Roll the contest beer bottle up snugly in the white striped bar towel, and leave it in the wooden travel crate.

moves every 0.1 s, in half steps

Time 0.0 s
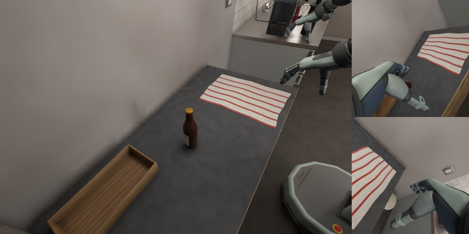C545 R633593459500600501435500576080t513490603i518589604m503590605r489590602e716552423 L588584357501600500566499425081t513510603i518411604m503411605r489410602e663539350

R504498500 L503498499
B503504506
B510512521
B519523539
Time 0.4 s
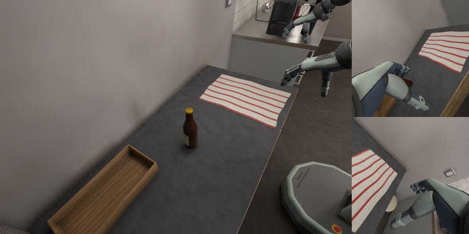C545 R627592455499600500432499573080t513490603i518589604m503590605r489590602e712552422 L586583352500600500569500427081t513510603i518411604m503411605r489410602e660539348

B524532552
B526534554
B522529547
R509494496 B515518531
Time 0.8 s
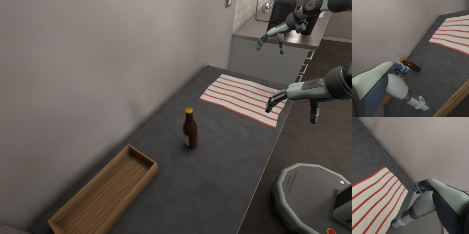C545 R593594437501600501422500563080t513490603i518589604m503590605r489590602e686552418 L567586328502600500579499438081t513510603i518411604m503411605r489410602e646539337

hold
hold
hold
hold
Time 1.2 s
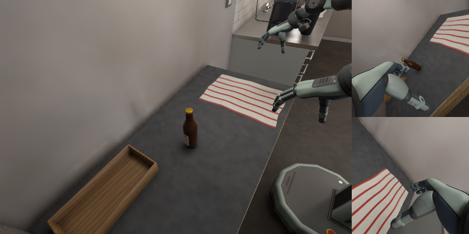C545 R596592437499600500422499562080t513490603i518589604m503590605r489590602e684551418 L571583329500600499579500439081t513510603i518411604m503411605r489410602e645539335

hold
hold
hold
hold
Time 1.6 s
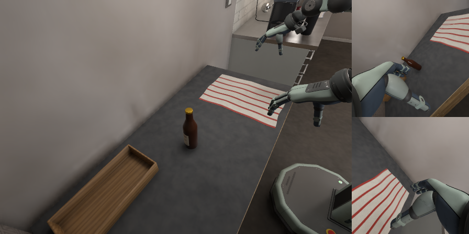C545 R594593436500600501421500562080t513490603i518589604m503590605r489590602e683552417 L569584327501600500579499439081t513510603i518411604m503411605r489410602e644539335

hold
hold
L485516503513492501500
L469534506528484499500e482502483
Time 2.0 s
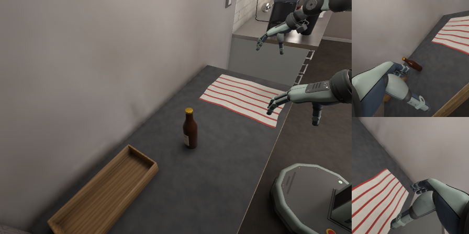C545 R594593436500600501422500562080t513490603i518589604m503590605r489590602e683552417 L567586329501600506581503442081t513510603i518411604m503411605r489410602e644539335

L464542507532480500500e478504478
L466540508532480500500e474506481
L467540509532480500500e468508484
L466540511534480501500
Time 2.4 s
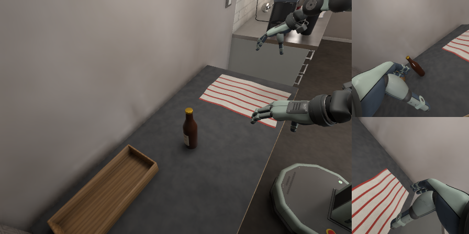C545 R594593436500600501422500562080t513490603i518589604m503590605r489590602e683552417 L559595331499596529589515457081t513510603i518411604m503411605r489410602e638540330

L466540511533480502500
L467540509531480501500
L466540508532480500500
L467542509534482501500
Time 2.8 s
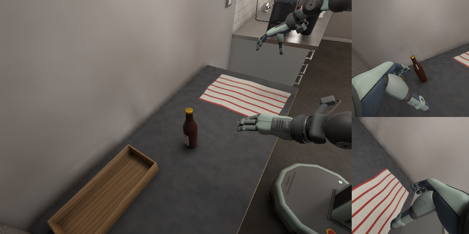C545 R594593436500600501421500562080t513490603i518589604m503590605r489590602e683552417 L551604334493586550594523474081t513510603i518411604m503411605r489410602e632542326

L467542509534480501500
L466542511532480500500
L466542511532480500500
L466542511532480500500
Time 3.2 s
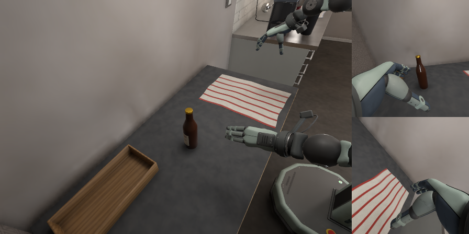C545 R594593436500600501422500562080t513490603i518589604m503590605r489590602e683552417 L543613336484572568596526494081t513510603i518411604m503411605r489410602e623547320

L466542511531480501500
L466542511533480502500
L468542512534480501500
L468542512532480500500
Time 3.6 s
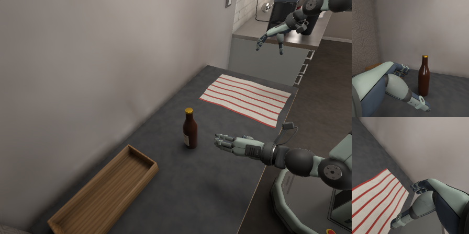C545 R594593436500600501422500562080t513490603i518589604m503590605r489590602e683552417 L535622339473554580596525515081t513510603i518411604m503411605r489410602e614554314

L468542512532482500500
L467542514532480500500
L465542513532480500500
L467542514534480501500
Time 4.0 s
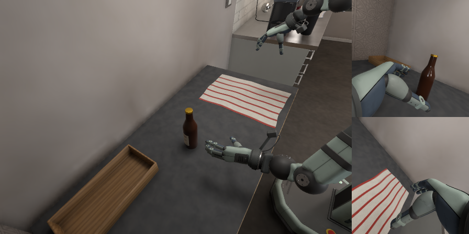C545 R594593436500600501421500562080t513490603i518589604m503590605r489590602e683552417 L527630342462535586592519533081t513510603i518411604m503411605r489410602e605564309

L468542512534480501500
L469542515532480500500
L468542517532480500500
L470542517532480500500
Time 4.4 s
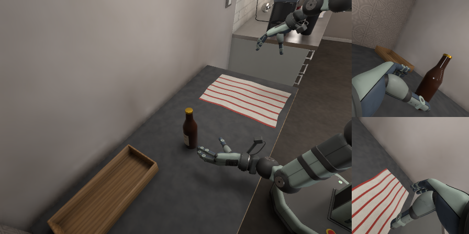C545 R594593436500600501422500562080t513490603i518589604m503590605r489590602e683552417 L520639345449514585586509550081t513510603i518411604m503411605r489410602e597577306

L472544521532480500500
L477540524530482500500
L489524517518488501500
L499506506507496499500
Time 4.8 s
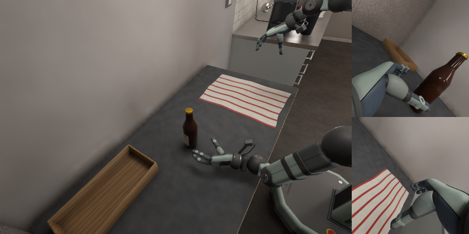C545 R594593436500600501421500562080t513490603i518589604m503590605r489590602e683552417 L515646348440500580580500560081t513510603i518411604m503411605r489410602e592590307

hold
hold
L504498500
hold
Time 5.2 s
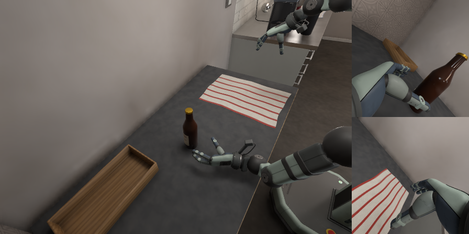C545 R594593436500600501422500562080t513490603i518589604m503590605r489590602e683552417 L515646348440500580580500560081t513510603i518411604m503411605r489410602e592590307

L491500516t500497501i500503501m500503500r500504500
L468498542t500492502i500505501
L453498561t500499500i500501500m500501500r500501500
L449498563t500495501i500503501m500503500r500501500
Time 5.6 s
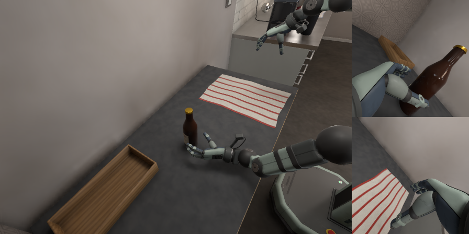C545 R594593436500600501422500562080t513490603i518589604m503590605r489590602e683552417 L508646357440500580580500560080t513506604i518414605m503413605r490413602e591592310

L457498556t500502500i500499500m500501500
L467498548r500501500
L480498532
L492496514
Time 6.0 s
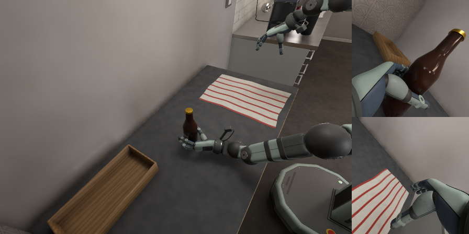C545 R594593436500600501421500562080t513490603i518589604m503590605r489590602e683552417 L501646366440500580580500560081t513507604i518414605m503414605r490414602e589597316

hold
L503496499
Lt500495500i500503500m500503500r500503500
Lt500494500i500505500m500505500r500505500
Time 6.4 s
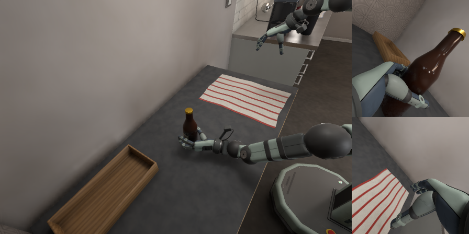C545 R594593436500600501422500562080t513490603i518589604m503590605r489590602e683552417 L500646366440500580580500560076t513504605i518416606m503416605r490415602e589597316

Lt500495500i500505500m500505500r500505500
Lt500495500i500504500m500505500r500505500
Lt500495500i500505500m500505500r500505500
Lt500494500m500505500r500505500
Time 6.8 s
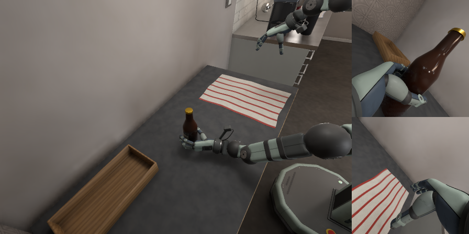C545 R594593436500600501422500562080t513490603i518589604m503590605r489590602e683552417 L500646366440500580580500560064t513498604i518423605m503422605r490422602e589597316

Lt500495500i500504500m500505500r500505500
Lt499500500i500504500m500505500r500505500
Lt500501500i500505500m500505500r500505500
Li500505500m500505500r500505500
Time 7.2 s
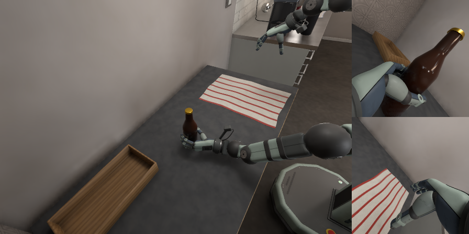C545 R594593436500600501422500562080t513490603i518589604m503590605r489590602e683552417 L500646366440500580580500560057t513497604i517428605m504428605r490428602e589597316

Li500505500m500505500r500505500
Li500505500m500505500r500505500
Li500505500m500505500r500499500
Lt500498500i501500500m499500500r499500500
Lt500483500i500506499m500503499r500502500
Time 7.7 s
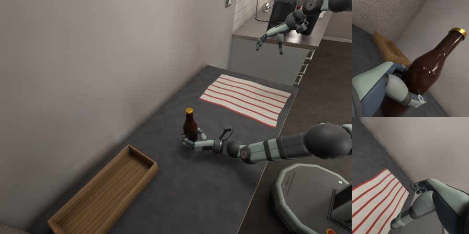C545 R594593436500600501421500562080t513490603i518589604m503590605r489590602e683552417 L500646366440500580580500560054t513499604i518432605m503432605r489430602e589597316

Lt502468496i500514497m500507498r500504500
Lt503459491i499521495m501512497r501506499
hold
L503486499t503461490i499523495m500514497r500507499
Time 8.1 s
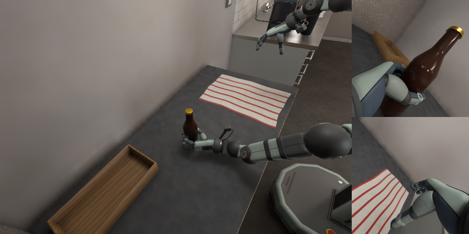C545 R594593436500600501422500562080t513490603i518589604m503590605r489590602e683552417 L500646366440500580580500560048t513493604i518433605m504432605r490431602e589597316

L503468499i499524495
L504446500501500503500
L506426501t502463491m501514497
L506414501
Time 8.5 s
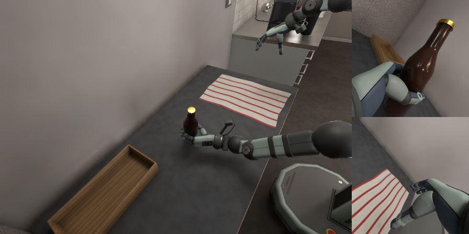C545 R594593436500600501421500562080t513490603i518589604m503590605r489590602e683552417 L500636366440500580580500560047t513492604i517433605m503433605r488431602e591591313

L504410500
L504430500
L504462500
hold
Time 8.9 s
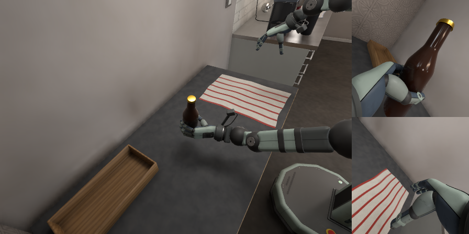C545 R594593436500600501422500562080t513490603i518589604m503590605r489590602e683552417 L501625366440500580580500560046t513492604i517433605m503433605r488431602e594584308

hold
hold
Lt501463491
hold
L507492499
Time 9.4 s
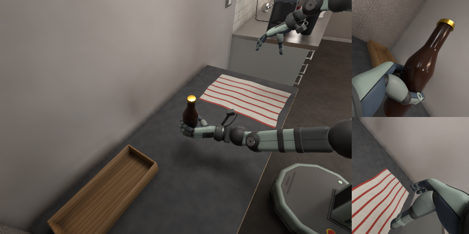C545 R594593436500600501421500562080t513490603i518589604m503590605r489590602e683552417 L500625366440500580580500560046t513492604i517434605m503433605r488431602e594584308

L509490500
L507492499
hold
hold
hold
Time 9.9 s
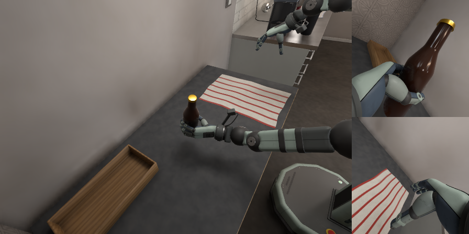C545 R594593436500600501422500562080t513490603i518589604m503590605r489590602e683552417 L501624366440500580580500560046t512492604i517434605m503433605r488431602e594584308

R523516513501500503500t500502501i500498501m500497500r500497500 L526496519486506501500
R542532523503500504500t500506501i500494501m500494500r500494500 L549498536470514500500
R554538530503500506500t500509501i500491501m500491500r500491500 L562496548463518500500
R554536530503500506500t500510500i500490500m500490500r500490500 L561498547462518502500
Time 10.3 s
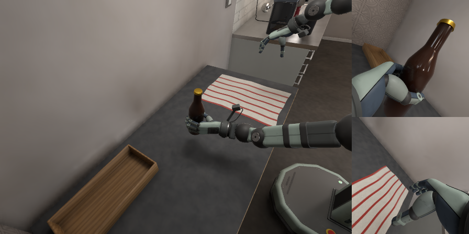C545 R600599440498600502422497562075t513495604i518583606m503584605r490584602e690549426 L508625372447513584585509552047t512492604i517434605m503433605r488430602e596578309

R549538527504500505500t500511500i500490500m500489500r500489500 L557502545464518503500
R545540525504500505500i500494500m500493500r500494500 L554504544465518501500
R546540528504500505500t500511500i500494500r500494500 L555504544464518498500
R550540530504500505500t500502500i500499500r500499500 L559500546463518500500
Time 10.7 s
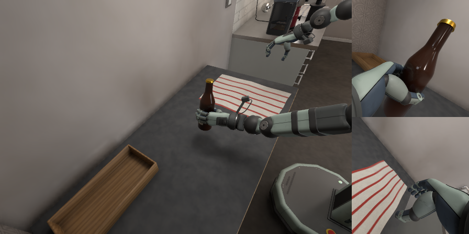C545 R609607446494600505422492562054t513507604i518573605m503574605r490574602e700548435 L520628382458535584591521537047t512492604i517434605m503433605r488431602e600570313

R550538530504500505500t500502500i500497500m500496500r500496500 L561498547465518501500
R549538527502500505500t500510500i500494500 L559500546465518501500
R545538525502500505500t501523496i500487499m500493499r500498500 L556502547463518500500
R543538522504500505500t500499500i500500499m500499500 L556504547463518500500
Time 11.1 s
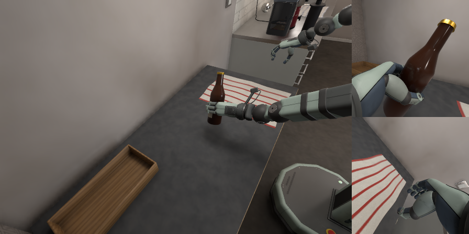C545 R619616452491599507422488562037t513518604i518566605m503570605r490570602e707549443 L532629391468555577594529518047t512492604i517434605m503433605r488431602e605562320

R540538518504500505500i500504500 L556504547465518501500
R538536514503500504500 L557506545465518501500
R535536510503500504500 L556504547465518501500
R534536505503500504500 L558506548463518500500
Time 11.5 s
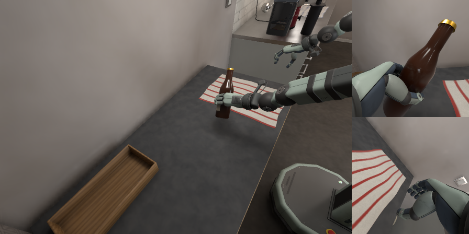C545 R626624455488599510422484561047t513510605i518569605m503570605r490570602e712551448 L543632401477573564595531497047t512492604i517434605m503433605r488431602e611556330

R531536501503500504500 L558508548463518500500
R527534497503500504500t500499500 L556510547465518501500
R523534492503500504500 L554510546465518501500
R520534488503500504500e489512512 L554512546465518501500
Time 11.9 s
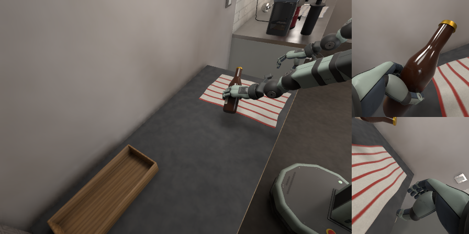C545 R631631455485598511423481561048t513509605i518570605m503570605r490570602e713553451 L555635411485588546593528477047t512492604i517434605m503433605r488431602e619553342

R518534485503500504500 L554514546465518501500
R517532482503500504500 L556516547465518501500
R514532478503500504500 L556516547465518501500
R514532476503500504500 L557514545465518501500
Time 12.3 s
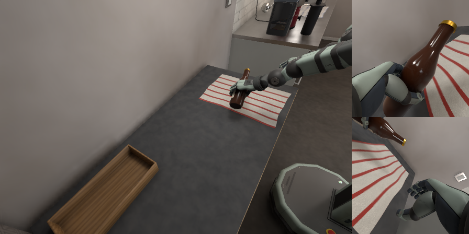C545 R634638452482598513423478560048t513509605i518570605m503570605r490570602e709554451 L566639421488596524588521458047t513492604i517434605m503433605r489431602e627553354

R512532475 L554514546465518501500
R511530476503500502500 L553516545465516501500t500463491m500514496r502508499
R509530475503500502500 L554518546465516501500e526528556
R509530475 L552522543468516500500e510534547
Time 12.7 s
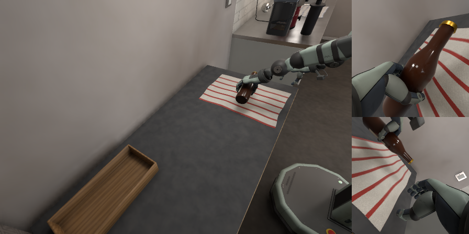C545 R636645447481597515424476560048t513509605i518570605m503570605r490570602e701554447 L577644430489599500582509444047t513492604i517434605m503433605r489431602e635557366

R509528475501500503500 L542530535475514500500e493538537
R506526476 L530542524481510501500e480544532
R503522479 L517554511490506501500e467544523
R499518481 L505558503e465542517
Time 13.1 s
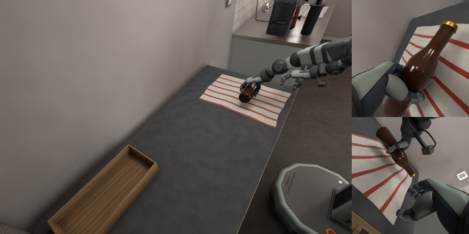C545 R637651443480597515424474560048t513509605i518570605m503570605r490570602e693556442 L584653436488598486578500437047t513492604i517434605m503433605r490431602e632565373

R499512486 L499548497
R500508488 L502534497
R502504492 L504514497
R502500497502500501500
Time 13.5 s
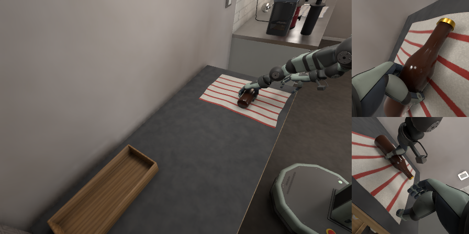C545 R637653440480597515424474560048t513509605i518570605m503570605r490570602e689557440 L584661435488598486578501437046t512492604i517434605m503433605r490431602e629569374

hold
hold
L502506497t500472495i501517497m501511498r500506500
Lt500490499i500506499m500504499r500502500
L502504497t500501500i499500500m500499500r500499500
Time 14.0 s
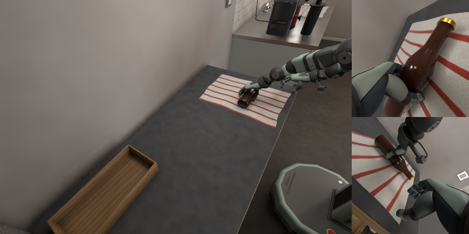C545 R637653441479597516424474560048t513509605i518570605m503570605r490570602e689557440 L584661435488598487578501437047t512493604i517434605m503433605r489431602e629569374

L504502497i499499500
L504500497i500499500m500499500r500499500
R502498497 L501496498t500499500i500499500m500499500r500499500
L501494498t500501500i500497500m500497500r500497500
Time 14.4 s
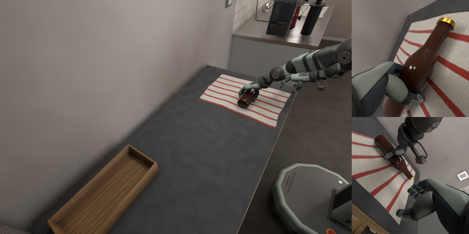C545 R637653441479597516424474560048t513509605i518570605m503570605r490570602e689557440 L584661435488598486578500437051t512495604i517432605m503432605r489429602e629569375

L501488498t501505500i500492500m500493500r500493500
L502456497t501508500i501487500m500491500r500491500
L504422493t501496501i501500500m501501500r500503500
L510416478504500500500t500490501i501507500
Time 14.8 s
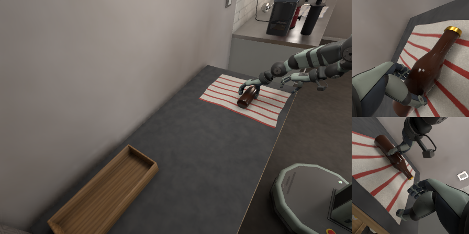C545 R637653441479597516424474560048t513509605i518570605m503570605r490570602e689557439 L584653435488598486577501437064t513500604i517422605m503425605r489423602e631564372

L518434460510500499500t501476499i500516499m500509499
L529460436518498501500t500500499i500499500m500501500r500499500
L538480418522498501500t500503500i500498500m499500500r500501500
R499500497 L543494410524500502500t500505500i500498500m500500501r500503500
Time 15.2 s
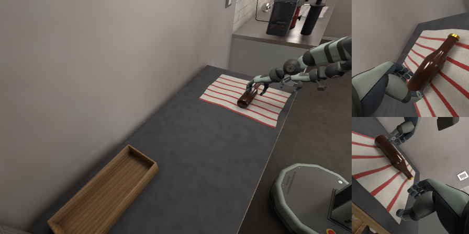C545 R637653441479597516424474559048t513509605i518570605m503570605r490570602e689557440 L589643424488599497578508438048t513490604i517430605m503430605r489428602e632552358

R500500496 L543504410521500503500t500501500i500501500m501500500r500502500
R498500495 L543520414518500505500m501500500
R499502493 L543536419515500506500
R498504492 L543550423511500509500m499500500
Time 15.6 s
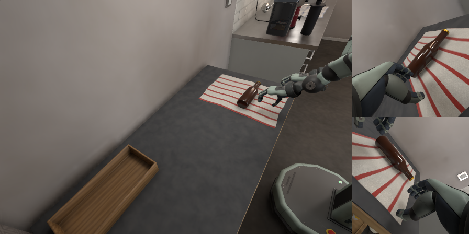C545 R636653440479596516424474559048t513509605i518570605m503570605r490570602e688557439 L597645409485598510577519439048t513491604i517431605m504430605r489430602e632547348

R498504492 L538552432509500509500
L526536457505500507500
R502500497
hold
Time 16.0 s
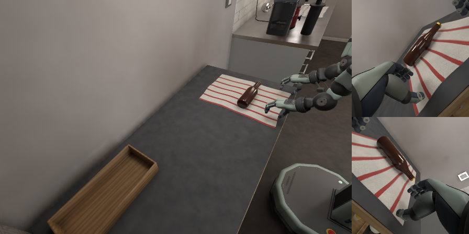C545 R636654439479597516424474560048t513509605i518570605m503570605r490570602e686557437 L603654398479597516576526441048t513491604i517431605m503430605r489430602e635549355

L501498498
hold
hold
R503498499 L500500500
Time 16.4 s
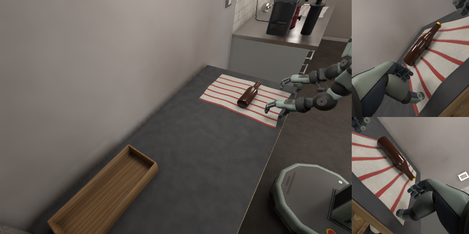C545 R636654439479597516424474559048t513509605i518570605m503570605r490570602e686557437 L603654397479597516576526441048t513491604i517431605m503430605r489430602e635549355

R504498497 L498500499
hold
L499500497
hold
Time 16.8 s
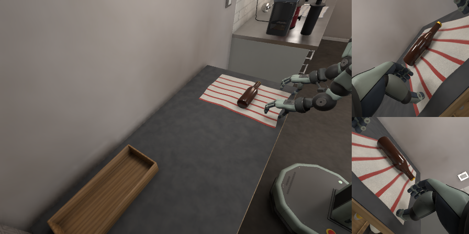C545 R636654438479597516424474560048t513509605i518570605m503570605r490570602e686557437 L603654397479597516576526441048t513491604i517431605m503430605r489430602e634549354

hold
R495518493 L503518490
R489534487 L503538483
R488540489 L501542487
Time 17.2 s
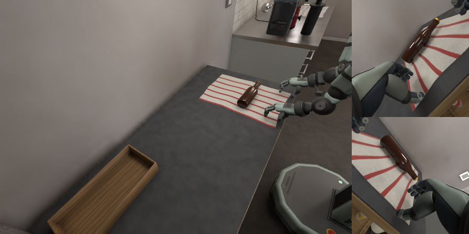C545 R634658437479597516424474559048t513509605i518570605m503570605r490570602e682560435 L603659395479597516576526440048t513491604i517431605m503430605r489430602e633552358

R494530494 L501532494
R501516498500500500500 L504518497
L500518500
Lt500505501
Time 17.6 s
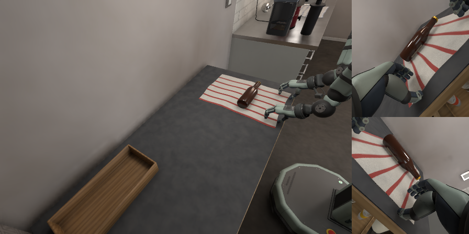C545 R634660436479597516424474559045t512512604i518570605m503570605r490570602e679562435 L603660395480597516576526440044t512487604i517431605m503430605r489430602e632554361

Rt501496501
R495512504t501495501 L494514503t500506501
R486508513e501512519 L485510510t501507501
R474504522t502494500 L473506519t501508501
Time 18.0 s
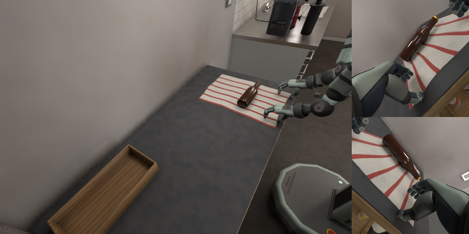C545 R633660437480597515424475559051t512506605i518570605m503570605r490570602e680562437 L602660396480597516576525440050t512493604i517431605m503430605r489430602e631554359

R466506529t502497500 L462506527
R462508531 L458508530
R462508531t501507501 L458510530t502492501
R463508530t500504501i500498500m500498500r500498500 L461510529t501496501i500502500m500502500r500502500
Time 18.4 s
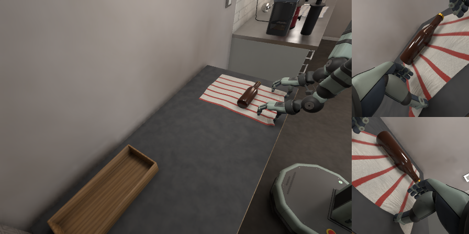C545 R627660442480597515424475560059t513498604i518570605m503570605r490570602e683564443 L596660401481597515576524440062t512505604i517431605m503430605r489430602e626555355

Rt500507500i500495500m500495500r500495500 L473510519t500492501i500505500m500505500r500505500e477516503
R492510510t500507500 L489512508t500496501r500505500e484514507
R501510503t500508501i500495500m500495500r500495500 L497512501t500496501i500505500m500505500r500505500e495510513
R502512501t500508500i500495500m500495500r500495500 L498512499i500505500m500505500r500505500e500510516
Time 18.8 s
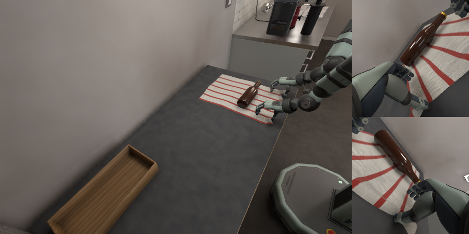C545 R625660443480597515424475560052t513499604i518564605m503564605r490565602e683565444 L594660402481597515577524440059t512508603i517436605m503436605r489436602e623556354

R503512499i500495500m500495500r500495500 L501514498i500505500m500505500r500505500e502510517
R505512498t500508500i500495500m500495500r500495500 L503514495i500505500m500505500r500505500e502510517
R504512500t500508500i500495500m500495500r500495500 L503516495t501496501i500505500m500505500r500505500e501510519
R503512499t500508501i500495500m500495500r500495500 L503516495i500505500m500505500r500505500e501510519
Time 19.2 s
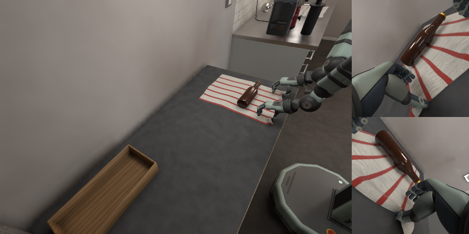C545 R626660443480597515424475560041t513504604i518558605m504558605r490558602e683564443 L595660401480597515576525440050t512505604i517443605m503442605r489442602e624555354

R503514499t499508501i500495500m500495500r500495500 L504518493i500505500m500505500r500505500e501512519
R503514499i500495500m500495500r500495500 L506518494i500505500m500505500r500505500e501512519
R504514500t500507500i500495500m500495500r500495500 L506518494i500505500m500505500r500505500e502512522
R505514498t500507500i500495500m500495500r500495500 L504518493i500506500m500505500r500506500e502512522
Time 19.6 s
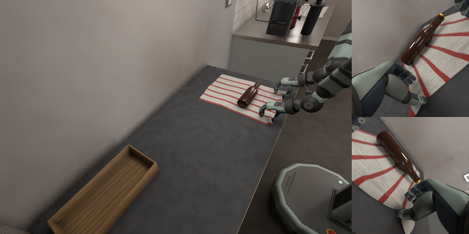C545 R627660442480597515424475560030t513509604i518552605m504552605r490552602e682564443 L596660400480597515576525440038t512499605i517449606m503448605r489448602e624555355

R505514498t500507500i500495500m500495500r500495500 L504518493i500506500m500506500r500506500e503512523
R505512498t500507500i500494500m500495500r500495500 L504518493i500506500m500506500r500506500e503512523
R504512500t500507500i500494500m500495500r500494500 L507518492i500506500m500506500r500506500e503512523
R504510500t500506500i500494500m500494500r500494500 L507518492i500506499m500506499r500506500e503512523
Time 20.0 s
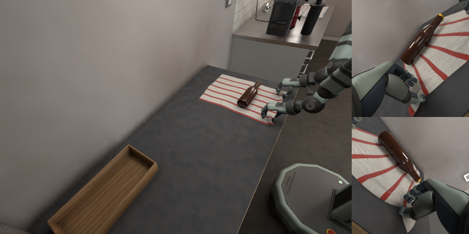C545 R629660441480597515424475560017t513515604i518545606m504546606r490546603e681564441 L597660400480597516576525441027t512495605i517455606m503455606r489456603e625555355

R502508501t499507500i500494499m500494500r500494500 Li500507498m500506499r500506500e503510520
R499506502t499506500i500494498m500494499r500494500 L502514497m500506500r500505500
R498504503t499507500m500495499r500495500 Lt500499499i500502499m501501499
Rt499508500 L499510497t501485498i499508497m501503498
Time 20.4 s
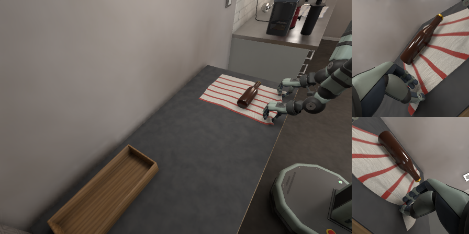C545 R629660441480597516424475560006t513520605i518538604m503539605r490539603e681564441 L598660399480597515576525440019t512492605i517462604m503461605r489461603e626555355

R496500503t500508500m500498500 L498508499t502468492i498516491m501509495
R496496503t500508500 L495502502t504460487i497519488m501512494
R493482505t500508500 L493484505t503468488i498513491m501509496
R492466507498500499500t500507500 L491466509500500500500t504469488
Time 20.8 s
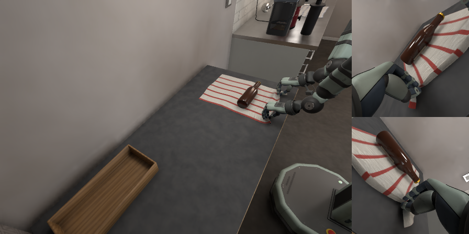C545 R627659442480597516424475560000t513527605i518540604m503538605r490538603e682563441 L596659400480597515576525441000t513479603i517467602m504468602r489461603e626555355

R483448514495500493500t500508499 L483448514497500494500t504469487
R474436522491500488500t500509499i500502501 L475436520491500488500t504469486
R466428524486500481500t499506499 L469428526485502482500
R466432524482500479500t501518494i499492497m501495498 L468432528484502480500t504469486
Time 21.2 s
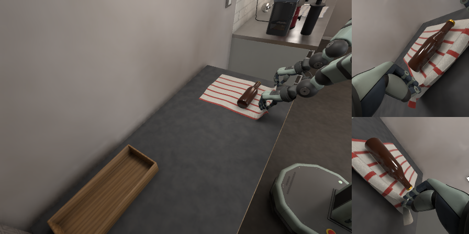C545 R622645446491599508422488561000t513530606i518543606m503539606r490538603e693558446 L590646404490599508578513439000t513478603i517466602m504468602r489461603e626549343

R480456516487500486500t503531485i498483492m501491495 L480454516490500485500
R493482505t505539477i497478488m501488493
R501498498m501488492 L503498499
hold
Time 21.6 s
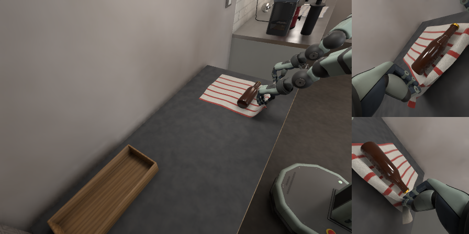C545 R620642448495600504422493562000t513533605i518541605m503539606r490538603e696557446 L589642406494600505579507439000t513478603i517466602m504468602r489461603e626547339

hold
Ri497478488
hold
R503502499 L501502498
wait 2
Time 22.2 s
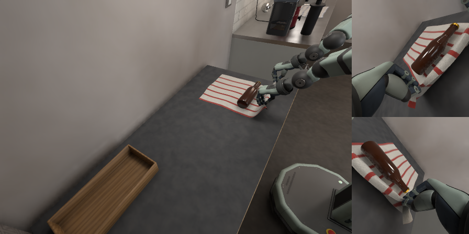C545 R620642448495600504422493562000t513533605i518542605m503538605r490538603e696557447 L589642406494600505579507439000t513478603i517466602m504468602r489461603e626547339

hold
hold
B505500500
B516500500
B529500500
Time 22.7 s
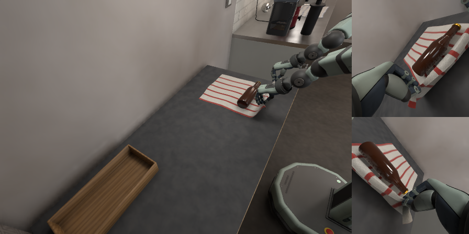C545 R618641449494600504422493562000t513533605i518542605m503538605r490538603e694557448 L587642408494600505579508439000t513478603i517466602m504468602r489461603e624548341

B539500500
B543500500
B540500500
B531500500
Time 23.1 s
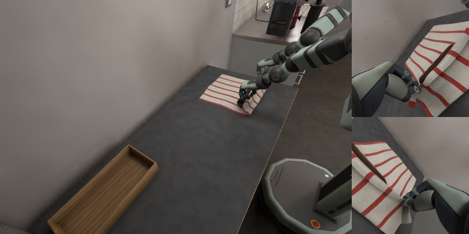C545 R602643462495600504422494562000t513533605i518542605m503538605r490538603e681557458 L571643420495600504579507439000t513478603i517466602m504468602r489461603e611548351

B518500500
hold
hold
hold
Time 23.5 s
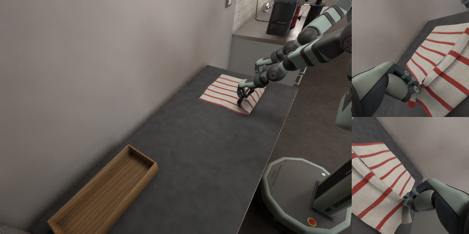C545 R602642462494600504422493562000t513533605i518542605m503538605r490538603e678556461 L571642420494600505579508439000t513478603i517466602m504468602r489461603e608547354

hold
hold
hold
hold
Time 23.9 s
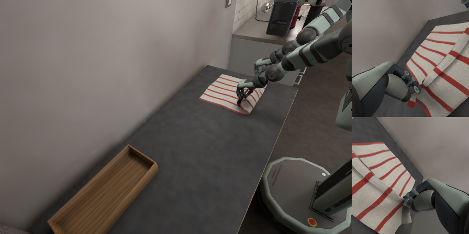C545 R601642463495600504422494562000t513533605i518542605m503538605r490538603e678557461 L570643421494600505579507439000t513478603i517466602m504468602r489461603e608548354

hold
hold
hold
hold
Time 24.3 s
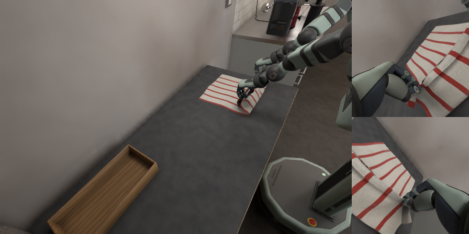C545 R601642462495600504422493562000t513533605i518542605m503538605r490538603e678557461 L570642420494600505579507439000t513478603i517466602m504468602r489461603e608547354

R493504505493500492500 L493504505493500492500
R484508512486500483500 L486508513486500483500
R480512516484500480500 L480512516482500479500
R480512516484500480500 L479512518483502477500
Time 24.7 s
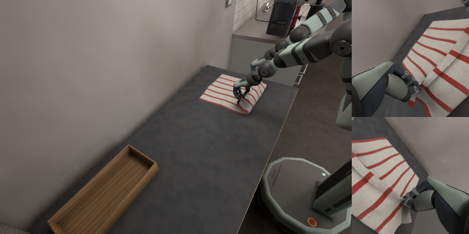C545 R598644465506600495422508562000t514533605i518542605m503538605r490538603e675559462 L567645423506600495579492439000t513478603i517466602m504468602r489461603e605550357

R481512514482500479500 L480512516483502477500
R482510513484500480500m502489493 L483510514484500480500t503470487m501504497
R487506511491498488500t503525486i498487493m501497496r499506500 L487504511t502476492i499506496m500497500r499495500
R491500509t500503497i499504499m500511501r499514501 L491500509497500496500t501492498i501488502m499484502r499487501
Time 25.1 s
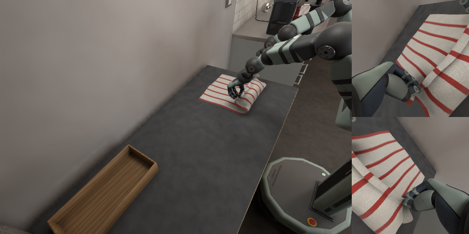C545 R595646467518597486423523560000t514534604i519543606m503540605r489541602e669563462 L564646426518597486577478440000t513477603i517464603m504465603r489459603e601555362

R495496504500500500500t499485500i499516500m500517500r499519500 L494496506t500504501i501479503m499475504r500481500
R495496504t499482501i499518500m501520500r500519500 L495496504t500508501i500476502m500475502r499481500
R494496506t500482501i499516499r501510499 L493496505i500482501m500484501r501489499
R488494509t500492501i500507500m500507500r501505499 L488494509t499504501i500491500m500494500r501495499
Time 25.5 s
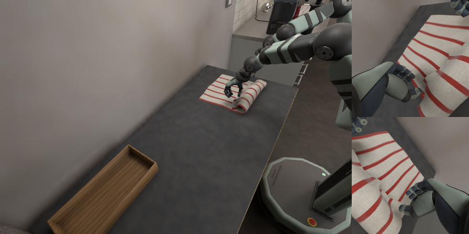C545 R593645469518597486423523560030t513518604i517561605m504560605r489560602e668564461 L562646427518597486576477440030t513482604i518440605m503439605r489440602e601555363

R481480514t500498500i500501500 L482480515m500499500
R479464518 L479464518
R494448515502500501500 L492450510503502504500
R515444510503500502500 L514446499507504508500i500501500
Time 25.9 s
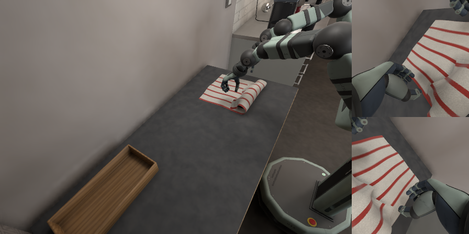C545 R590638472517598486423522560031t513517604i518561605m503561605r489561602e667563459 L559638430516598487576479439031t512482605i518438605m503439605r489439602e602555364

R537456511506500506500 L537460491514508517500
R552474517507500508500 L552482488520512522500
R560488524506500510500 L559498489523516524500
R559494526506500510500 L559506489525516525500
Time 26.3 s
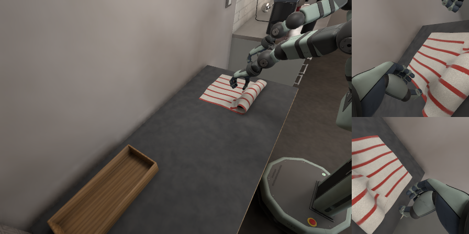C545 R601633476511599491422515561031t513517604i518561605m503561605r489561602e678558463 L569635428500600501572500430031t512482605i518439605m503439605r489439602e607548356

R558496528507500508500 L556512490525516525500
R560494529509500509500e563500531 L557516488526518524500
R560494529509500509500 L557522488527520522500
R560494529507500508500 L555528487525520521500
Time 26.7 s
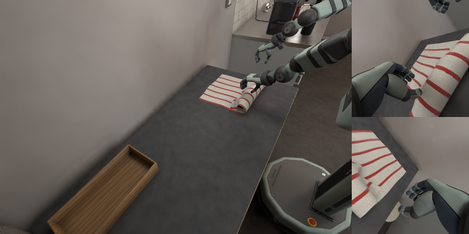C545 R613632483505600496421506562031t513517604i518561605m503561605r489561602e693557469 L580639427485597520560525424031t512482605i518439605m503439605r489439602e609546351

R559494530507500508500 L554534489526520519500
R554494530507500508500 L550534489526520519500
R535496519 L530520491517512511500
R513498505 L511506497507504504500
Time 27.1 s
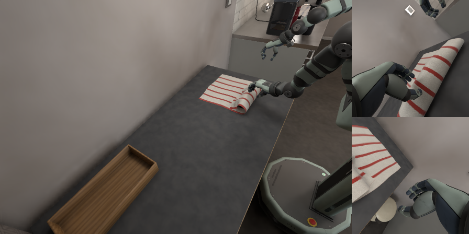C545 R621631488500600500421500562031t513517604i518561605m503561605r489561602e705558472 L588644426478591535548542423031t512482605i518439605m503439605r489439602e604550354

R503500499500500500500
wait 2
L501498498
hold
R499496497 L499498497
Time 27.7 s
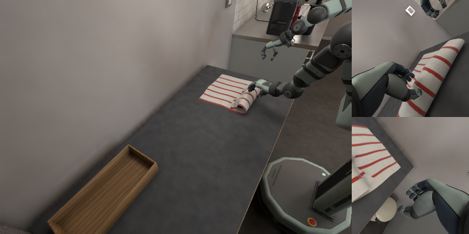C545 R622631488500600500421500562031t513517604i518561605m503561605r489561602e706558473 L588644426478591536548542423031t512482605i518439605m503439605r489439602e603550354

R499494497 L499496497
hold
hold
hold
Lt504499500i500496501m500499500
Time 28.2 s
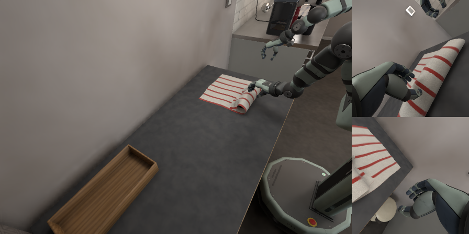C545 R621631488500600500421500562031t513517604i518561605m503561605r489561602e706558472 L588644426478591536548542423031t512482605i518439605m503439605r489439602e603550353

Lt524488498i501483500m500490502r500495501
Lt541470488i502462493m500473502r499482501
Lt540454474i504451481m500446490r498464497
Lt518447464i503461480m500446481r497453486
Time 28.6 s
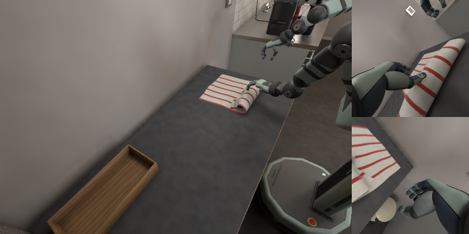C545 R621631488500600500421500562031t513517604i518561605m503561605r489561602e706558472 L588644426478591536548542423038t552457595i520403600m503410608r488420603e603550353

Lt496456467i502478484m501465482r497463484
Lt489474481i501491492r498480487
Lt493490491i500496496m500493493r499492493
Lt494496499i500498497r499493493
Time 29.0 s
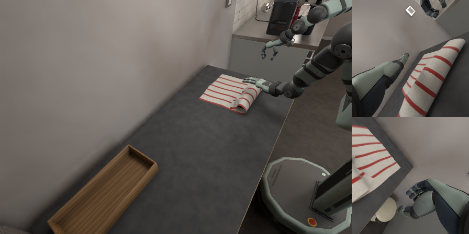C545 R621631488500600500421500562031t513517604i518561605m503561605r489561602e706558472 L588644426478591536548542423025t551415563i522381583m504374589r486384587e603550353

L506516497502500501500t496498500i500498497
L514548492503500502500
L517572491505500503500i500498497r500499499
L515574494
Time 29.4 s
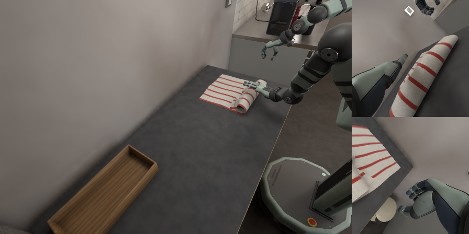C545 R621631488500600500421500562031t513517604i518561605m503561605r489561602e706558472 L590652425477590538547544424025t547413563i522381583m503371586r485378582e599556360

L509564496503500502500e447566534
R502498497 L503550499e447562514
L498534499e461546504
L501518498i501499498
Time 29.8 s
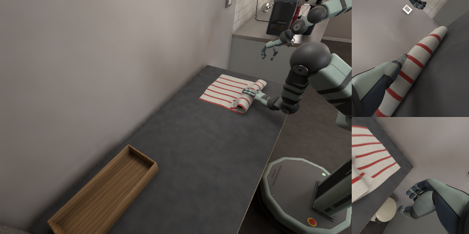C545 R621631488500600500421500562031t513517604i518561605m503561605r489561602e706557472 L590663425475588540547547425026t547413563i522378579m503371586r485378582e590567365

Li501500500
Li501501501
Li501502502
Li501503502m500501501
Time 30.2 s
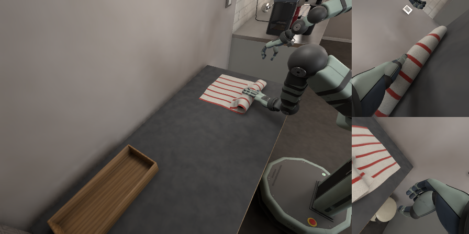C545 R621631488500600500421500562031t513517604i518561605m503561605r489561602e706558472 L590663425475588540547547425027t547413563i522376577m503370585r485378581e589568365

L490504506i501503503
L465504526i502504503
L441504545i502504503
L430504552i502504502
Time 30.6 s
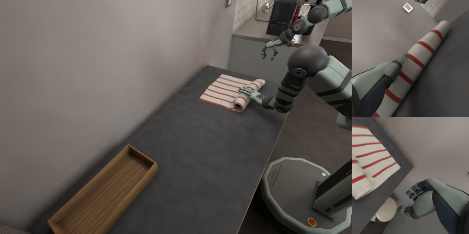C545 R621631488500600500421500562031t513517604i518561605m503561605r489561602e706558472 L584663430475588540547547425026t547413563i523378579m503371586r485378582e588569365

L430504552i501502501
L429504554t500501502
L429506554i499500500
L429508554i499499500
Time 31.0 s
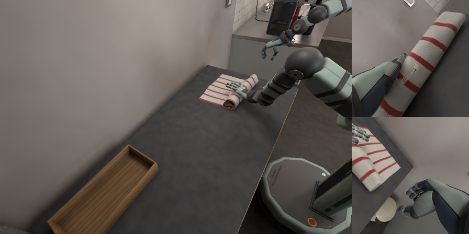C545 R622631488500600500421500562031t513517604i518561605m503561605r489561602e705558472 L569663442476588541547547426023t547411560i524380581m503371586r485378582e587571366

L430510552t501502503
L429512554t501502503
L430514555
L432512556t502502501
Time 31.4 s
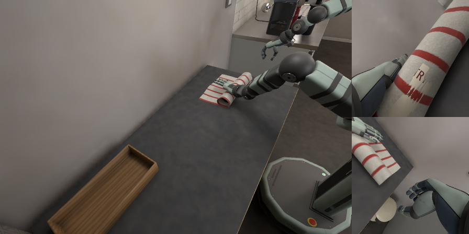C545 R621631488500600500421500562031t513517604i518561605m503561605r489561602e705558472 L554662453476589539547546425026t547413563i523379581m503371586r485378582e586577371

L446502543
L476476519t501500500e499504502
L513456489501496503500
L550460459501490503500t499499499
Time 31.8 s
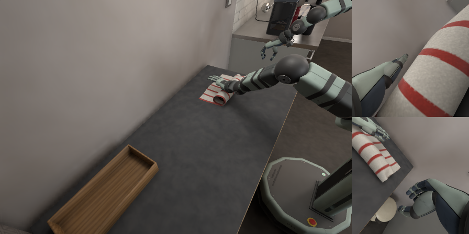C545 R621631488500600499421501562031t513517604i518561605m503561605r489561602e706558472 L548659458476589538548545425026t548414564i523379581m503371586r485378582e587578372

L576482442502488501500
L584498435502486501500t499499499
L578506438500486500500
L562516450500490500500
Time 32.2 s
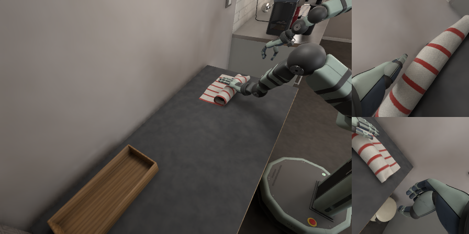C545 R621631488500600500421500562031t513517604i518561605m503561605r489561602e706558472 L564657445472589536555546430025t547413563i523379581m503371586r485378582e591569368

L538526469500492500500
L506532494
L475528520
L448516540
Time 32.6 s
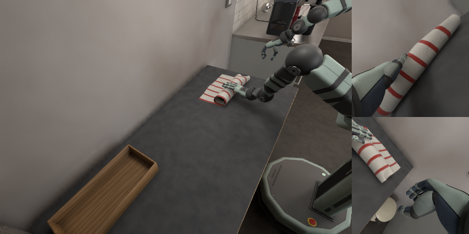C545 R621631488500600500421500562031t513517604i518561605m503561605r489561602e706558472 L566663444471589535557546432025t547413562i523379581m503371586r485378582e590572372

L435504551
L429504554
L429504554t500501503
L429506554
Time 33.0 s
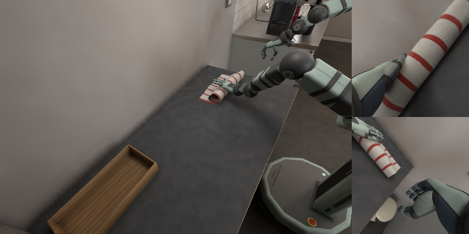C545 R622631488500600500421500562031t513517604i518561605m503561605r489561602e706558472 L552663455470588536557547432024t546411560i523379581m503371586r485378582e589578375

L428508556t500502504
L429510554
L429512554t501502502
L428512556
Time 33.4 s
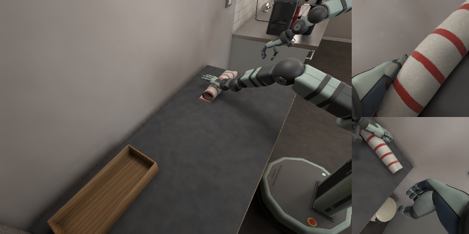C545 R622631488500600500421500562031t513517604i518561605m503561605r489561602e706558472 L537662467471589535557546432026t546413564i523379581m503371586r485378582e588588381

L442500546
L480474516t501500499
L518456485
L556462453t500499499e497426464
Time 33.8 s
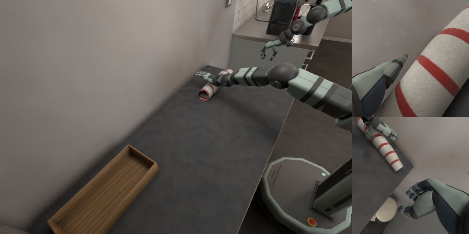C545 R621631488500600499421501562031t513517604i518561605m503561605r489561602e706558472 L531659472471589535557545432026t547414564i523379581m503371586r485378582e589591383

L580488435t500499499
L585504429
L571516441
L542534466
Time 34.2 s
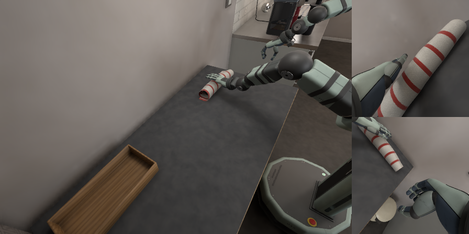C545 R621631488500600500421500562031t513517604i518561605m503561605r489561602e706558472 L547658459470589535557546432025t547413563i523379581m503371586r485378582e589577375

L506542494
L472528521
L451510539
L441502545
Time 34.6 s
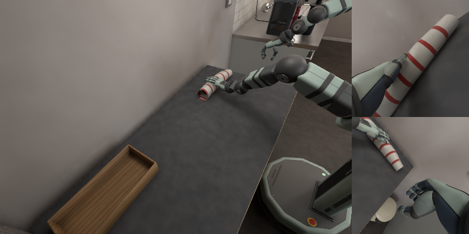C545 R621631488500600500421500562031t513517604i518561605m503561605r489561602e706558472 L543663462470589536557546432024t547412561i523379581m503371586r485378582e588583378

L441504545
L443504544
L452506537
L465508526t501502503
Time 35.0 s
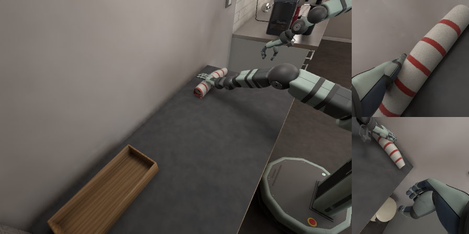C545 R621631488500600500421500562031t513517604i518561605m503561605r489561602e706558472 L532662470470589536557546432024t546412561i523379581m503371586r485378582e588594384

L481498514
L495472504497498498500t501502503
L507446499495494497500t502502502
L517426498494486494500t500501500
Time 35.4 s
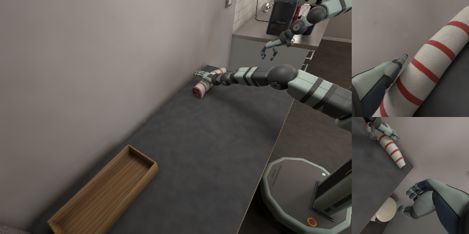C545 R621631488500600500421501562031t513517604i518561605m503561605r489561602e706558472 L529657473471590533559544432026t548414564i523379581m503371586r485378582e590593385

L526428498490478492500t499499499
L529430498490472490500
L526442498490476490500
L513466498494486494500
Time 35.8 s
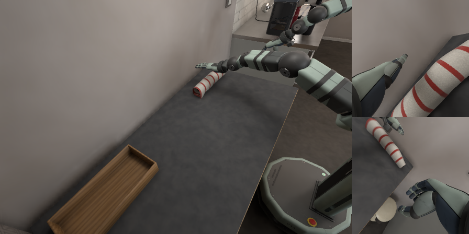C545 R622631488500600500421500562031t513517604i518561605m503561605r489561602e706558472 L534643473473594523572535441025t547413563i523379581m503371586r485378582e597584388

hold
hold
Lt501500500
L502498497
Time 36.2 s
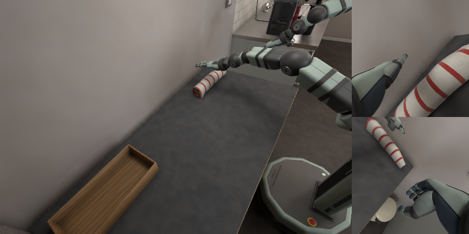C545 R621631488500600500421500562031t513517604i518561605m503561605r489561602e706558472 L534643473473594521574534442025t547413563i523379581m503371586r485378582e598583389

hold
Lt506504501i499503504m500501501
Lt517522514i497511512m500508508r501504504
Lt514547529i496522518m500520514r502512511
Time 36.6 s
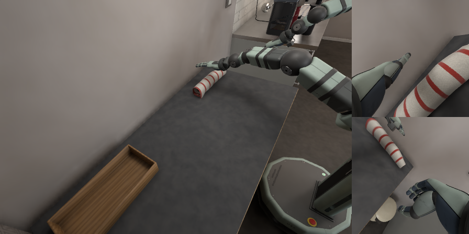C545 R621631488500600500421500562031t513517604i518561605m503561605r489561602e706558472 L534642473473594521574534442031t559424569i521385588m503376591r486380584e598583389

Lt490569539i496523517m500531516r503518514
Lt453577529i497521512m500530511r503522513
Lt455555514r502519510
Lt466531501r502514506
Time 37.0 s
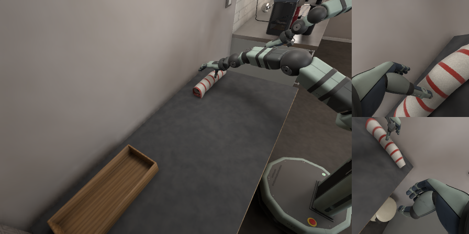C545 R621631488500600500421500562031t513517604i518561605m503561605r489561602e706558472 L534642473473594521574534442081t523503605i517410604m503409605r489405600e598583389

Li500502501r501507503
L500500496t493505498
L501518489500498500500t497502499
L503540483500494500500
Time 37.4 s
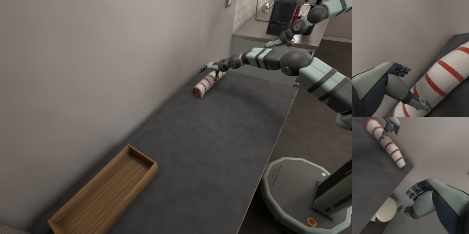C545 R621631488500600500421500562031t513517604i518561605m503561605r489561602e706558472 L535645472473594521574534442081t513510603i518411604m503410605r490410602e598584389

L500552488
L494554499
L488548505
L489540508
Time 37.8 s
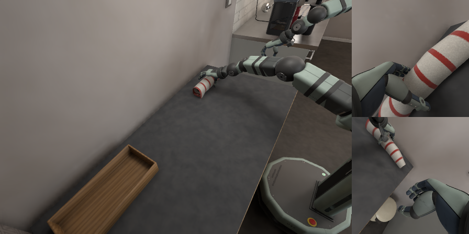C545 R621631488500600500421500562031t513517604i518561605m503561605r489561602e706558472 L533656473472594520575534444081t513510603i518411604m503410605r490410602e597590391

L494524503
hold
hold
Lt500494501i500501500m500502500r500501500
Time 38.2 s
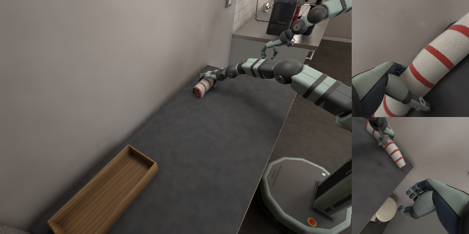C545 R621631488500600500421500562031t513517604i518561605m503561605r489561602e706558472 L532658473472594520575534444081t513510603i518411604m503410605r490410602e597594392

Lt500490501i500504501m500505500r500505500
L499498497501500498500i500505501m500506500r500505500
Lt499493500i500507500m500506500r500505500
L502498497t499493500i500506500m500506500r500505500
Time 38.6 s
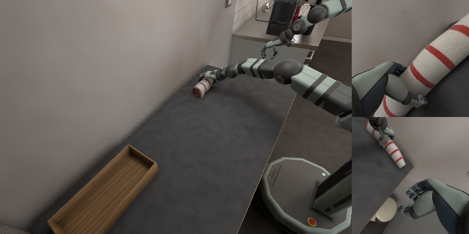C545 R621631488500600500421500562031t513517604i518561605m503561605r489561602e706558472 L532658473473594520575534444069t513499604i517418605m504417605r490416602e597594392

Lt500493500i500505500m500506500r500505500
Lt500493500i500506500m500506500r500505500
Lt500493500i500506500m500505500r500505500
Lt500493500i500506500m500505500r500505500
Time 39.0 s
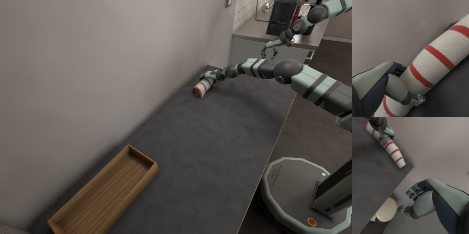C545 R621631488500600500421500562031t513517604i518561605m503561605r489561602e706558472 L532658473473594520575534444061t512496604i517423605m504422605r490422602e597594392

Lt500498500i500507500m500505500r500505500
Li500502500m500505500r500505500
Lt500498500m500505500r500505500
Lm500505500r500505500
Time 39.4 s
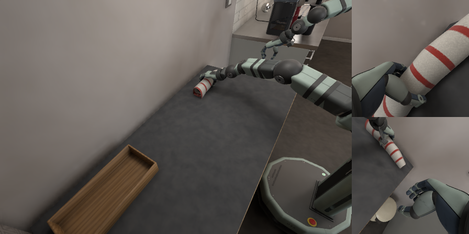C545 R621631488500600500421500562031t513517604i518561605m503561605r489561602e706558472 L532658473473594520575534444061t513498604i517424605m503425605r490424602e597594392

Lr500505500
Lm500505500r500505500
Lt500497500m500505500r500505500
hold
Lt500486501i500508501m500503500r500506500
Lt501471497i500517499m500507499r500504500
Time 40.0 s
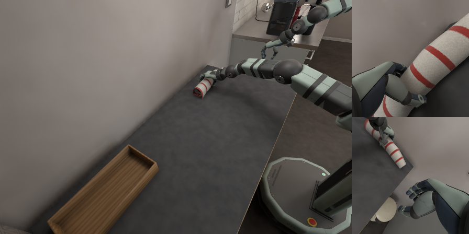C545 R621631488500600500421500562031t513517604i518561605m503561605r489561602e706558472 L532658473473594520575534444060t513498604i517426605m503426605r489426602e597594392

Lt502457491i500524497m500512498r501506500
hold
L500484496t502458490
L500464496t502458490i500524497m500513498
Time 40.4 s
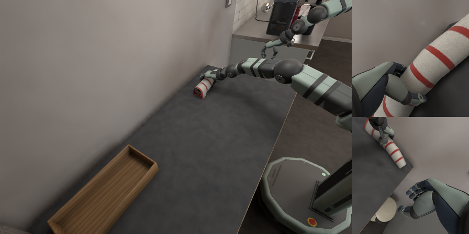C545 R621631488500600500421500562031t513517604i518561605m503561605r489561602e706558472 L532657473473594520575533443059t513497604i518426605m503426605r490426602e597594392

L503438490t502457490
L508416482i499525497
L510404474
L511404472r500506500
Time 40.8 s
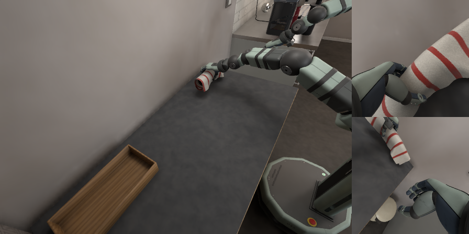C545 R621631488500600500421500562031t513517604i518561605m503561605r489561602e706558472 L533641470473594520575534444059t513497604i517426605m503426605r490426602e598582388

L510408474e504448472
L509412475
L506436481
hold
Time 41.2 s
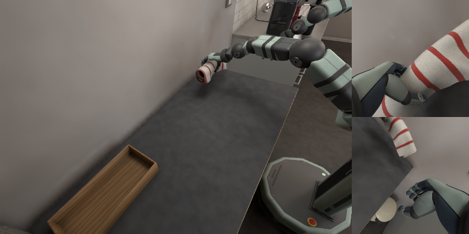C545 R621631488500600500421500562031t513517604i518561605m503561605r489561602e706558472 L535627466473594521575534444059t513497604i517426605m503426605r489426602e599572382

hold
hold
hold
hold
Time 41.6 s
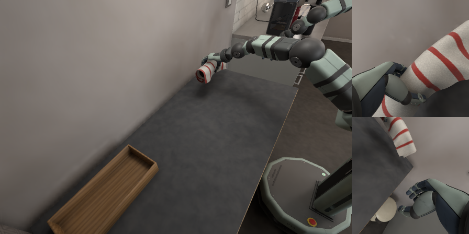C545 R621631488500600500421501562031t513517604i518561605m503561605r489561602e706558472 L535627467473594520575534444059t513497604i517426605m503426605r489426602e599571382

hold
hold
hold
L502494497 B500501500
B500505500
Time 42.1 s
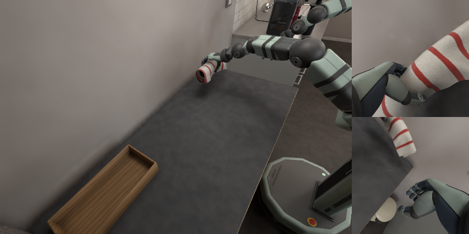C545 R621631488500600500421500562031t513517604i518561605m503561605r489561602e706558472 L535627466473594520575534444059t513497604i517426605m503426605r489426602e599571381

B500512500
B499521500
B499530500
B499537501
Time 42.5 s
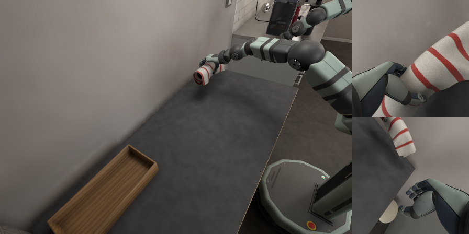C545 R617631482500600499421500562031t513517604i518561605m503561605r489561602e701557466 L530627461473594520575534444059t513497604i517426605m503426605r489426602e594571375

B499544501
B498550500
B498556500
B498561500
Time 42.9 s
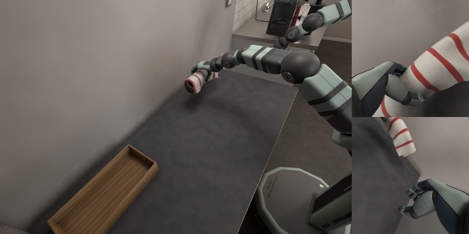C545 R605631465500600499421501562031t513517604i518561605m503561605r489561602e689558449 L518627444473594520575534444059t514497604i517426605m503426605r489426602e582571359

B498566501
B498570501
B498572501
B498573500
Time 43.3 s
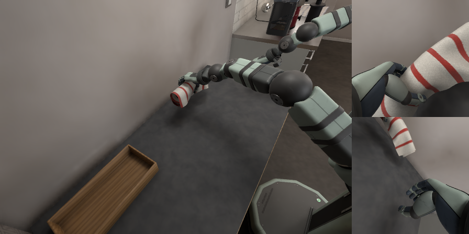C545 R587631442500600500421500561031t513517604i518561605m503561605r489561602e672558426 L500627420473594520576534444059t514497604i517426605m503426605r489426602e565571335

B498574500
B498574500
B497573501
B497570501
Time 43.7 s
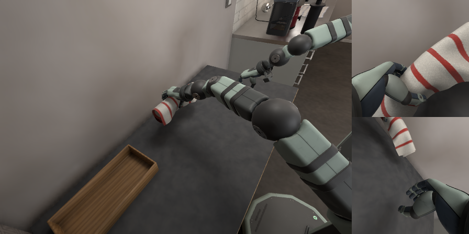C545 R569631417500600500421500561031t513517604i518561605m503561605r489561602e654558401 L482627395473594520576534444059t514497604i517426605m503426605r489426602e547571310

B498568501
B499564500
B498560500
B498554500
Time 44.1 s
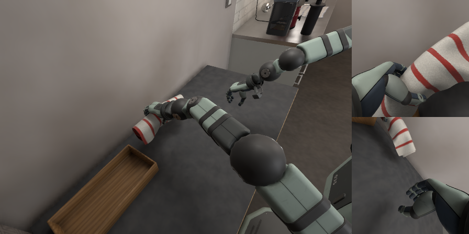C545 R552631394500600500421500561031t513517604i518561605m503561605r489561602e637558379 L466627372473594520576534444059t514497604i517426605m503426605r489426602e531571288

B498548501
B499541501
B499534500
B499526500
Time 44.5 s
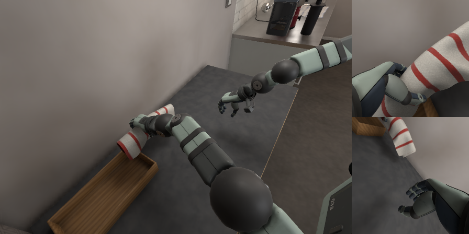C545 R542631379500600500421500561031t513517604i518561605m503561605r489561602e627558365 L455627357473594521576534444059t513497604i517426605m503426605r489426602e520571273

B499519500
B500511500
hold
hold
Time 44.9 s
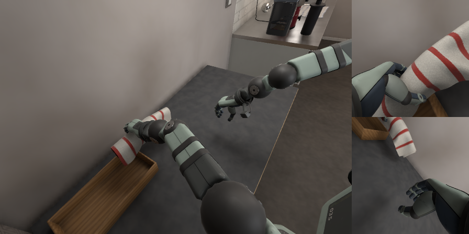C545 R538631375500600500421500561031t513517604i518561605m503561605r489561602e623558360 L452627353473594521576534444059t513497604i517426605m503426605r489426602e517571269

hold
hold
hold
hold
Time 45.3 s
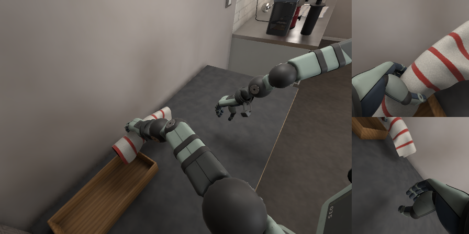C545 R539631376500600500421500561031t513517604i518561605m503561605r489561602e624558361 L452627354473594520576534444059t513497604i517426605m503426605r489426602e517571269

L497494489
L472490464497500496500
L445484435493500492500
L425482417492498489500t502457489
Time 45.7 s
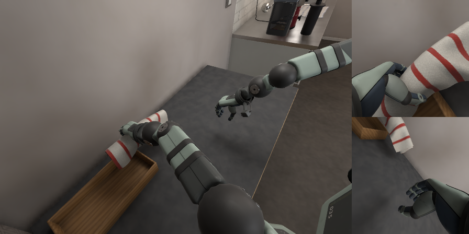C545 R539631376500600499421500561031t513517604i518561605m503561605r489561602e624558360 L447626347475595518577530443059t514497604i517426605m503426605r489426602e514571265

L424486414493500487500
L425492417493500487500
L428498419492500489500
L430506420491500488500
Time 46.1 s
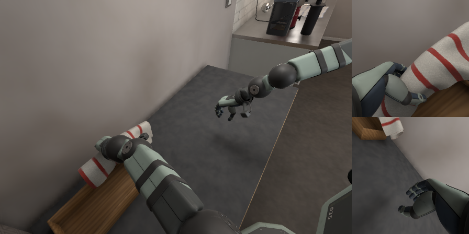C545 R539631375500600500421500561031t513517604i518561605m503561605r489561602e624558360 L431626330484598513579520442059t514497604i517426605m503426605r489426602e507573258

L430512420491500488500
L428518419492498489500
L433518426493498492500
L460508453496500495500
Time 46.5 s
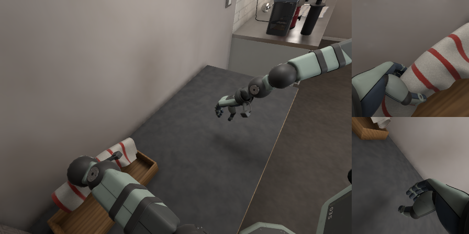C545 R539631375500600500421500561031t513517604i518561605m503561605r489561602e624558360 L415630314492599506581510442059t514497604i517426605m503426605r489426602e500584256

L490498481m501514498
L506490497500500500500
Lt502456489i500527496m501515498
hold
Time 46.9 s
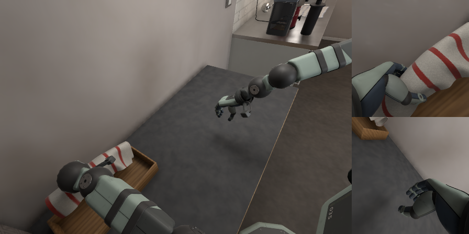C545 R539631375500600500421500561031t513517604i518561605m503561605r489561602e624558360 L414630312493600505581509441059t514497604i517426605m503426605r489426602e499587257

hold
hold
hold
hold
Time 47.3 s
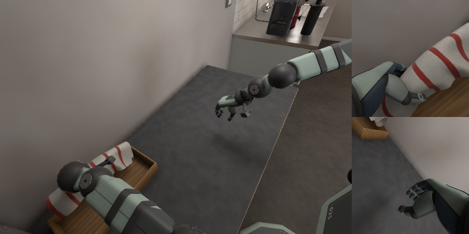C545 R539631375500600500421500561031t513517604i518561605m503561605r489561602e624558360 L413631312493600505581509442059t514497604i517426605m503426605r489426602e499587257

L515522476
L522550460500498500500
L522564464
L514564483e485518478
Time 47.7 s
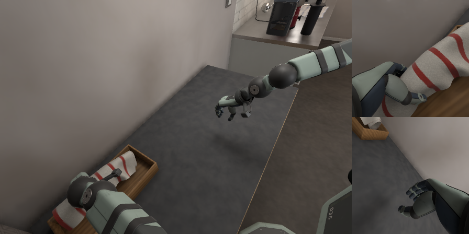C545 R539631375500600500421500561031t513517604i518561605m503561605r489561602e624558360 L416641306493600505581509442059t514497604i517426605m503426605r489426602e498581248

L510564494
L506556497
L506540497
L510528494
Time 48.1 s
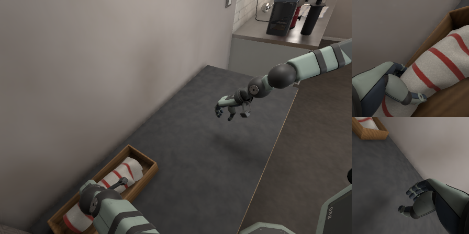C545 R539631376500600500421501561031t513517604i518561605m503561605r489561602e624558360 L417653306493600505581509442059t514497604i517426605m503426605r489426602e495586247

L511524492
L508522493
L506516497
hold
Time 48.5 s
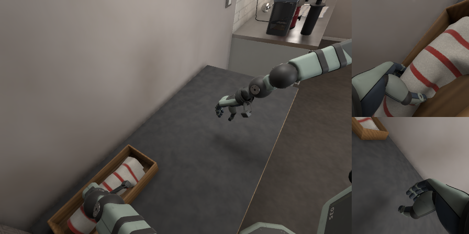C545 R539631375500600500421500561031t513517604i518561605m503561605r489561602e624558361 L418656305492600506581510443059t515496604i517425605m503426605r489426602e495587245

hold
hold
hold
L505512498t501458491i501526497m501514498r500505500
L505510498t500472498i501515500m501507499r500500501
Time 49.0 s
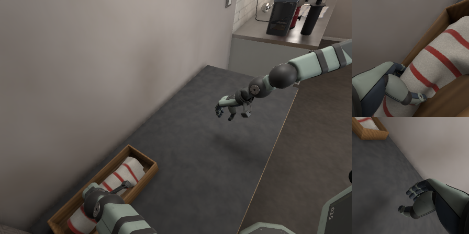C545 R539631375500600500421500561031t513517604i518561605m503561605r489561602e623558361 L418656305492600506581510443059t515496604i517425605m503426605r489426602e495587246

Lt498496502i501498501m501495500r500492500
Lt498509501i500492501m500489500r500490500
Lt498512499i500491500m500489500r500489499
Lt499513498i500491499r500494499
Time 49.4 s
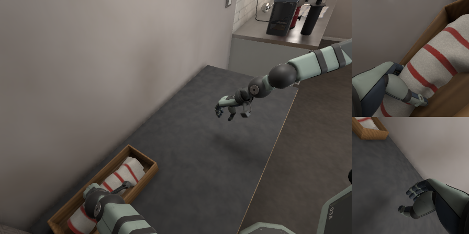C545 R539631376500600500421500561031t513517604i518561605m503561605r489561602e623558361 L418658305493600505581509442078t512505605i517416606m503415605r489414602e494588246

Lt500506499m500497500
Lt500501500i500499500
Lm500501500
Lm500501500
L501498498t500499500
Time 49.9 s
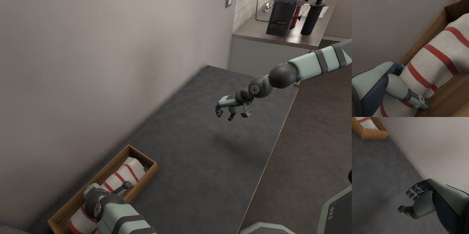C545 R539631375500600500421500561031t513517604i518561605m503561605r489561602e623558360 L418658305493600505581508442081t512508604i517414605m503414605r489413602e495587246

hold
L504496497
hold
L504488497
L504466497
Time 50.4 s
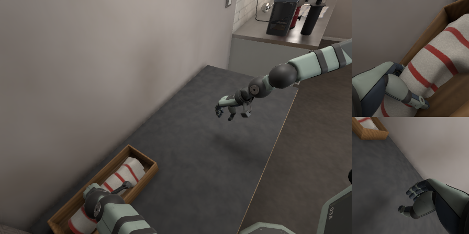C545 R539631375500600500421500561031t513517604i518561605m503561605r489561602e623558361 L418657305493600505581508442081t513507604i517414605m503414605r489413602e495587245

L506444494
L508436493
L514434492
L521434487
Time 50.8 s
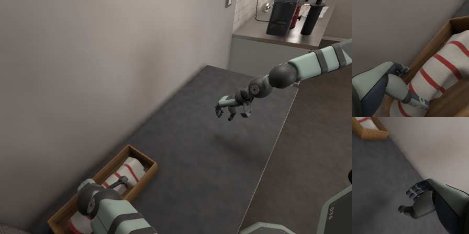C545 R539631375500600500421500561031t513517604i518561605m503561605r489561602e623558360 L420645304493600505581509442081t513507604i517414605m503414605r489413602e497580243

L528434479
L540432470
L551430462
L557430459
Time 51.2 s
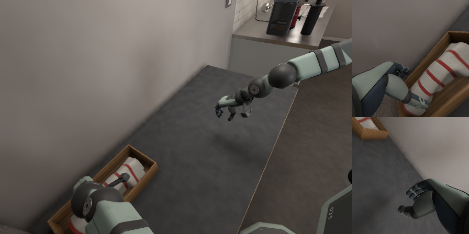C545 R539631375500600500421500561031t513517604i518561605m503561605r489561602e623558361 L427631299493600505581509442081t513507604i517414605m503414605r489413602e502567235

L551438462
L531464478
L510488494500500500500
hold
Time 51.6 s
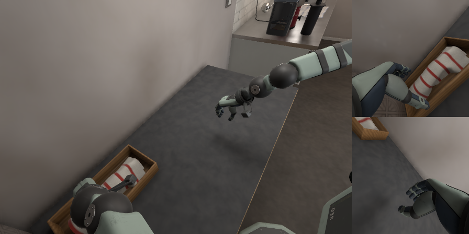C545 R539631375500600500421500561031t513517604i518561605m503561605r489561602e623558361 L434623294493600505581509442081t512507604i517414605m503414605r489413602e507561228

hold
hold
L504498497
L505498498
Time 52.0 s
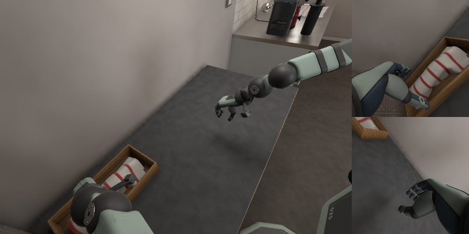C545 R539631375500600500421500561031t513517604i518561605m503561605r489561602e623558361 L434623294493600505581509442081t513507604i517414605m503414605r489413602e507561228

hold
L503498499
hold
hold
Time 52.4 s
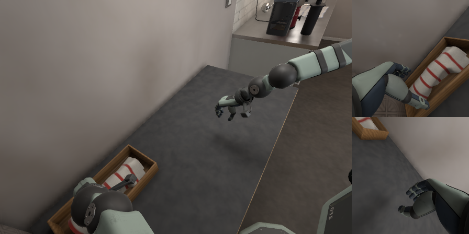C545 R539631375500600500421500561031t513517604i518561605m503561605r489561602e623558361 L434623294493600505581509442081t512507604i517414605m503414605r489413602e507561228

hold
hold
L503498499
hold
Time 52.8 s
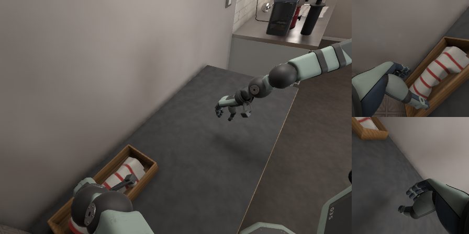C545 R539631375500600500421500561031t513517604i518561605m503561605r489561602e623558361 L434623294493600505581509442081t513507604i517414605m503414605r489413602e507561228

done
